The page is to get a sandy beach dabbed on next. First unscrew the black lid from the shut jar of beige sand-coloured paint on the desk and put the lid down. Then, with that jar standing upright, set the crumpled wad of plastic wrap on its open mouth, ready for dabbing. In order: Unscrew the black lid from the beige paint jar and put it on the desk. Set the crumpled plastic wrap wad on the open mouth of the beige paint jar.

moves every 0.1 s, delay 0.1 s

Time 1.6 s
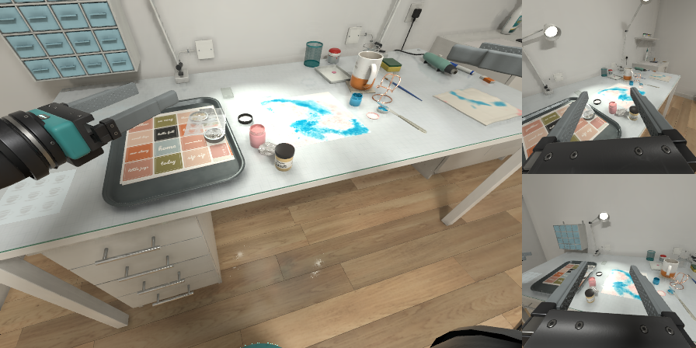C547 R565525331447508584584512552080e585581254 L454539331549507587587491452080e399575231

hold
Re498501504
Re494503510
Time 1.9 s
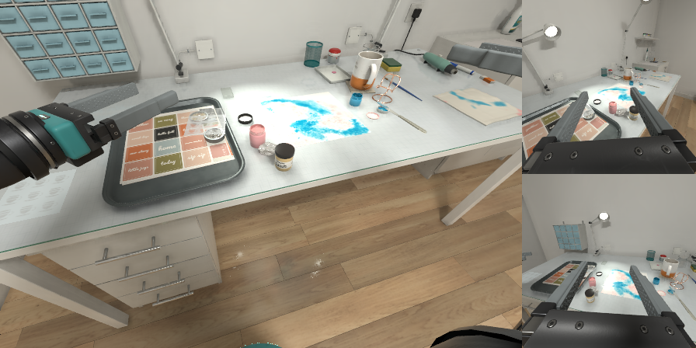C547 R565525331447508584584512552080e584581255 L454539331549507587587491452080e399575231

Re491504515
Re491503515
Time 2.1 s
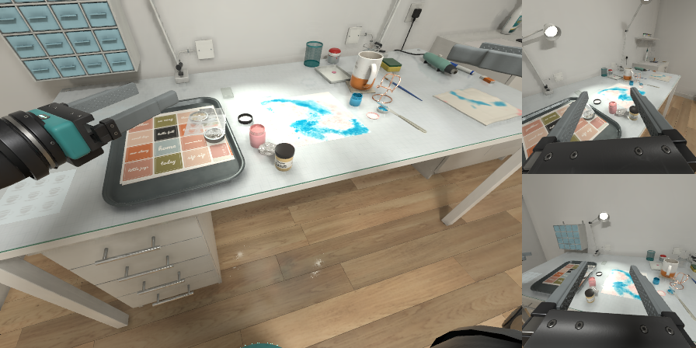C547 R565525331447508584584512552080e582582258 L454539331549507587587491452080e399575231

R496503502496500501500 L503503500
R491508506490501501500 L507508501499501501500
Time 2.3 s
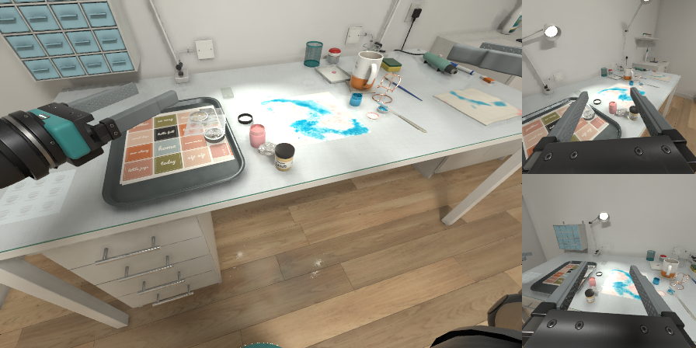C547 R565525331447509584584514552080e582582260 L454539331549507587587491452080e400575231

R482514511482502502500 L513516502499501502500
R475519516476503504500e519481507 L518524504498502503500
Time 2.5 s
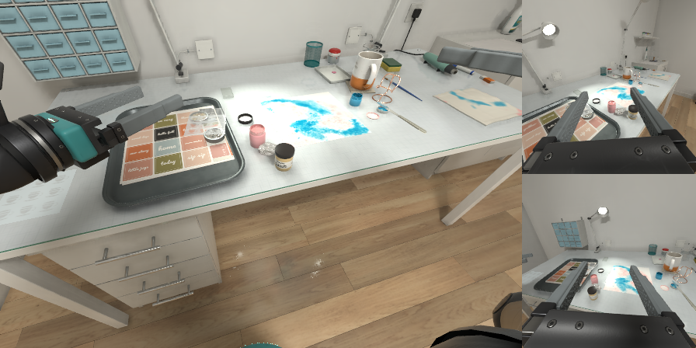C547 R561528334448519583585521549080e585579260 L457542331549509586587491451080e401577231

R469524519472505504500e521475512 L524530504498502503500
R463527522471507504500 L527534505497502503500
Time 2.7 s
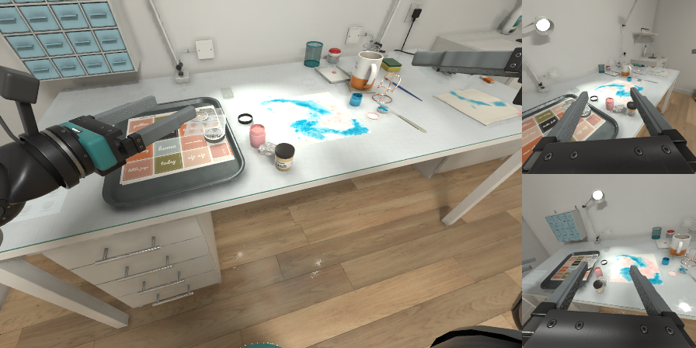C547 R555533338450534579585533540080e589574262 L462549332551511585586493450080e405580232

R462527522472508503500 L528535505497502503500
R463527521473509503500 L528535505498502503500
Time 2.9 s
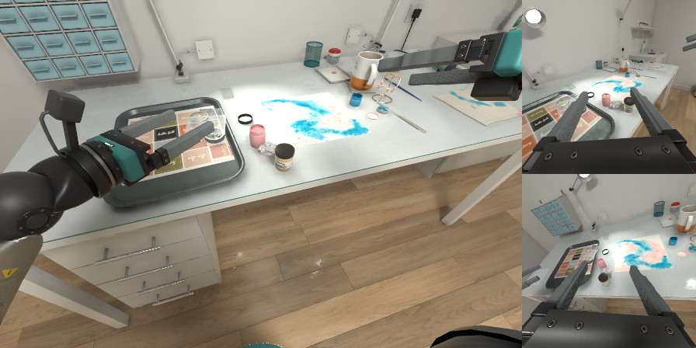C547 R546539342453549574587542527080e594566267 L468556333552514584586493449080e409583232

R469523518477509502500 L524530505498502503500
R475519515481509501500 L519524504
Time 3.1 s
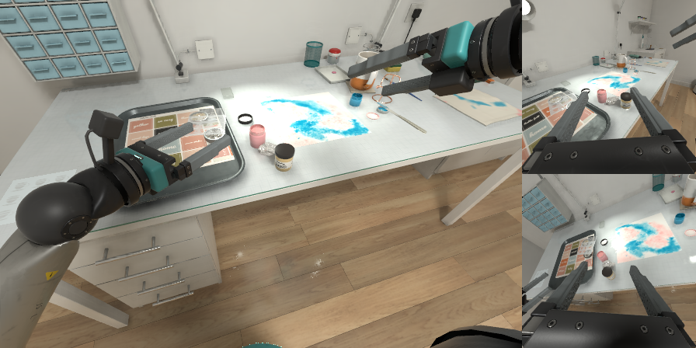C547 R539545346458561567588546513080e598555272 L473563334553516583585495448080e413586232

R479516513484508501500e501467525 L516521503499501502500
R481515512485508501500e485488533 L517520503499501502500
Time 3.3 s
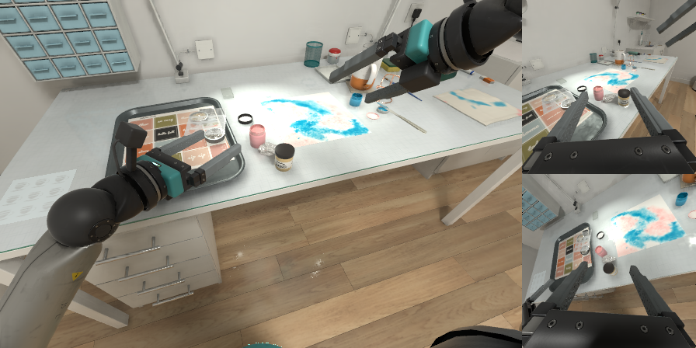C547 R535548349462569561588547501080e599547277 L477568335553518583585495447080e416588232

R477517514484509501500e470504542 L519522505498502502500
R474520515482510500500e460508545 L520525506498502502500
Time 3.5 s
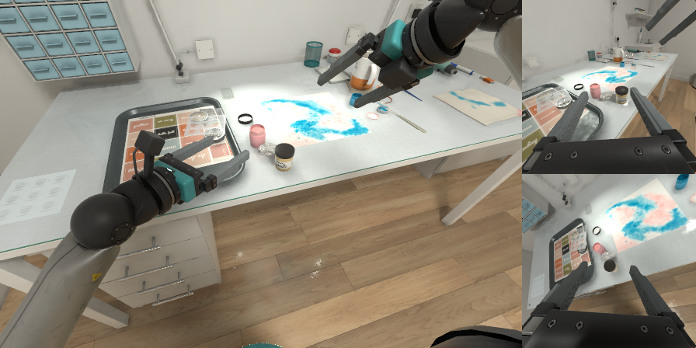C547 R531552352465576555587547490080e593548286 L481572336554520582584496446080e419589233

R470523516480512499500e456503544 L521527507498502503500
R468527517478514497500e456492541 L525531509498502503500
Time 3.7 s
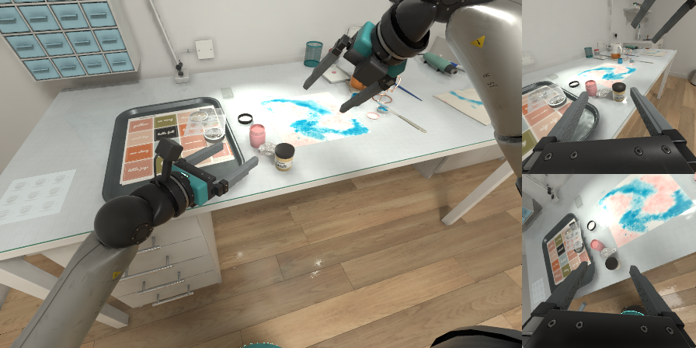C547 R524556356470584546586544475080e583549296 L486578338554522581583497445080e423591234

R468531516477516495500e458484536 L526533511498502503500
R472533514477518494500e460481530 L525532513498502503500
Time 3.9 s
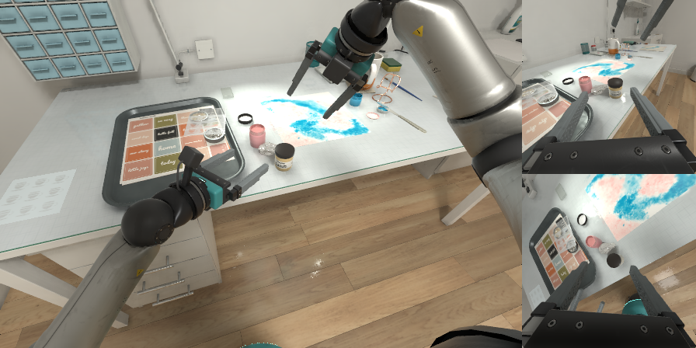C547 R517563359479592534584535458080e574545304 L491585340555524580583498444080e427592236

R478534510477520493500e461482524 L523528515497503503500
R487533505479519493500e467483518 L518522516497503503500
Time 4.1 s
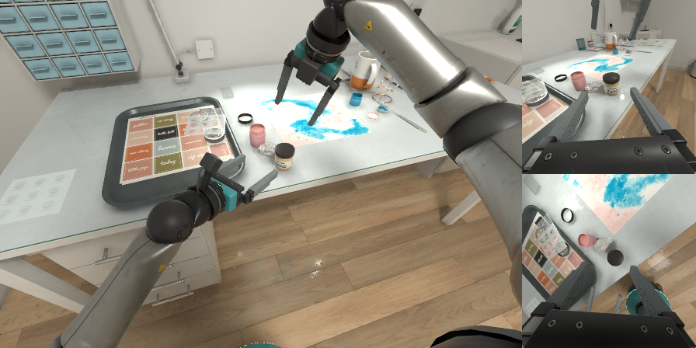C547 R512570362488597520578522441080e566541309 L496591343556527578581499442080e430592239

R493529501482517493500e472486513 L514517514498502503500
R499520499487513494500e481489508 L509511510499501502500
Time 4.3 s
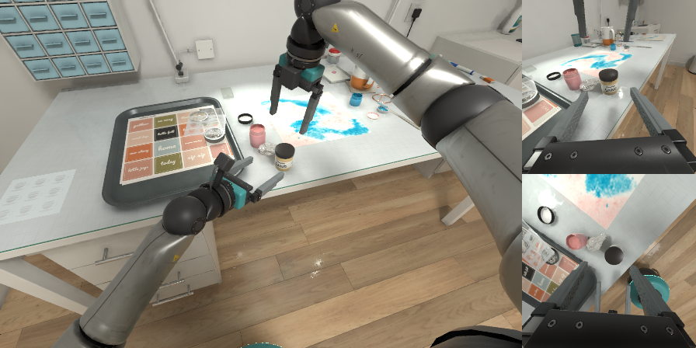C547 R511576362495600507570508429080e559538312 L500596346557529577580499441080e432592243

R501511498492508495500e488491505 L505506506499501502500
R501505499497504498500 L502503502
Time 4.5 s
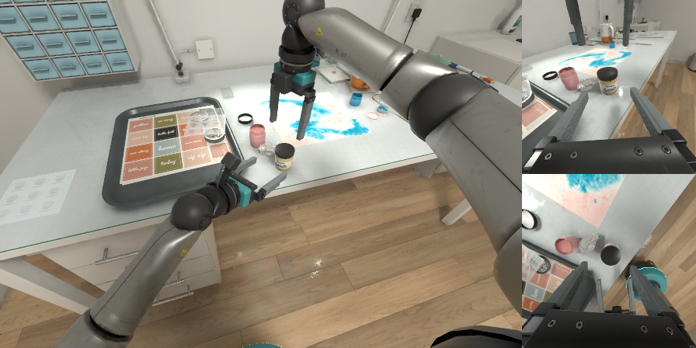C547 R511579362500600500565501424080e556536313 L501597348557531576580500440080e433591245

hold
hold
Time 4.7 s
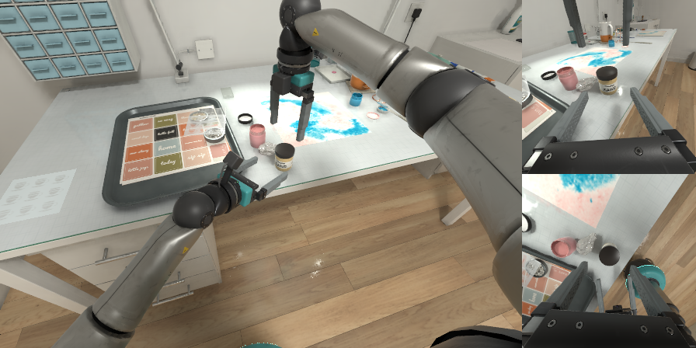C547 R511579361500600500565500424080e556536313 L501597348557531576580500440080e433591245

hold
R500506500 L504504507
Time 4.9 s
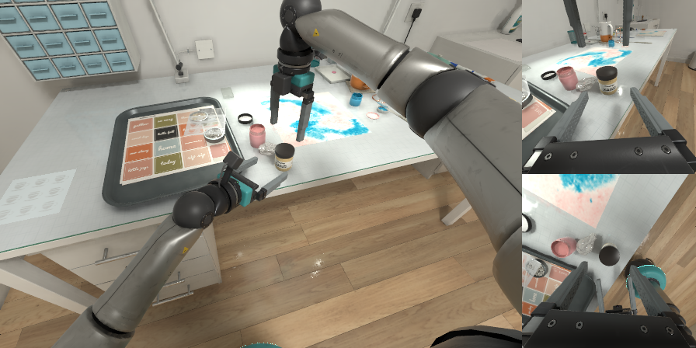C547 R511579361500600500565500424080e556536313 L501597348557531576580500440080e433591245

R500513500 L509508514500500500491
R501520500 L514511521
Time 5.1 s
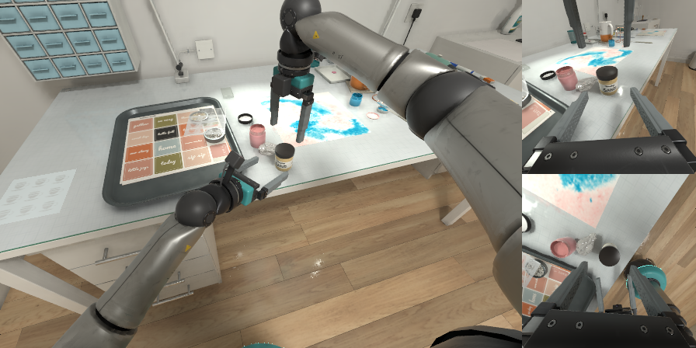C547 R511582362500600500565500424080e557537313 L503599351557531576580500440075e435591248

R501522500500500500496 L516513524500500500489
R501524500 L518513526
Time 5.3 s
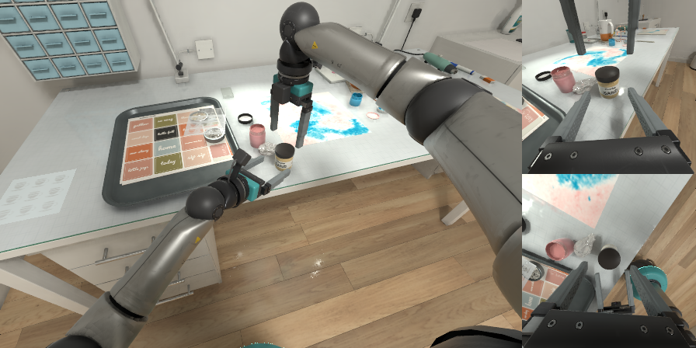C547 R511587361499600500565500424080e557539313 L506602356557531576580500440064e438589252

R500524500500500499490 L518511526
R500519500 L515508520
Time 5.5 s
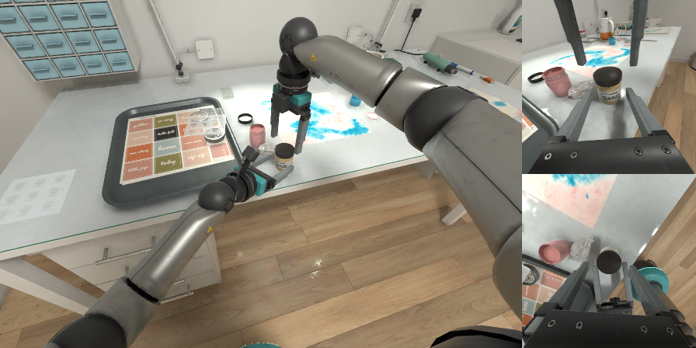C547 R511592361500600500565500424070e557542312 L510604362557531576580500440064e443587257

R499513500 L510506514
R500507500 L505503507
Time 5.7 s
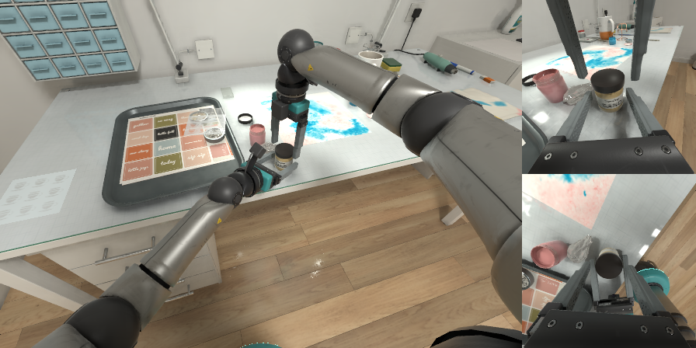C547 R511595361500600500565500424070e557543312 L513606365557531576580500440064e445585261

hold
hold
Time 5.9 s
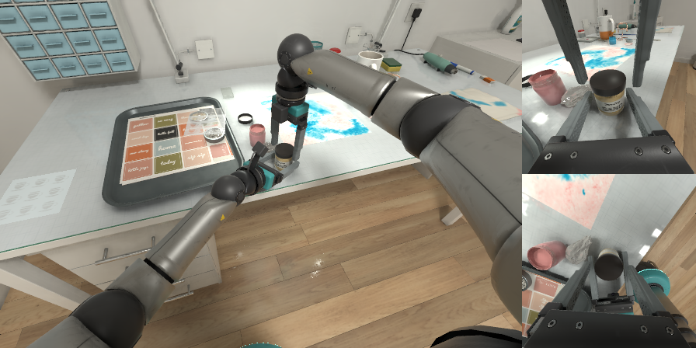C547 R511596361500600500565500424070e557543312 L513606366557531576580500440064e446584261

L500500499500500500473
hold
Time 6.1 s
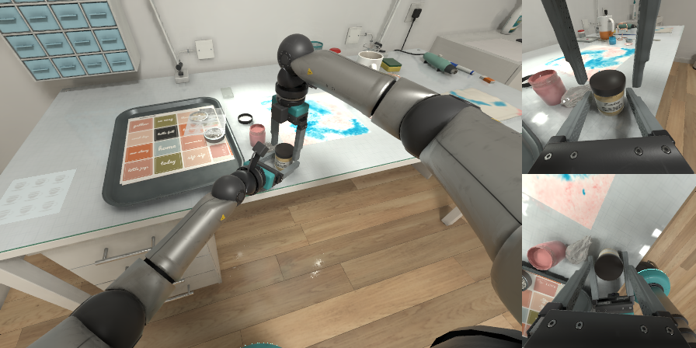C547 R511596361500600500565500424070e557543312 L513606366557531576580500440059e446585261

hold
hold
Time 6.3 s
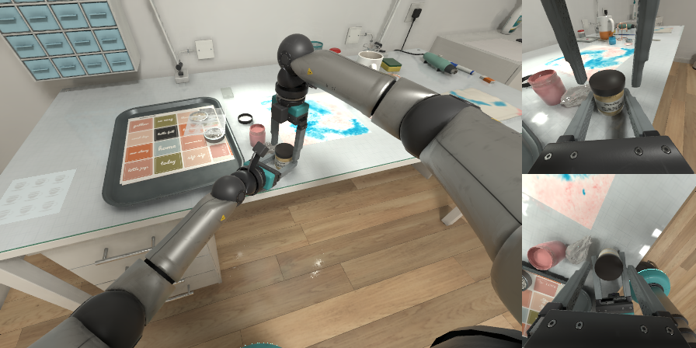C547 R511596361500600500565500424070e557543312 L513606365557531576580500440048e446585261

hold
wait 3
R500499500500500500492
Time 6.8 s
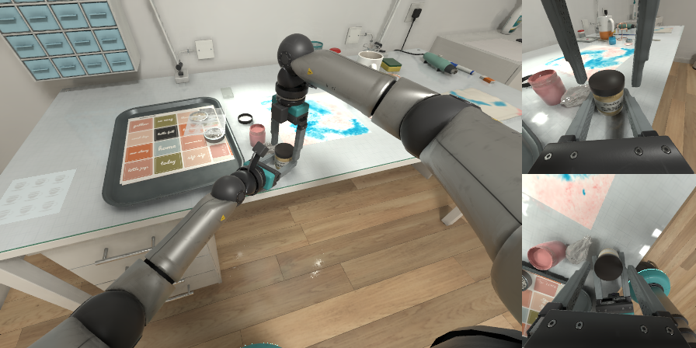C547 R511596361500600500565500424070e557543312 L513606365557531576580500440047e446585261

R500499501500500500470
hold
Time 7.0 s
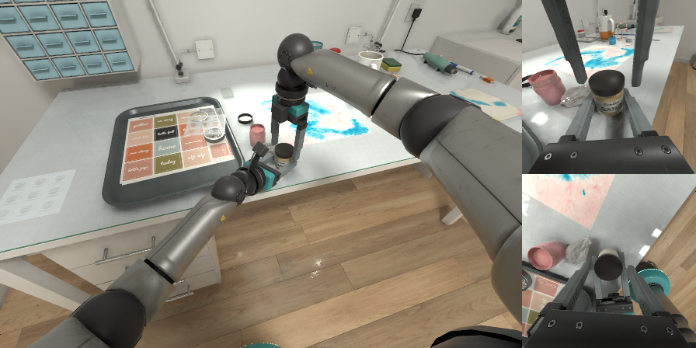C547 R511595362500600500565500424060e557543312 L513606365557531576580500440047e446585261

hold
hold
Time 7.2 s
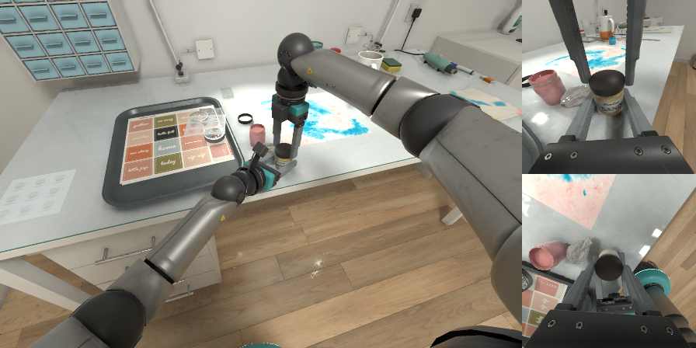C547 R511595362500600500565500424053e557543312 L513606365557531576580500440047e446585261

R500500500500498500500
R500500500500489500500
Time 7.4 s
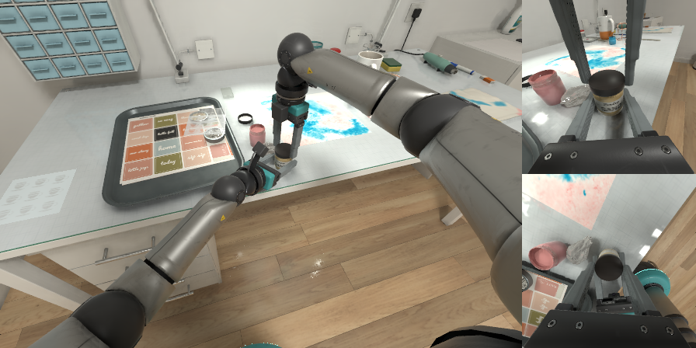C547 R511595362500600500565500424053e557543312 L513606365557531576580500440047e446585261

R500500500500477500500
R500500500500461500500
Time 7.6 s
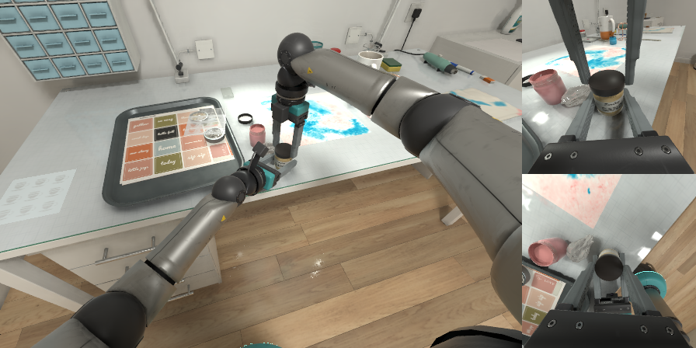C547 R511595362500600500576500435053e557543312 L513606366556531577580500441047e446585261

R500500499501449500500
R500499499501444500500
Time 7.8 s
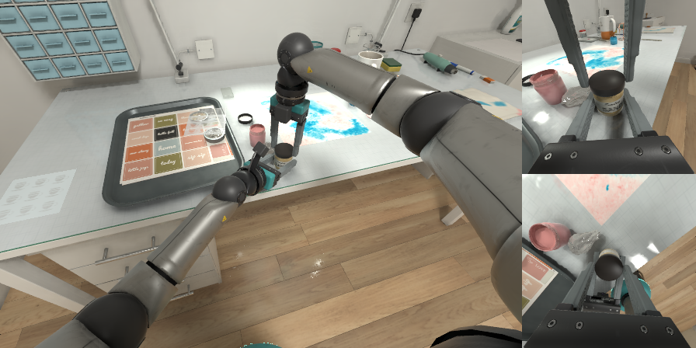C547 R511595362500600500594500466053e557542312 L513606366556531577581500441047e446585261

R500499500501443500500
R500499500500444501500
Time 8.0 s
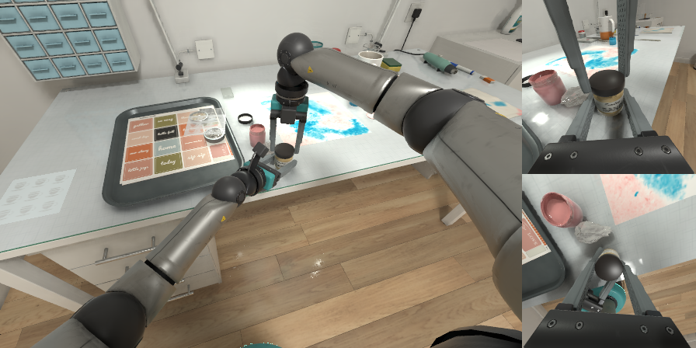C547 R511595362500600500600500507053e557541312 L513606365557531576580500440047e446585261

R500499500501445501500
R500499500501444500500
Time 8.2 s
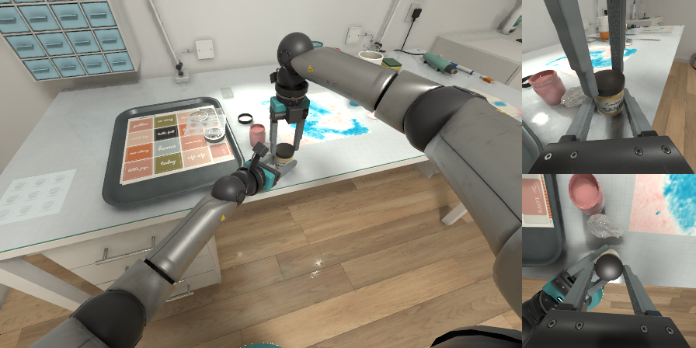C547 R511595362500600500589500546053e557540312 L513606365557531576580501440047e446585261

R500500500501444500500
R500499500500445501500
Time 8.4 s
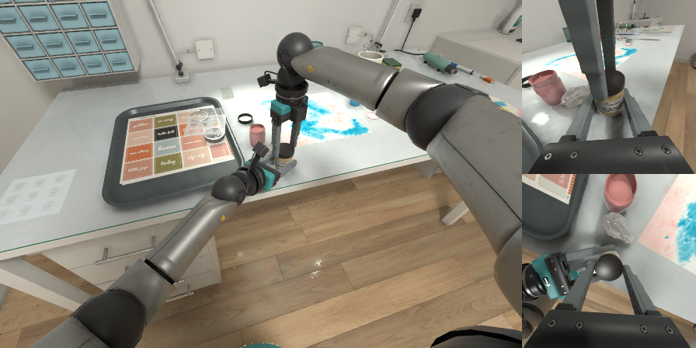C547 R511595362501600500563500577053e557539312 L513606365557531576580501440047e446585261

R500499500500445501500
R500499500501444501500
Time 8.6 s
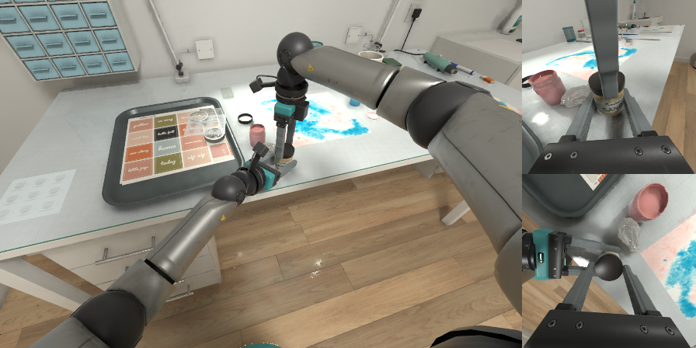C547 R511595362500600500528500596053e558539313 L513606365557531576580501440047e446585261

R500499500501444500500
R500499501501445500500
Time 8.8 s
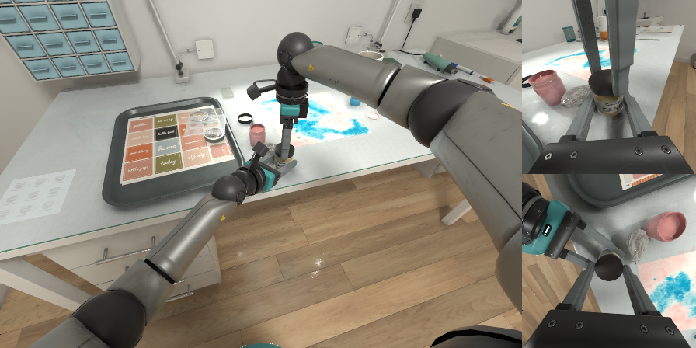C547 R511595362500600500486500599053e558538313 L513606365557531576580501440047e446585261

R500499501500446500500
R500499501500454500500
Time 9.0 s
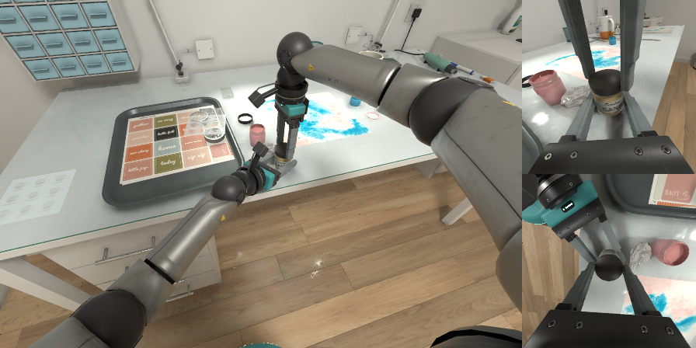C547 R511595362500600500449500586053e558537313 L513606366557531576580500440047e446585261

R500499500501464501515
R500500500501480501512
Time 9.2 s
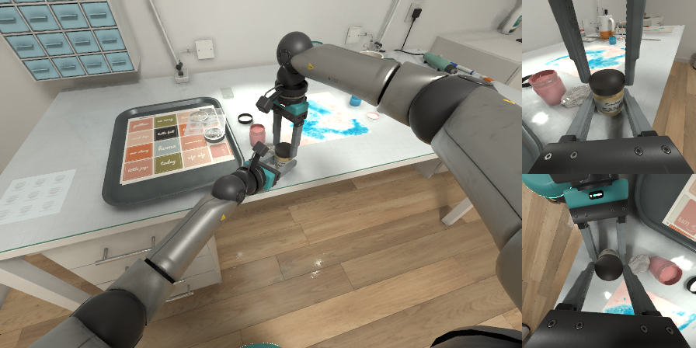C547 R511595362500600500427500569053e558537313 L513606366557531576580500440047e446585261

R500500500500493500500
hold
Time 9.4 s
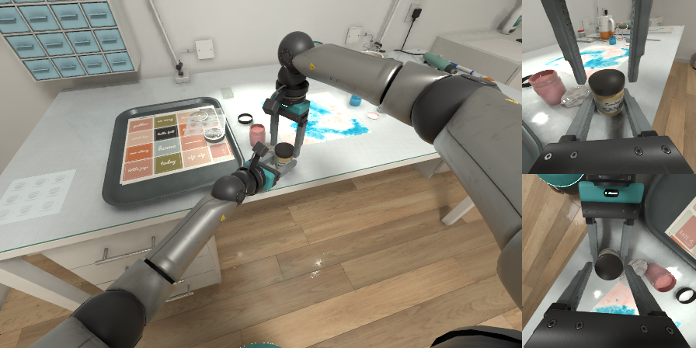C547 R511595362500600500423500564065e558537313 L513606366557531576580500440047e446585261

R500500500500502500500
R500500500500511500500
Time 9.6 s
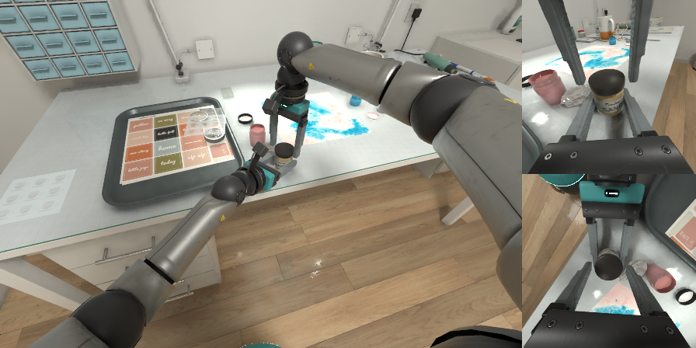C547 R511595362500600500424500565065e558537313 L513606365557531576580500440047e446585261

R500500500500523500500
R500500500499538500500
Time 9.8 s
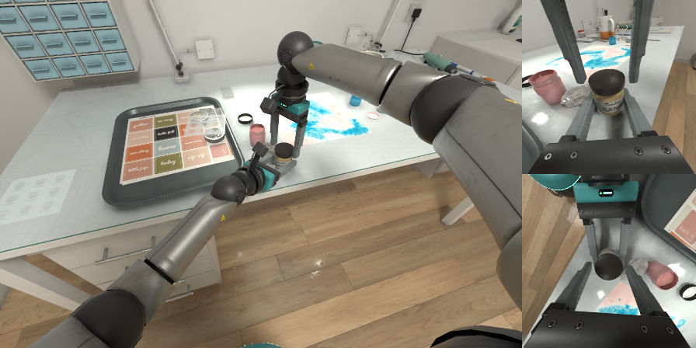C547 R511595362500600500435500576065e558537313 L513606365557531576580500440047e446585261

R501500500499549500500
R500501500499554500500
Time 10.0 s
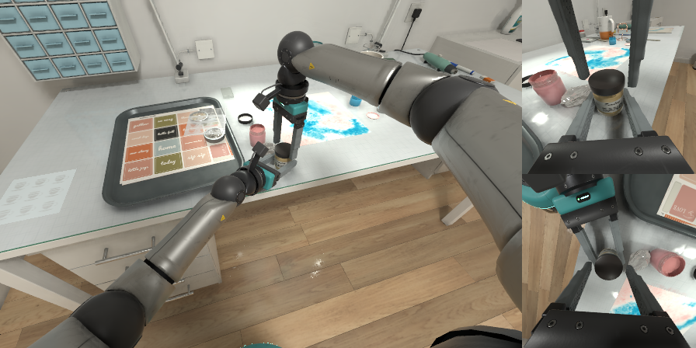C547 R511595362500600500466500594065e558538313 L513606365557531576580500440047e446585261

R500500500500555500500
R500500500500555500500
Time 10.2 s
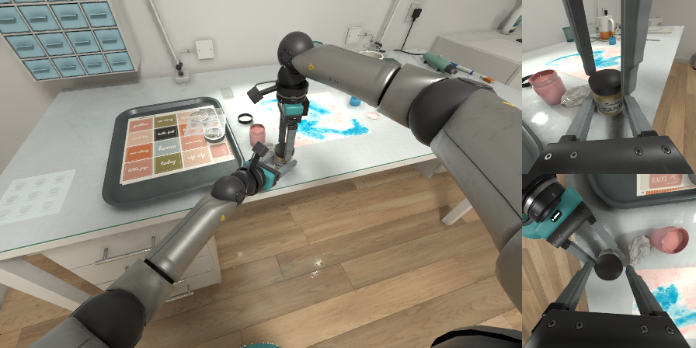C547 R511595362500600500506500600065e558538313 L513606365557531576580500440047e446585261

R500500500499555500500
R500500500499556500500
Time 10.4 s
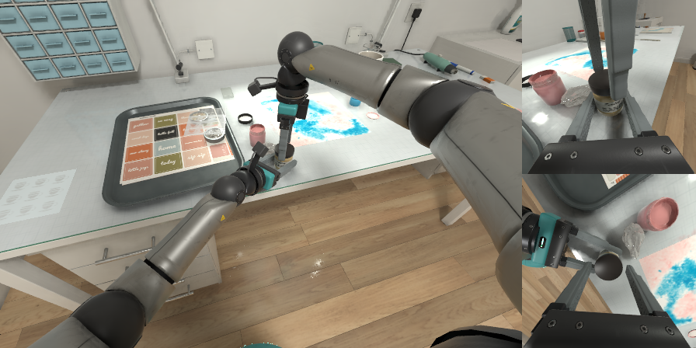C547 R511595362500600500545500589065e558539312 L513606365557531576580500440047e446585261

R500500500499555500500
R500500500499555500500
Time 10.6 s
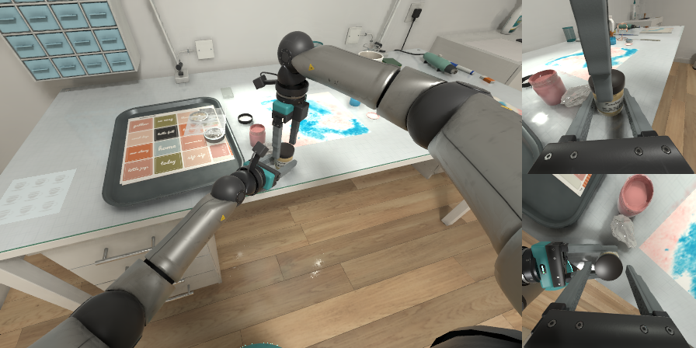C547 R511595362500600500577500564065e558539312 L513606365557531576580500440047e446585261

R500500500499555500500
R500500500499555499500
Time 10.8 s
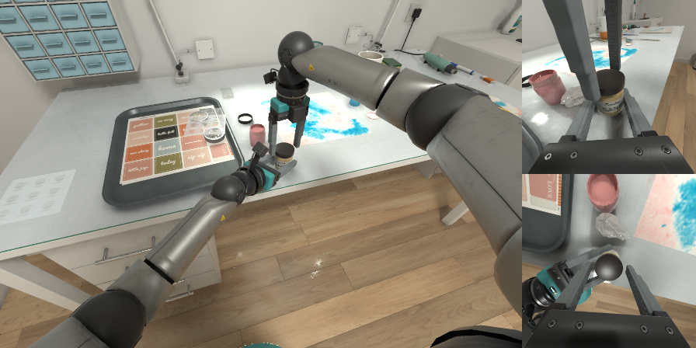C547 R511595362500600500596500528065e557540312 L513606365557531576580500440047e446585261

R500500500499555499500
R500501500500555500500
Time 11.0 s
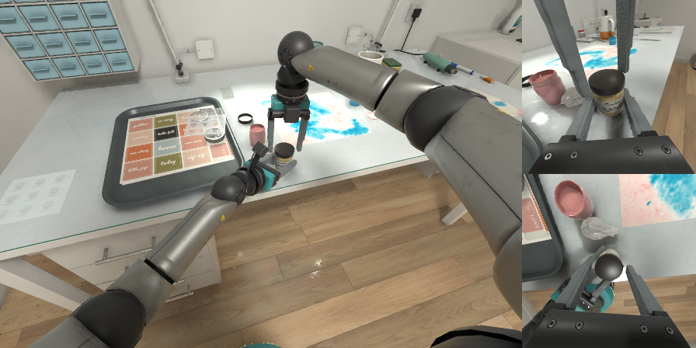C547 R511595362500600499599500487065e557541312 L513606365557531576580500440047e446585261

R500501500500554500500
R500500500500546500500
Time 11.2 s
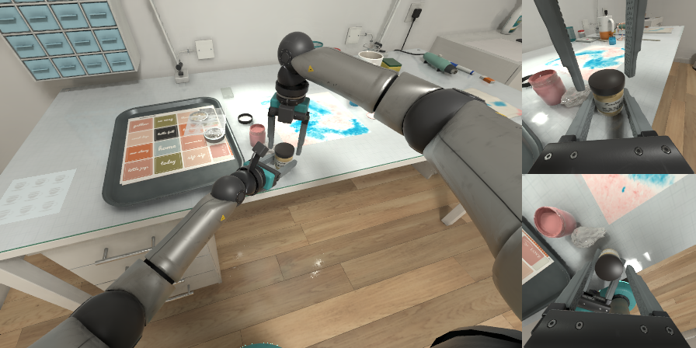C547 R511595362500600500586500449065e557542312 L513606365557531576580500440047e446585261

R500500500499535500500
R500500500499520500500
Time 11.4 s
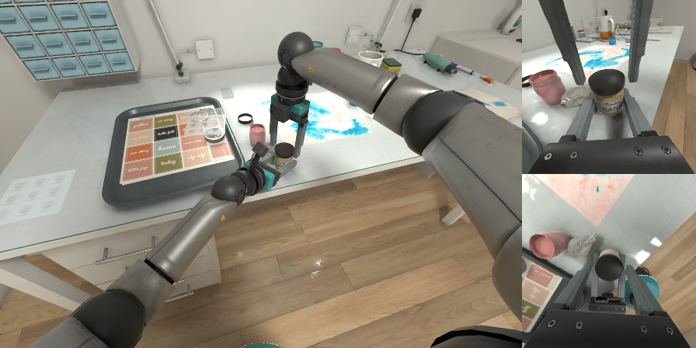C547 R511595362500600500569500428065e557542312 L513606365557531576580500440047e446585261

R500500500500507500500
hold
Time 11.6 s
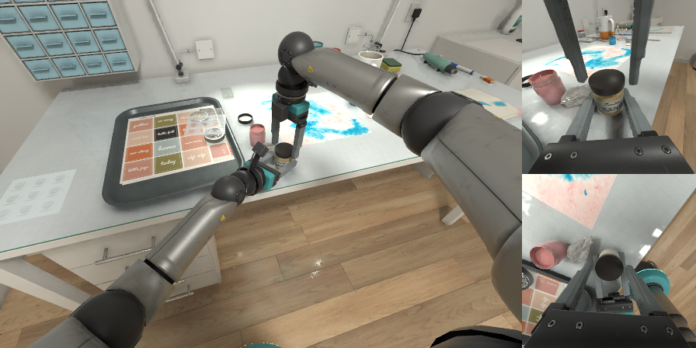C547 R511595362500600500564500424065e557542312 L513606365557531576580500440047e446585261

R500500500500500500476
hold
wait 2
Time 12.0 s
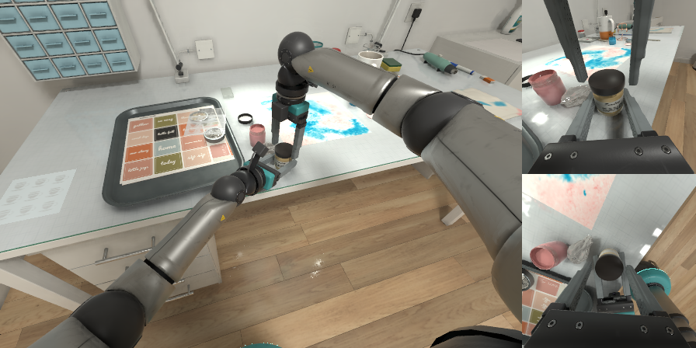C547 R511595362500600500564500423065e557542312 L513606365557531576580500440047e446585261

hold
hold
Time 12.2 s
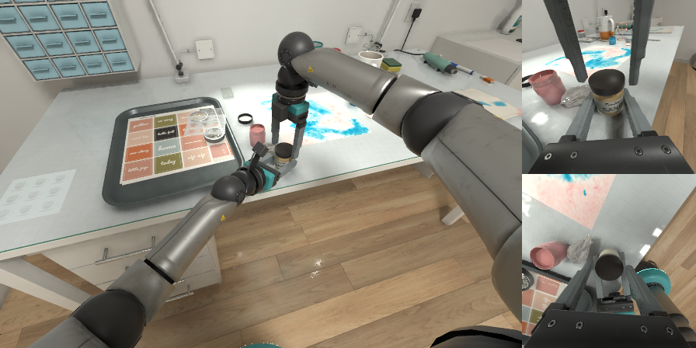C547 R511595362500600500564500424059e557542312 L513606365557531576580500440047e446585261

hold
R500500500
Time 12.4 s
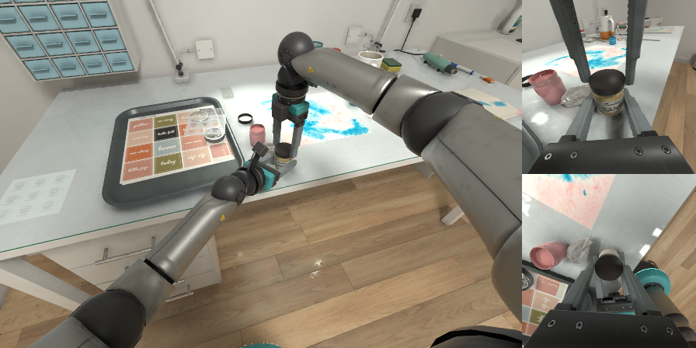C547 R511595362500600500564500424053e557542312 L513606365557531576580500440047e446585261

R500500500500498500500
R500500500500488500500
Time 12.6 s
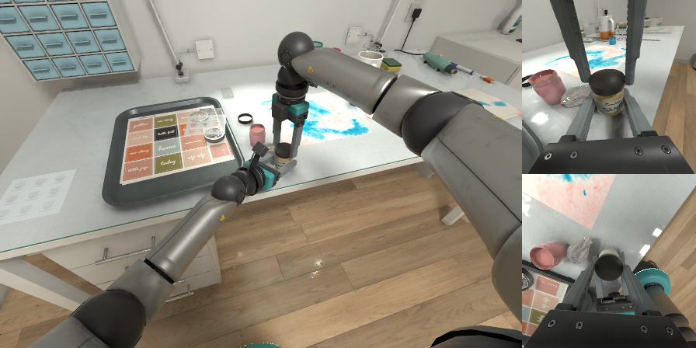C547 R511595362500600500565500424053e557542312 L513606365557531576580500440047e446585261

R500500500500476500500
R500500500501462500500
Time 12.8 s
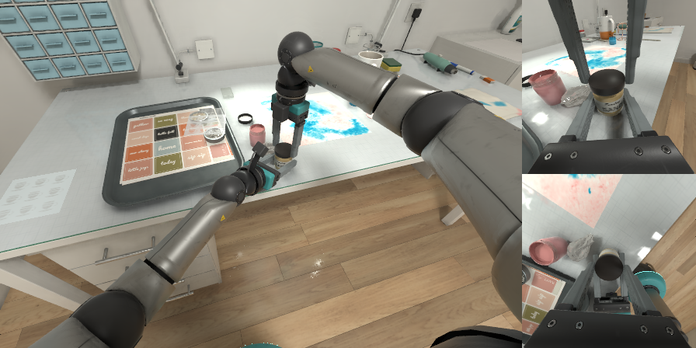C547 R511595362500600500577500436053e557542312 L513606365557531576580500440047e446585261

R500500500501451500500
R500500500501447500500
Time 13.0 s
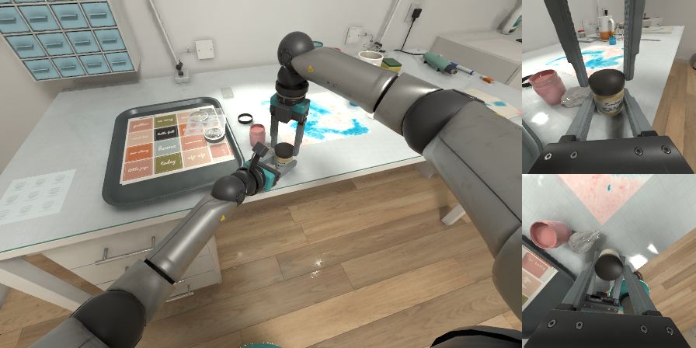C547 R511595362500600500594500467053e557541312 L513606365557531576580500440047e446585261

R500500500501445500500
R500500500501445500500
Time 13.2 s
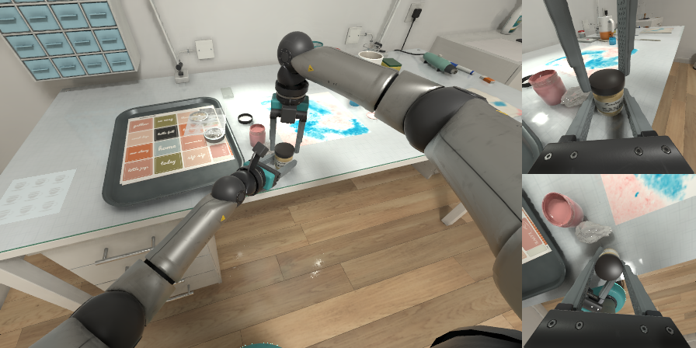C547 R511595362500600500600500507053e557540312 L513606365557531576580500440047e446585261

R500500500501445500500
R500500500501444501500
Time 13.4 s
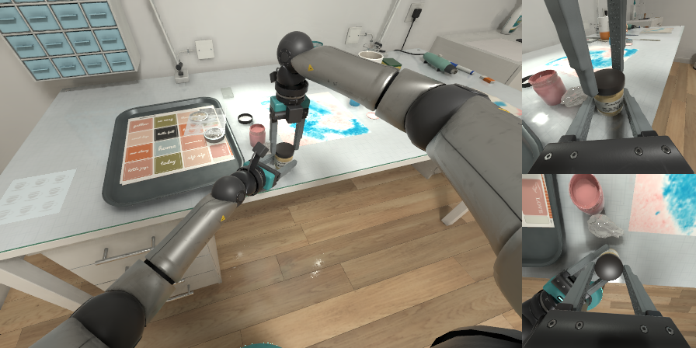C547 R511595362500600500589500545053e557539312 L513606365557531576580500440047e446585261

R500500500501444501500
R500500500501444500500
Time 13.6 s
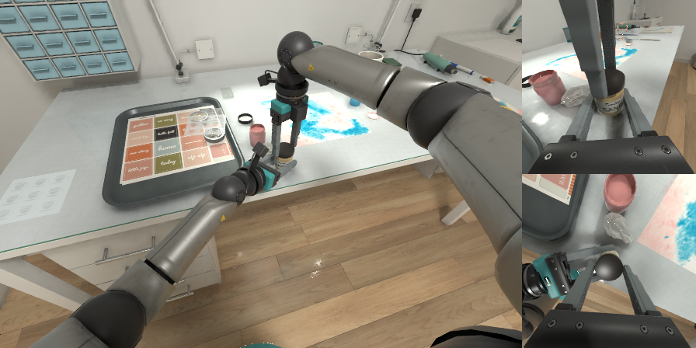C547 R511595362500600500563500578053e558539312 L513606365557531576580501440047e446585261

R500500500500445500500
R500500501500445500500
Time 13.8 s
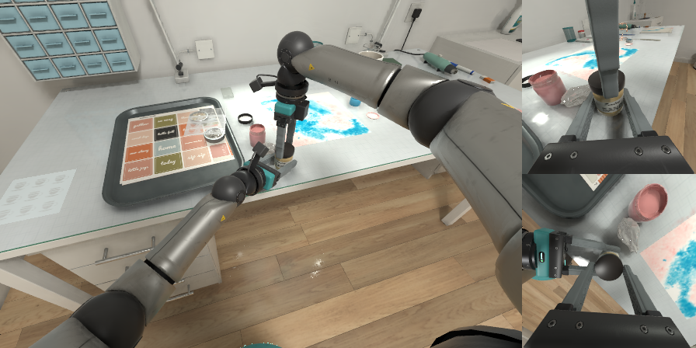C547 R511595362500600500527500596053e558538313 L513606365557531576580500440047e446585261

R500500501501444500500
R500499501501444501500
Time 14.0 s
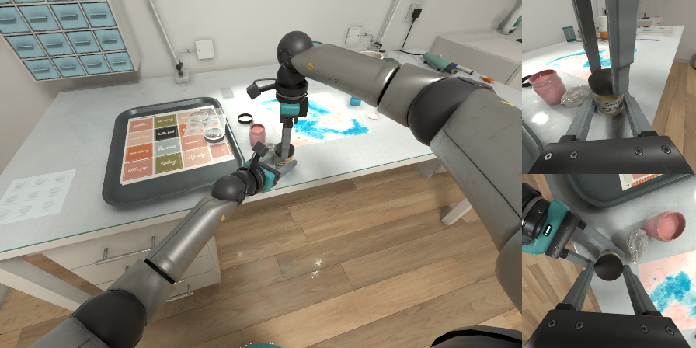C547 R511595362501600500486500599053e558537313 L513606366557531576580500440047e446585261

R500499501501447501500
R500500500501454500500
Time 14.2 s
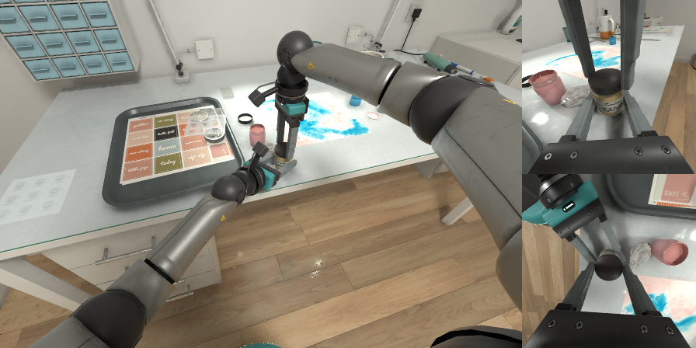C547 R511595362500600500449500586053e558537313 L513606366557531576580500440047e446585261

R500499500501464500500
R500497500500479500500
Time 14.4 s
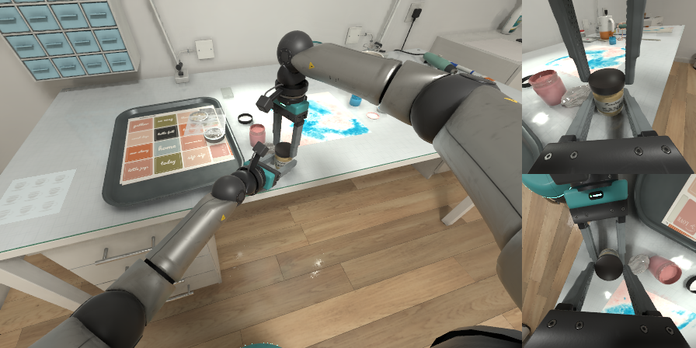C547 R511595362500600500427500569053e558537313 L513606365557531576580500440047e446585261

R500496500
R500497501500499500500
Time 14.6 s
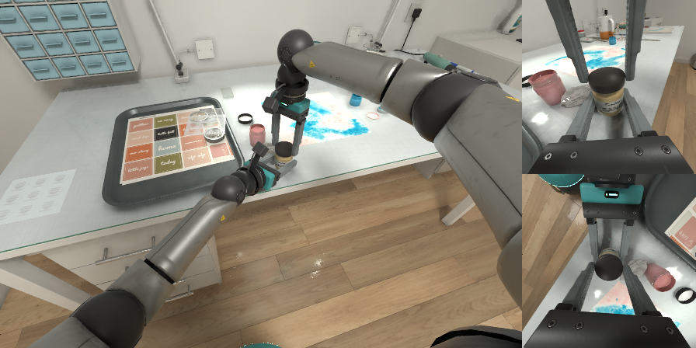C547 R511594362500600500423500564053e558536313 L513606365557531576580500440047e446585261

R500499500
hold
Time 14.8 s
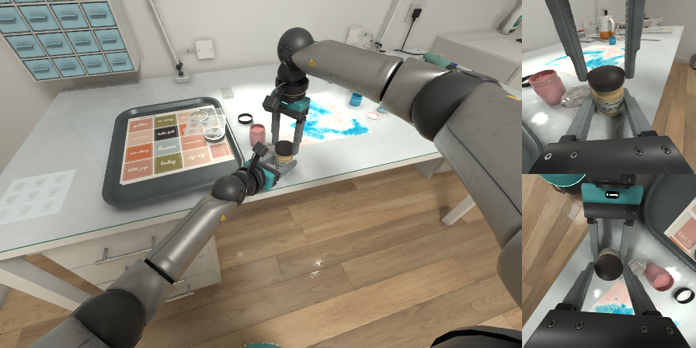C547 R511593362500600500423500564053e558536313 L513606365557531576580500440047e446585261

hold
R500495500
R502489501500501500500
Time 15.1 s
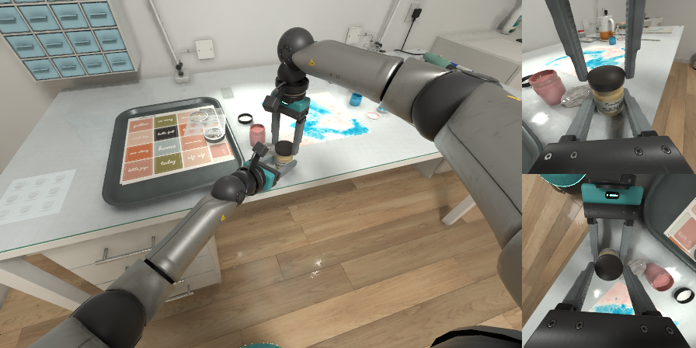C547 R511593362500600500423500564053e558536313 L513606365557531576580500440047e446585261

R509483502500505500500
R518482503500510500500 L500501500500500500514
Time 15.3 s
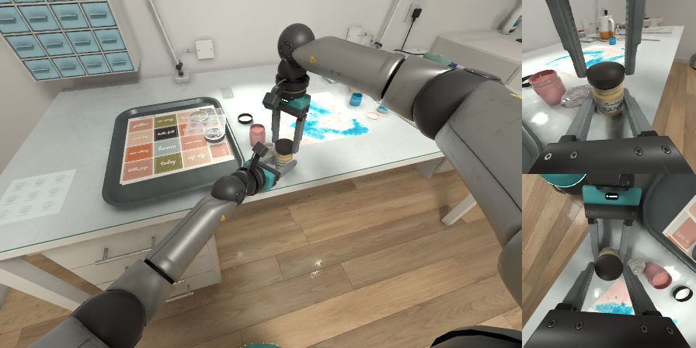C547 R512590362500600500424500565053e559534313 L513606365557531576580500440047e446585261

R529488505500517500500
R537497507499523500500 L500500500500500500518
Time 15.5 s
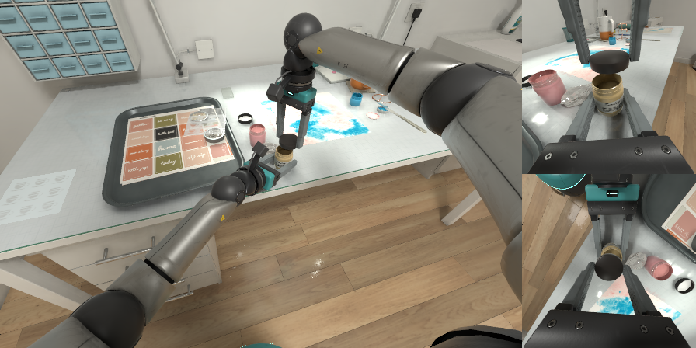C547 R517586363500600500430500572053e563533312 L513606365557531576580500440053e446585261

R540504508499527500500
R538508507500528500500 L498499499
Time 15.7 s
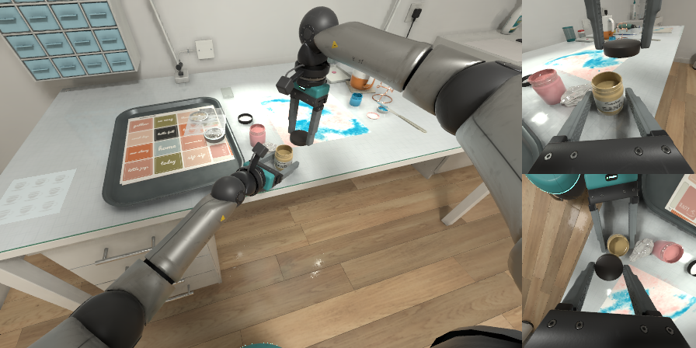C547 R525586364500600499445501583053e567533310 L513606365557531576580500440066e446585261

R529518506501528500500 L492496490
R519528504500528500500 L484491479500500500504e483511480
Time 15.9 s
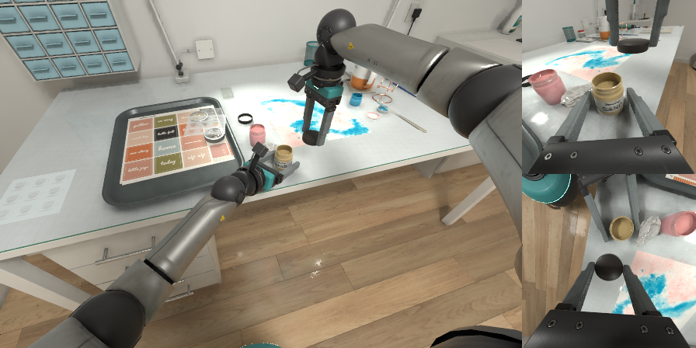C547 R533589366500600500464500593053e570534309 L512605365557531576580500440066e444586259

R509532501500527499500 L473485466498499501500e474514469
R503531500500527499500 L465480457496498502507e470513463
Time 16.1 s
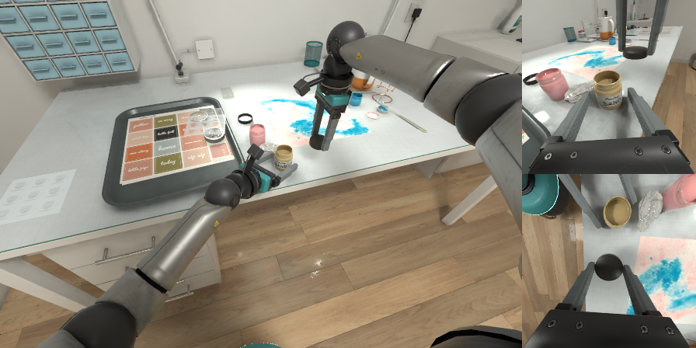C547 R536596366500600500484500599053e570537308 L508603359557531576580500440070e439589253

R500527500500525500500 L460475455492496505500e471507467
R500522500500521500500 L457472457488495508503
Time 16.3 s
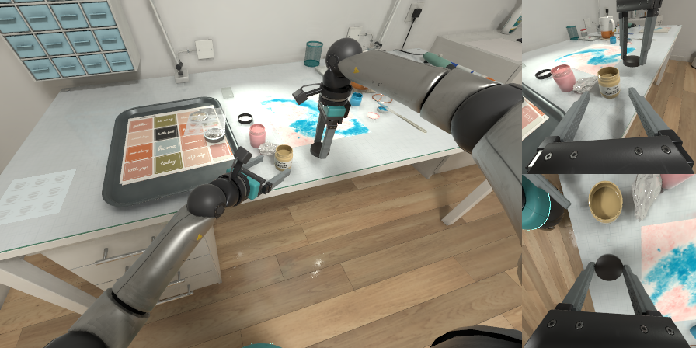C547 R536602366501600499504500600053e569540308 L500598349555536576581499442077e432591245

R500515500500512500500 L457471460486494509500
R500509500501504500500 L460474464485493509500
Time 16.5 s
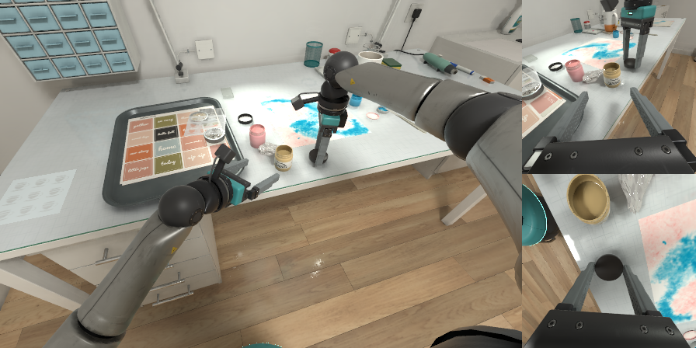C547 R536606366500600499518500598053e569541308 L491592340549546574584500445080e427590242

R500504501 L469480472486493508500
R500501501500500500500 L479487481489495507500
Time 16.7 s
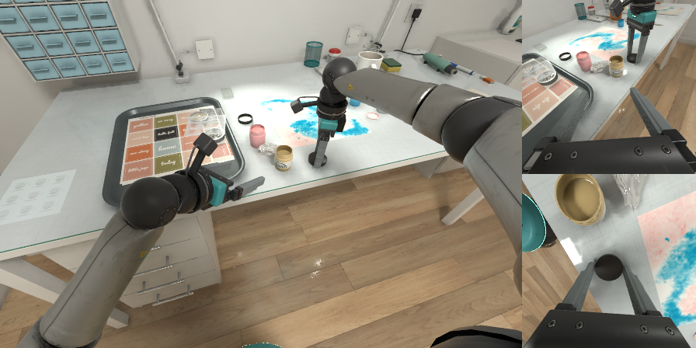C547 R536608366500600500519500598053e569542307 L482587333541556571587499450080e423588244

L488494491493497505500
hold
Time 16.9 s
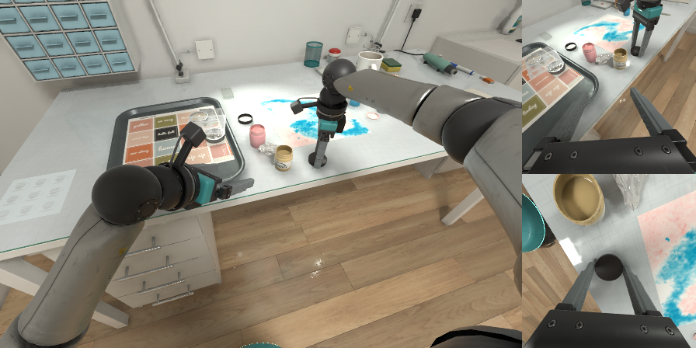C547 R536608367500600500519500598053e569542308 L478585329536563569588500453080e422586246

L501500500
hold
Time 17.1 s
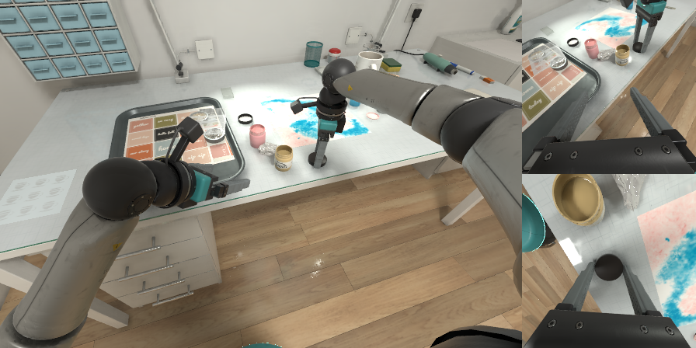C547 R536608367500600500519500598053e569542308 L478585329535564568589500454080e422586247

hold
L500500500
R500500500500500500514
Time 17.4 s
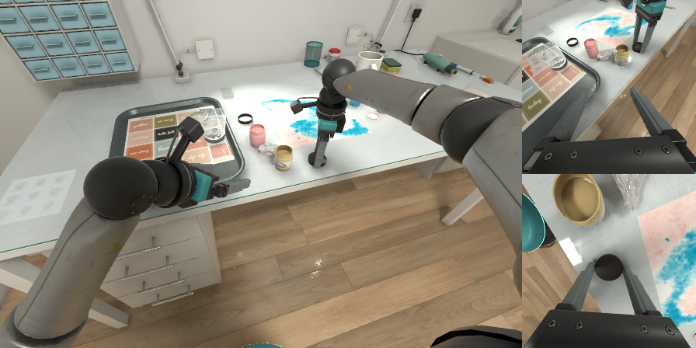C547 R536608367500600500519500598053e569542308 L478584329536564568589500454080e422586247

R500500500500500500512
hold
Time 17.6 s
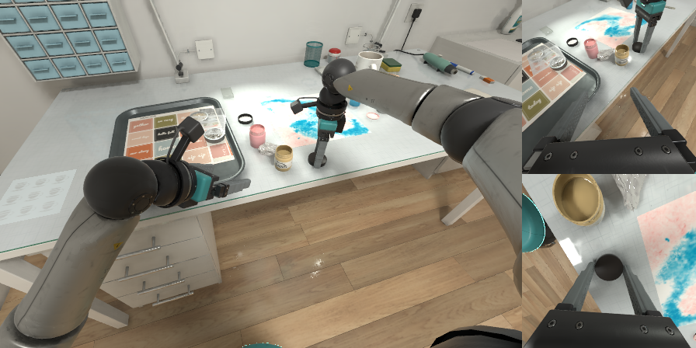C547 R536608367500600500519500598058e569542308 L478584329536564568589500453080e422586247

hold
R500495500
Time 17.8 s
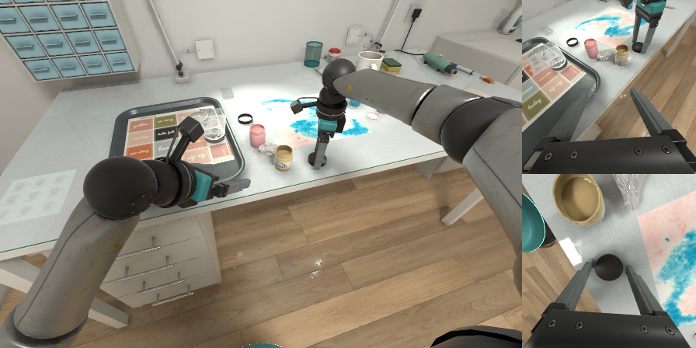C547 R536608367500600500519500598065e569542308 L478584329536564568589500453080e422586247

R500484500501501501500
R499468501503505503504
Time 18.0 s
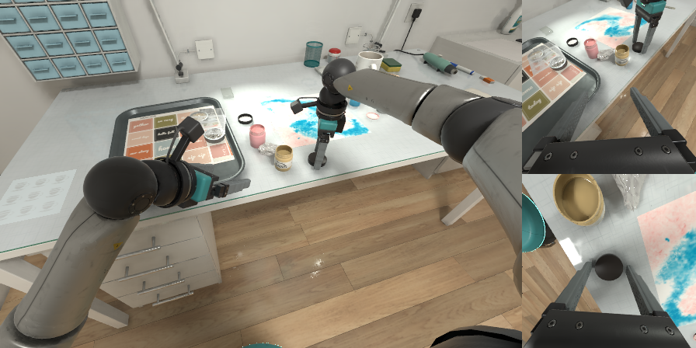C547 R536607367500600500519500598065e570541307 L478584329536564568589500453080e422586247

R497453502507511507500
R487447503510517510500
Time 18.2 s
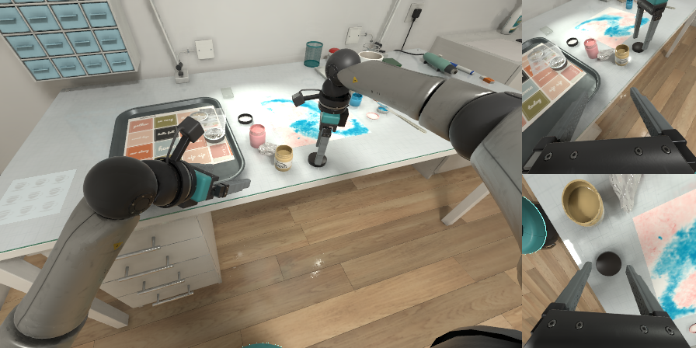C547 R536599367497600503524497597069e574537306 L478584329536564568589500453080e422586247

R472449504511520513500
R456464506511520515503
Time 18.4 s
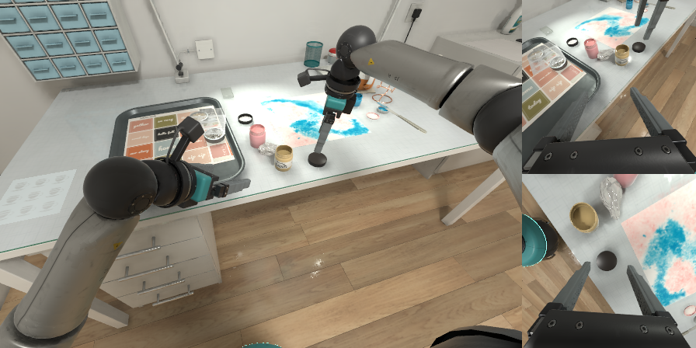C547 R532587367490599513538492592069e577535304 L478584329536564568588500453080e422586247

R444486507510520516500
R445508505509520517500
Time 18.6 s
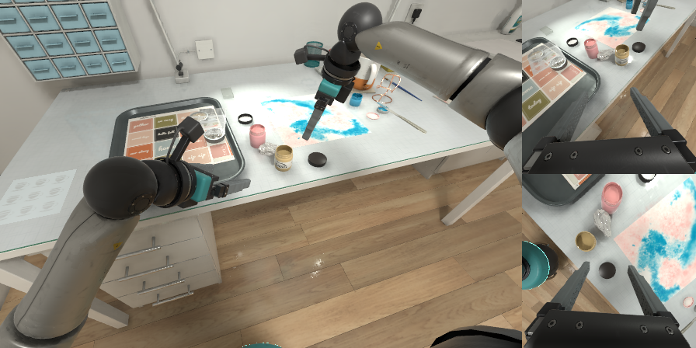C547 R522580369482595524552489585072e576535305 L478584329536564568589500453080e422586247

R459527502508520517500
R474531502507518517504
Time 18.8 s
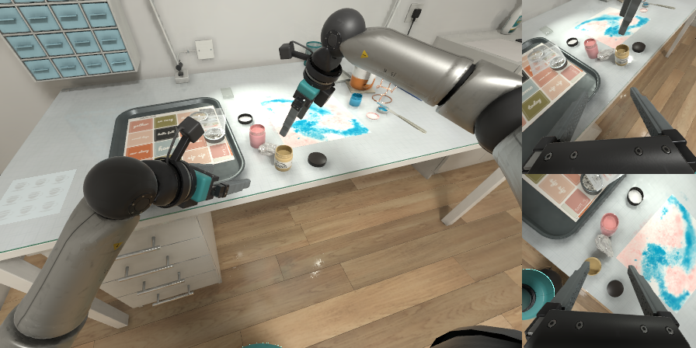C547 R510584370474591533565491575072e576540304 L478585329536564568589500453080e422586247

R485524505506514515500
R493513506504509511500
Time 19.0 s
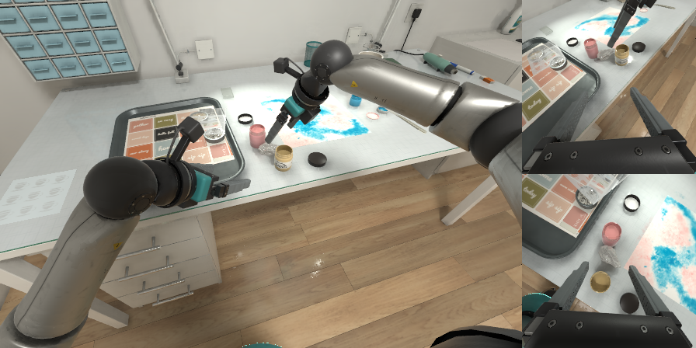C547 R505590370468586541575496566076e577544302 L478584329536564568589500453080e422586247

R498506504
hold
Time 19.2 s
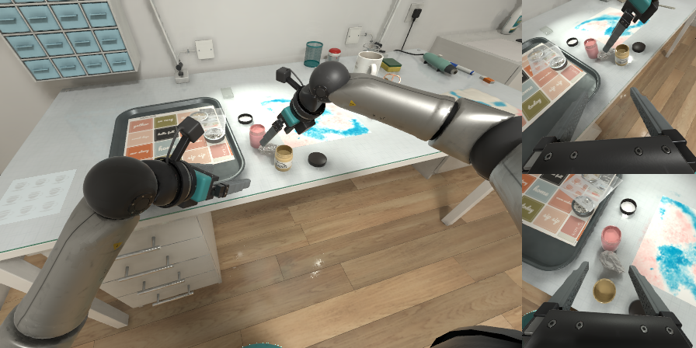C547 R504592371464582545579500562076e578545301 L478584329536564568589500453080e422586247

hold
hold
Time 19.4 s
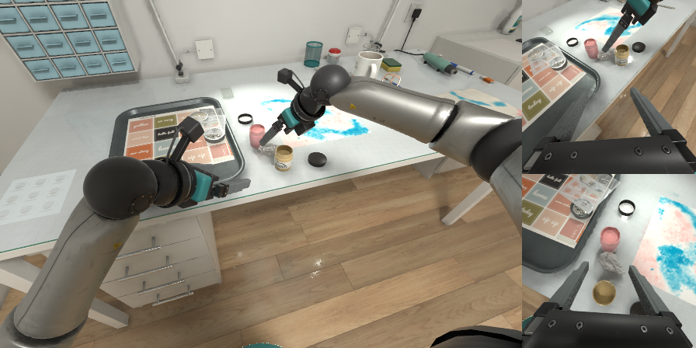C547 R504592372464582545578500562076e578545301 L478584329536564568589500453080e422586247

R498505502
R496511505
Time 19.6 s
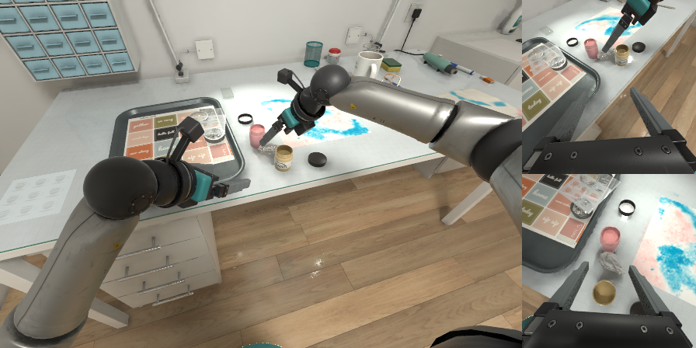C547 R504593372464582545578500562076e577546302 L478584329536564568589500453080e422586247

R494517508
R493519510
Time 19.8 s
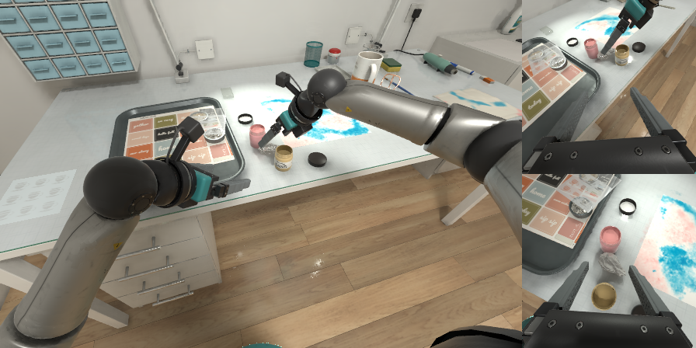C547 R503597374464582544578500562076e575547302 L478584329536564568589500453080e422586247

R493521510
R493520509501500500497
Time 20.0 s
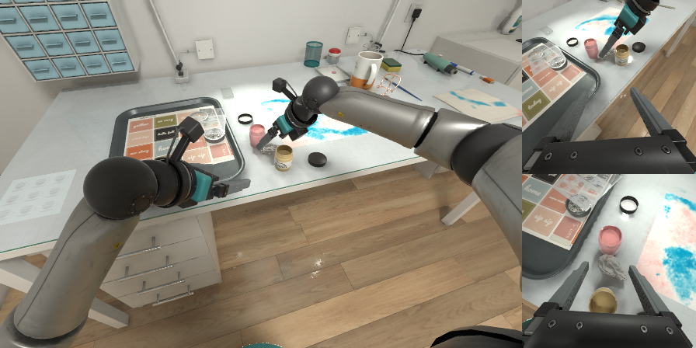C547 R501601376464582544578500562076e572549303 L478584329535564568589500454080e422586247

R494516507
R496511505
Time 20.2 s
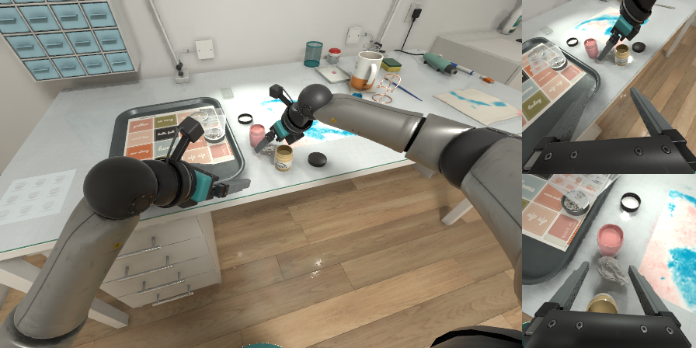C547 R500605378464582545578500562073e570551304 L478584329535564568589500454080e422586247

R499506502
hold
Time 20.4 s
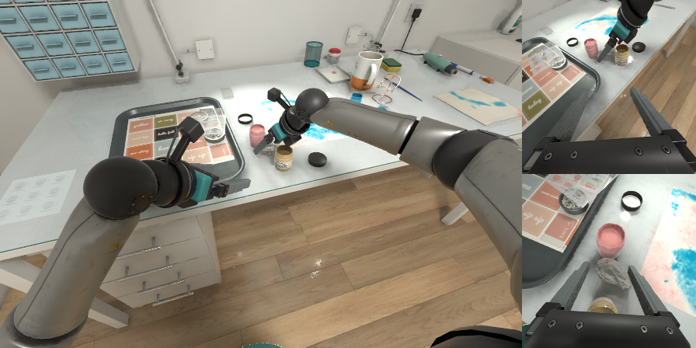C547 R499606378464582545578500562073e569552304 L478584329536564568589500453080e422586247

R500500500
R500500500500500500460
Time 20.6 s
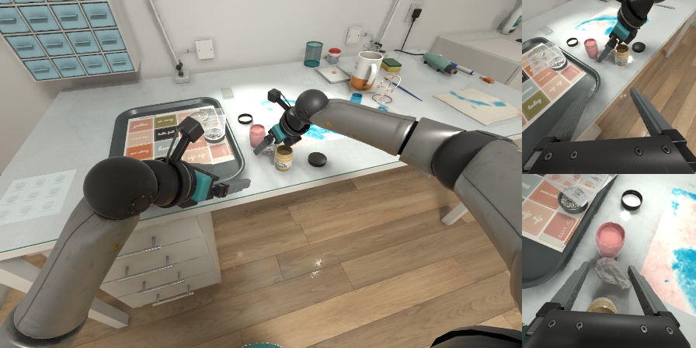C547 R499606378464582545578500562073e569552304 L478584329536564568589500453080e422586247

R500500500500500500460
R500500500500501500460
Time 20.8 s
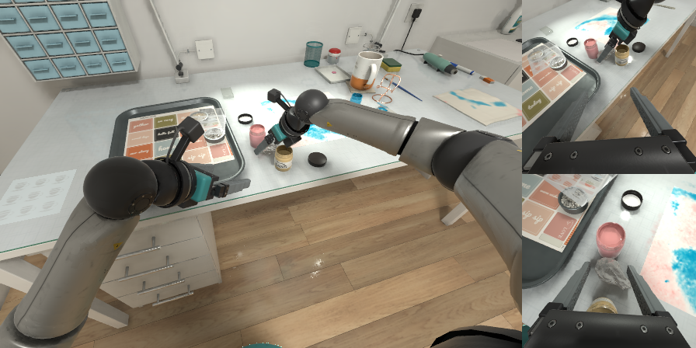C547 R499606378464582545578500562060e569552304 L478584329536564568589500453080e422586247

hold
hold
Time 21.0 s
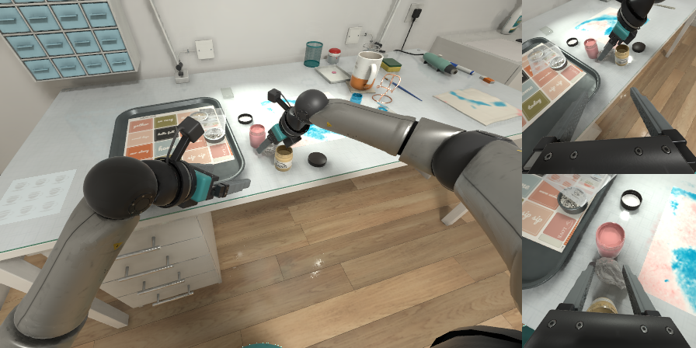C547 R499606378465582545579500562042e569552304 L478584329536564568589500453080e422586247

hold
hold
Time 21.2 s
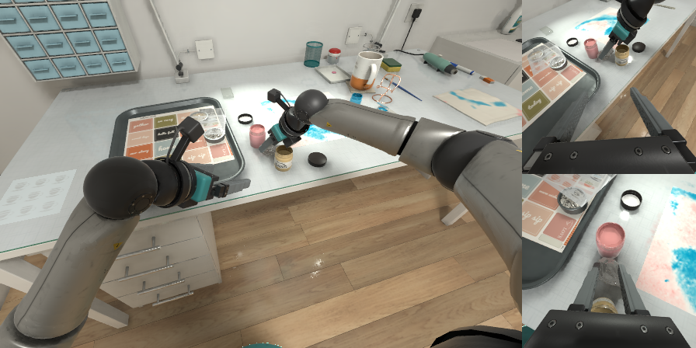C547 R499606378465582545579500562030e569552304 L478584329536564568589500453080e422586247

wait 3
R500498500
R501487499500501500500
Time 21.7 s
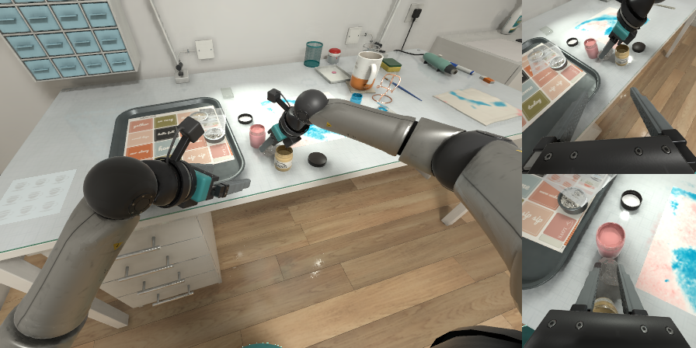C547 R499606378465582545579500562030e569552304 L478584329536564568589500453080e422586247

R503473497500503500500
R506458494501506501500
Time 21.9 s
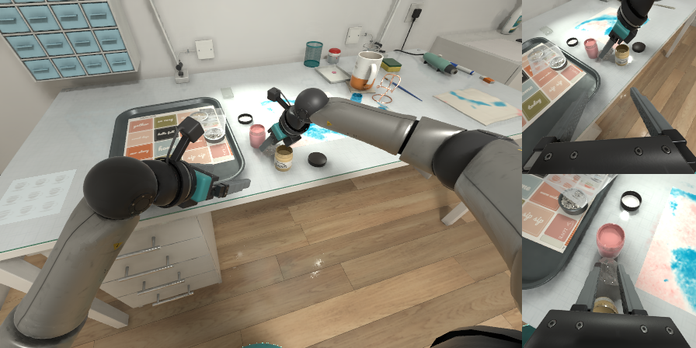C547 R499602378465582546580500561030e571550304 L478585329536564568589500453080e422586247

R509452489502509501500
R516463478503511501500
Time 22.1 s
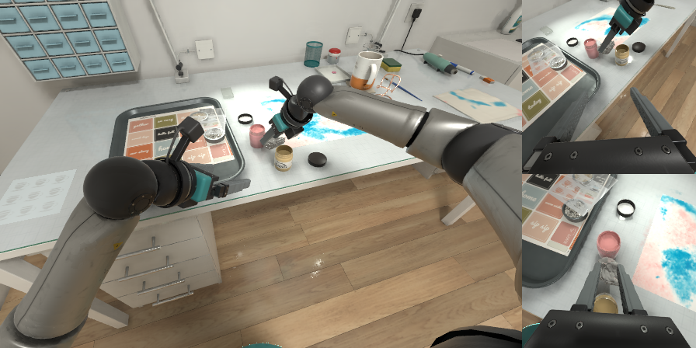C547 R501593376467581549583500556030e574546303 L478584329536564568589500453080e422586247

R521480470503511502500
R521497471502509502500
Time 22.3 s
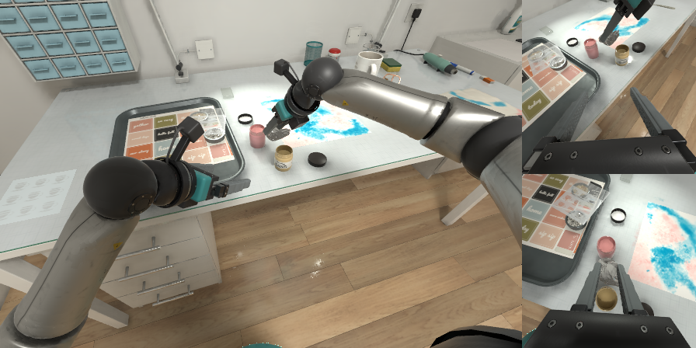C547 R505586371471579553587499549030e581545300 L478585329536564568588500453080e422586247

R515506479501506501500
R507507489
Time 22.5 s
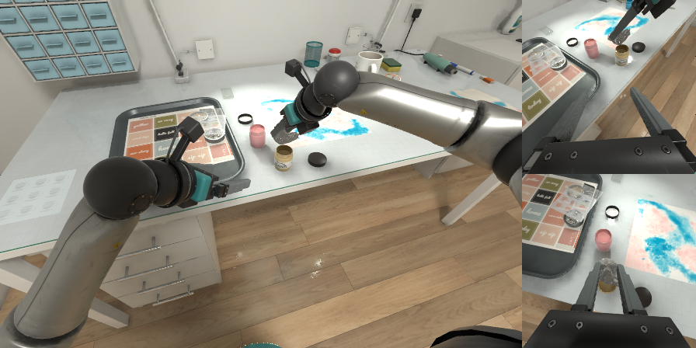C547 R509586365473578556590500543030e585544296 L478584329536564568588500453080e422586247

R502503496500501500500
hold
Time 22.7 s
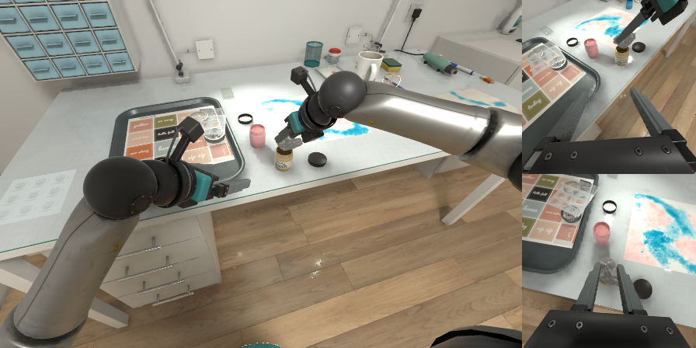C547 R510587363473578557591500542030e585545296 L478584329536564568588500453080e422586247

R500501500
hold
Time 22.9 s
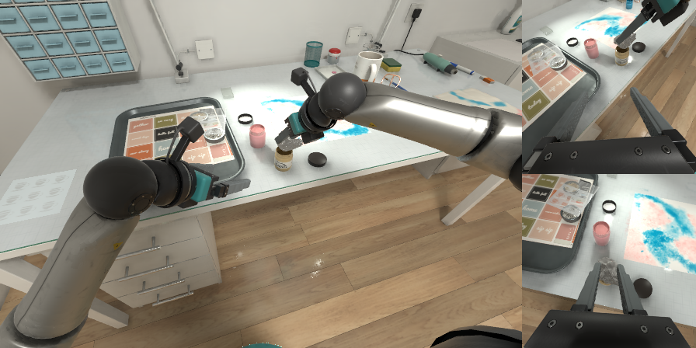C547 R510587363474578557591500542030e585545296 L478584329536564568589500453080e422586247

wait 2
R500501501
hold
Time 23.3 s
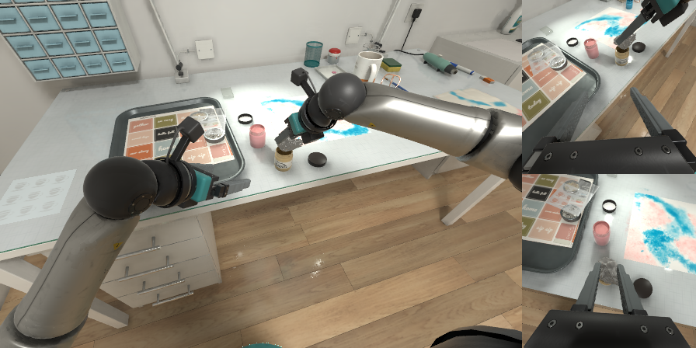C547 R510587363474578557591500542030e585545296 L478584329536564568589500453080e422586247

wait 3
R500501499
R501504498
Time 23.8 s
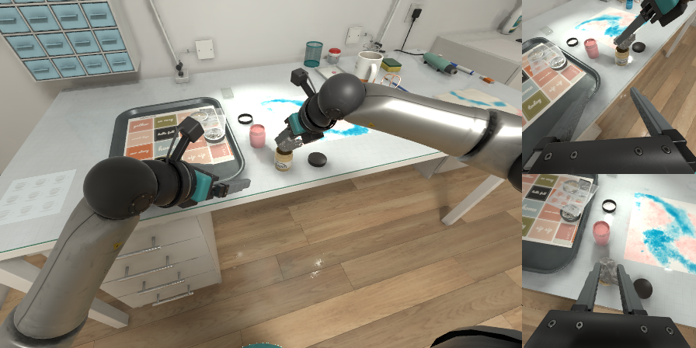C547 R510587363474578557591500542030e585545296 L478584329536564568589500453080e422586247

R501508498
R501511499
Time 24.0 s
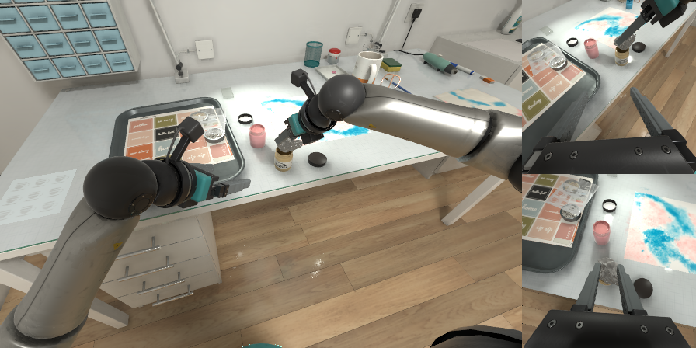C547 R511588363474578557591500542030e585545295 L478584329536564568589500453080e422586247

R500510500
R500506500
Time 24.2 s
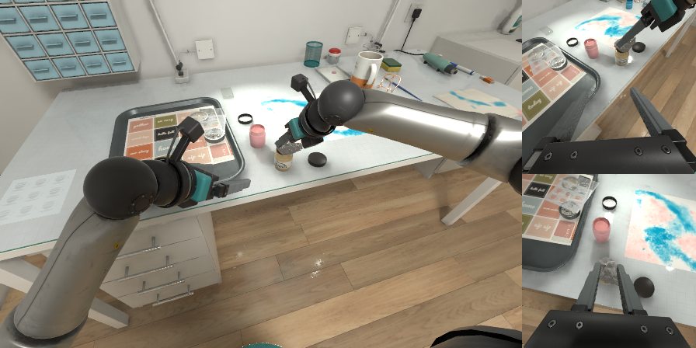C547 R511591363474578557591500542030e585546295 L478584329536564568589500453080e422586247

R500503499
hold
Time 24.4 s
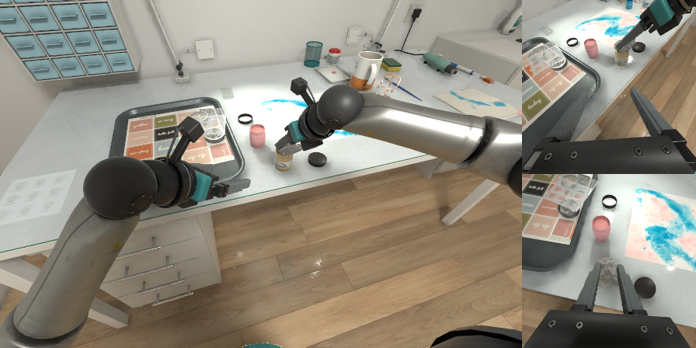C547 R511591363474578557591500542030e585546295 L478584329536564568589500453080e422586247

hold
R500501500500500500534
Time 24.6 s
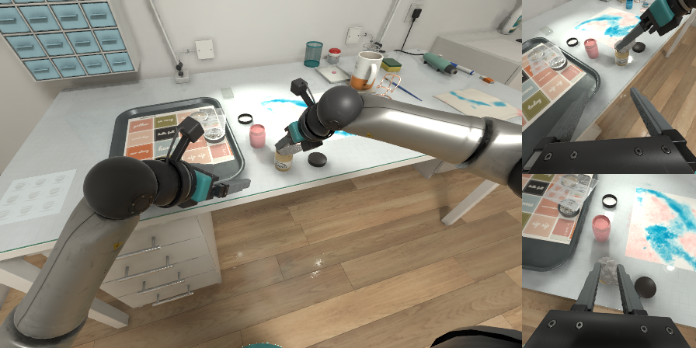C547 R511592363474578557591500542030e586546295 L478584329536564568589500453080e422586247

hold
R500500500
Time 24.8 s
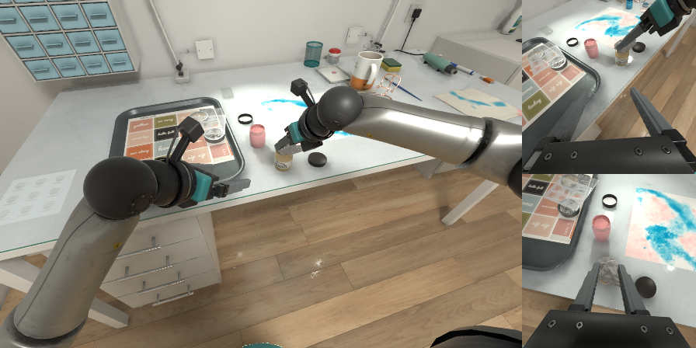C547 R511592363474578557591500542043e586546295 L478584329536564568589500453080e422586247

hold
hold
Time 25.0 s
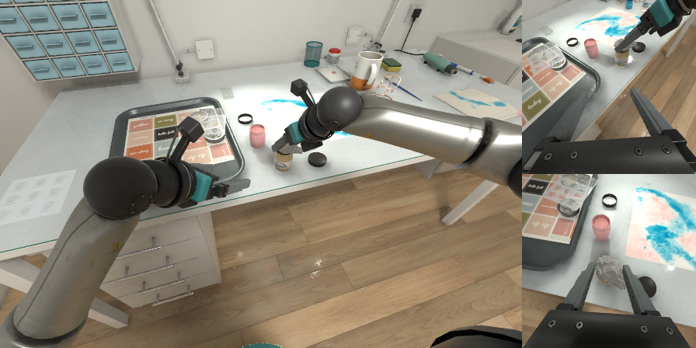C547 R511592363474578557591500542061e586546295 L478584329536564568589500453080e422586247

hold
R500498500500500500510
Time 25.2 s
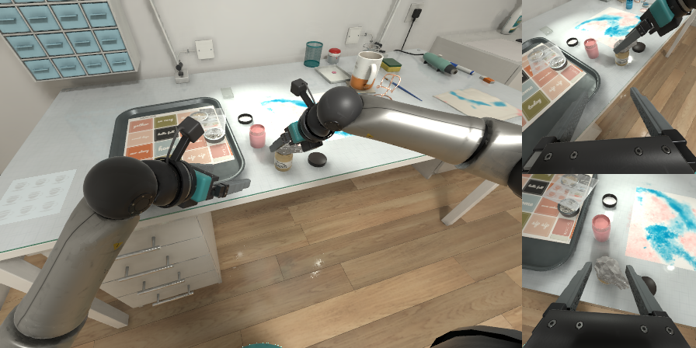C547 R511592363474578557591500542064e586546295 L478584329536564568589500453080e422586247

R502488497
R504476493500500500515
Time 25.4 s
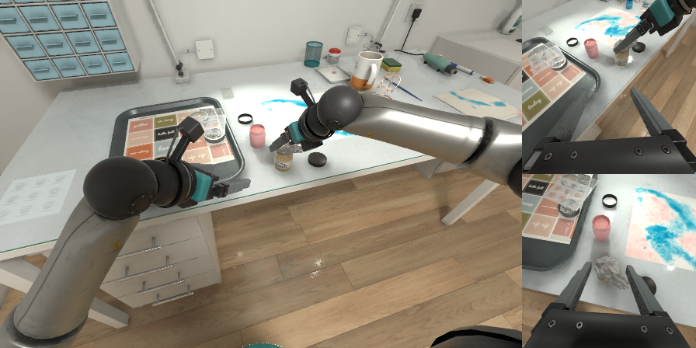C547 R511590362474578557591500542074e586546295 L478585329536564568589500453080e422586247

R505464488
R506456485
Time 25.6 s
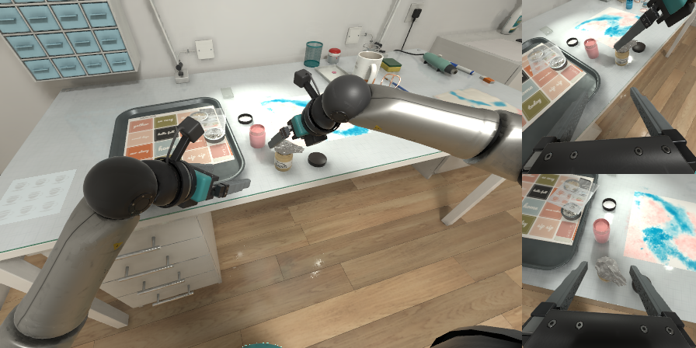C547 R512582360474577557591500542080e588543294 L478584329536564568589500453080e422586247

R506454485e510478497
R506455486
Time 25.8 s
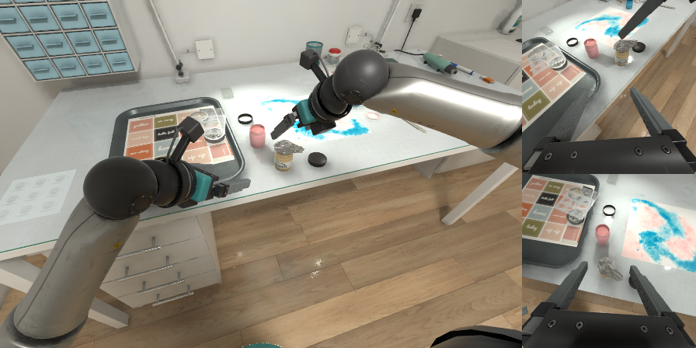C547 R514572356474577558591500542080e590538293 L478584329536564568589500453080e422586247

R505464488
R504475491
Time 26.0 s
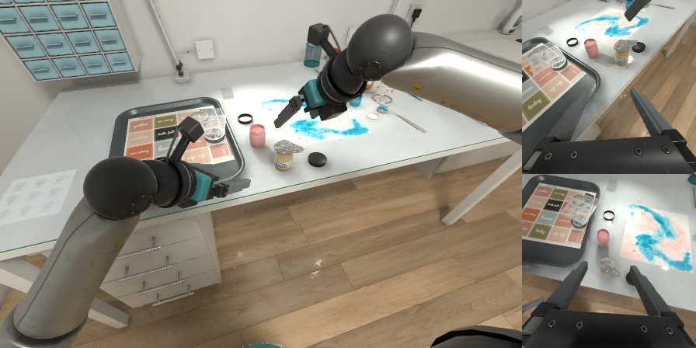C547 R515564354474577558591500542080e591535293 L478584329536564568589500453080e422586247

R502487496
hold
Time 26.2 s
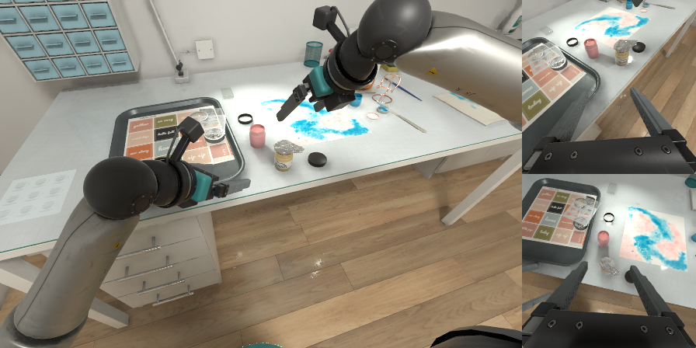C547 R515561352474578557591500542080e591533293 L478584329536564568589500453080e422586247

hold
hold
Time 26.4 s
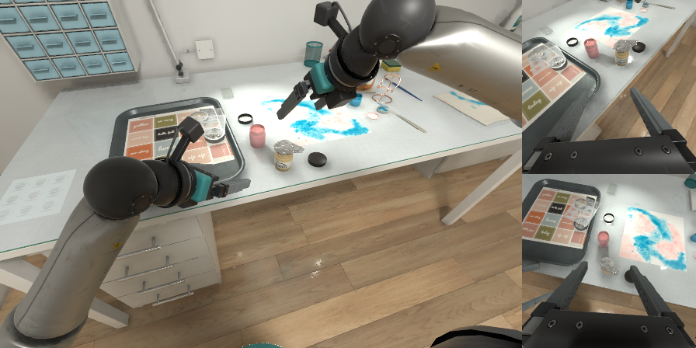C547 R515561353474578557591500542080e591533293 L478585329536564568589500453080e422586247

hold
hold
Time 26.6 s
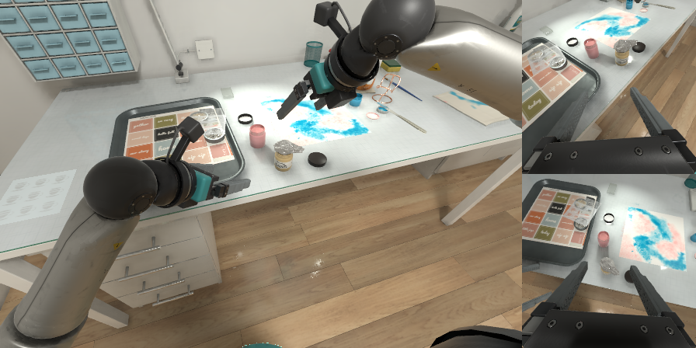C547 R515561353474578557591500542080e591533293 L478584329536564568589500453080e422586247

hold
hold
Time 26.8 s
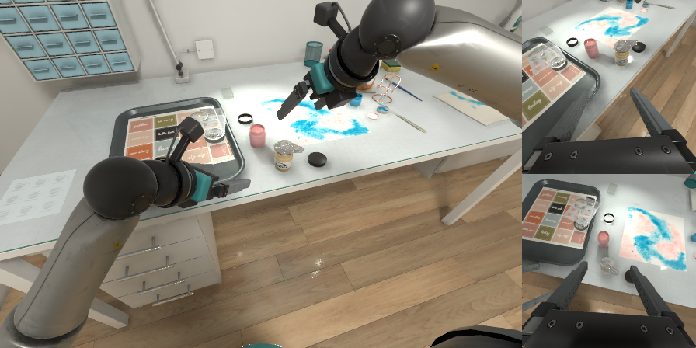C547 R515561353474578557591500542080e591533293 L478584329536564568589500453080e422586247

hold
hold
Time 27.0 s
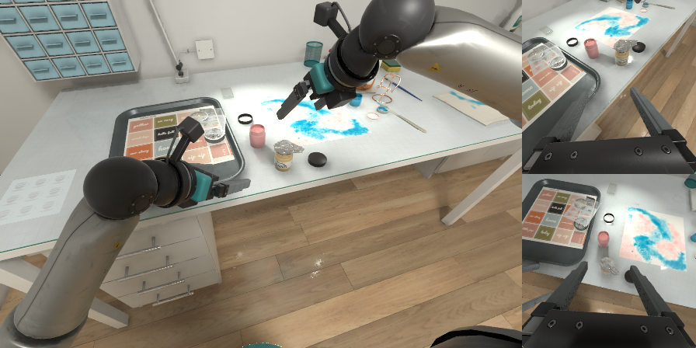C547 R515561353474578557591500542080e591533293 L478584329536564568589500453080e422586247

done
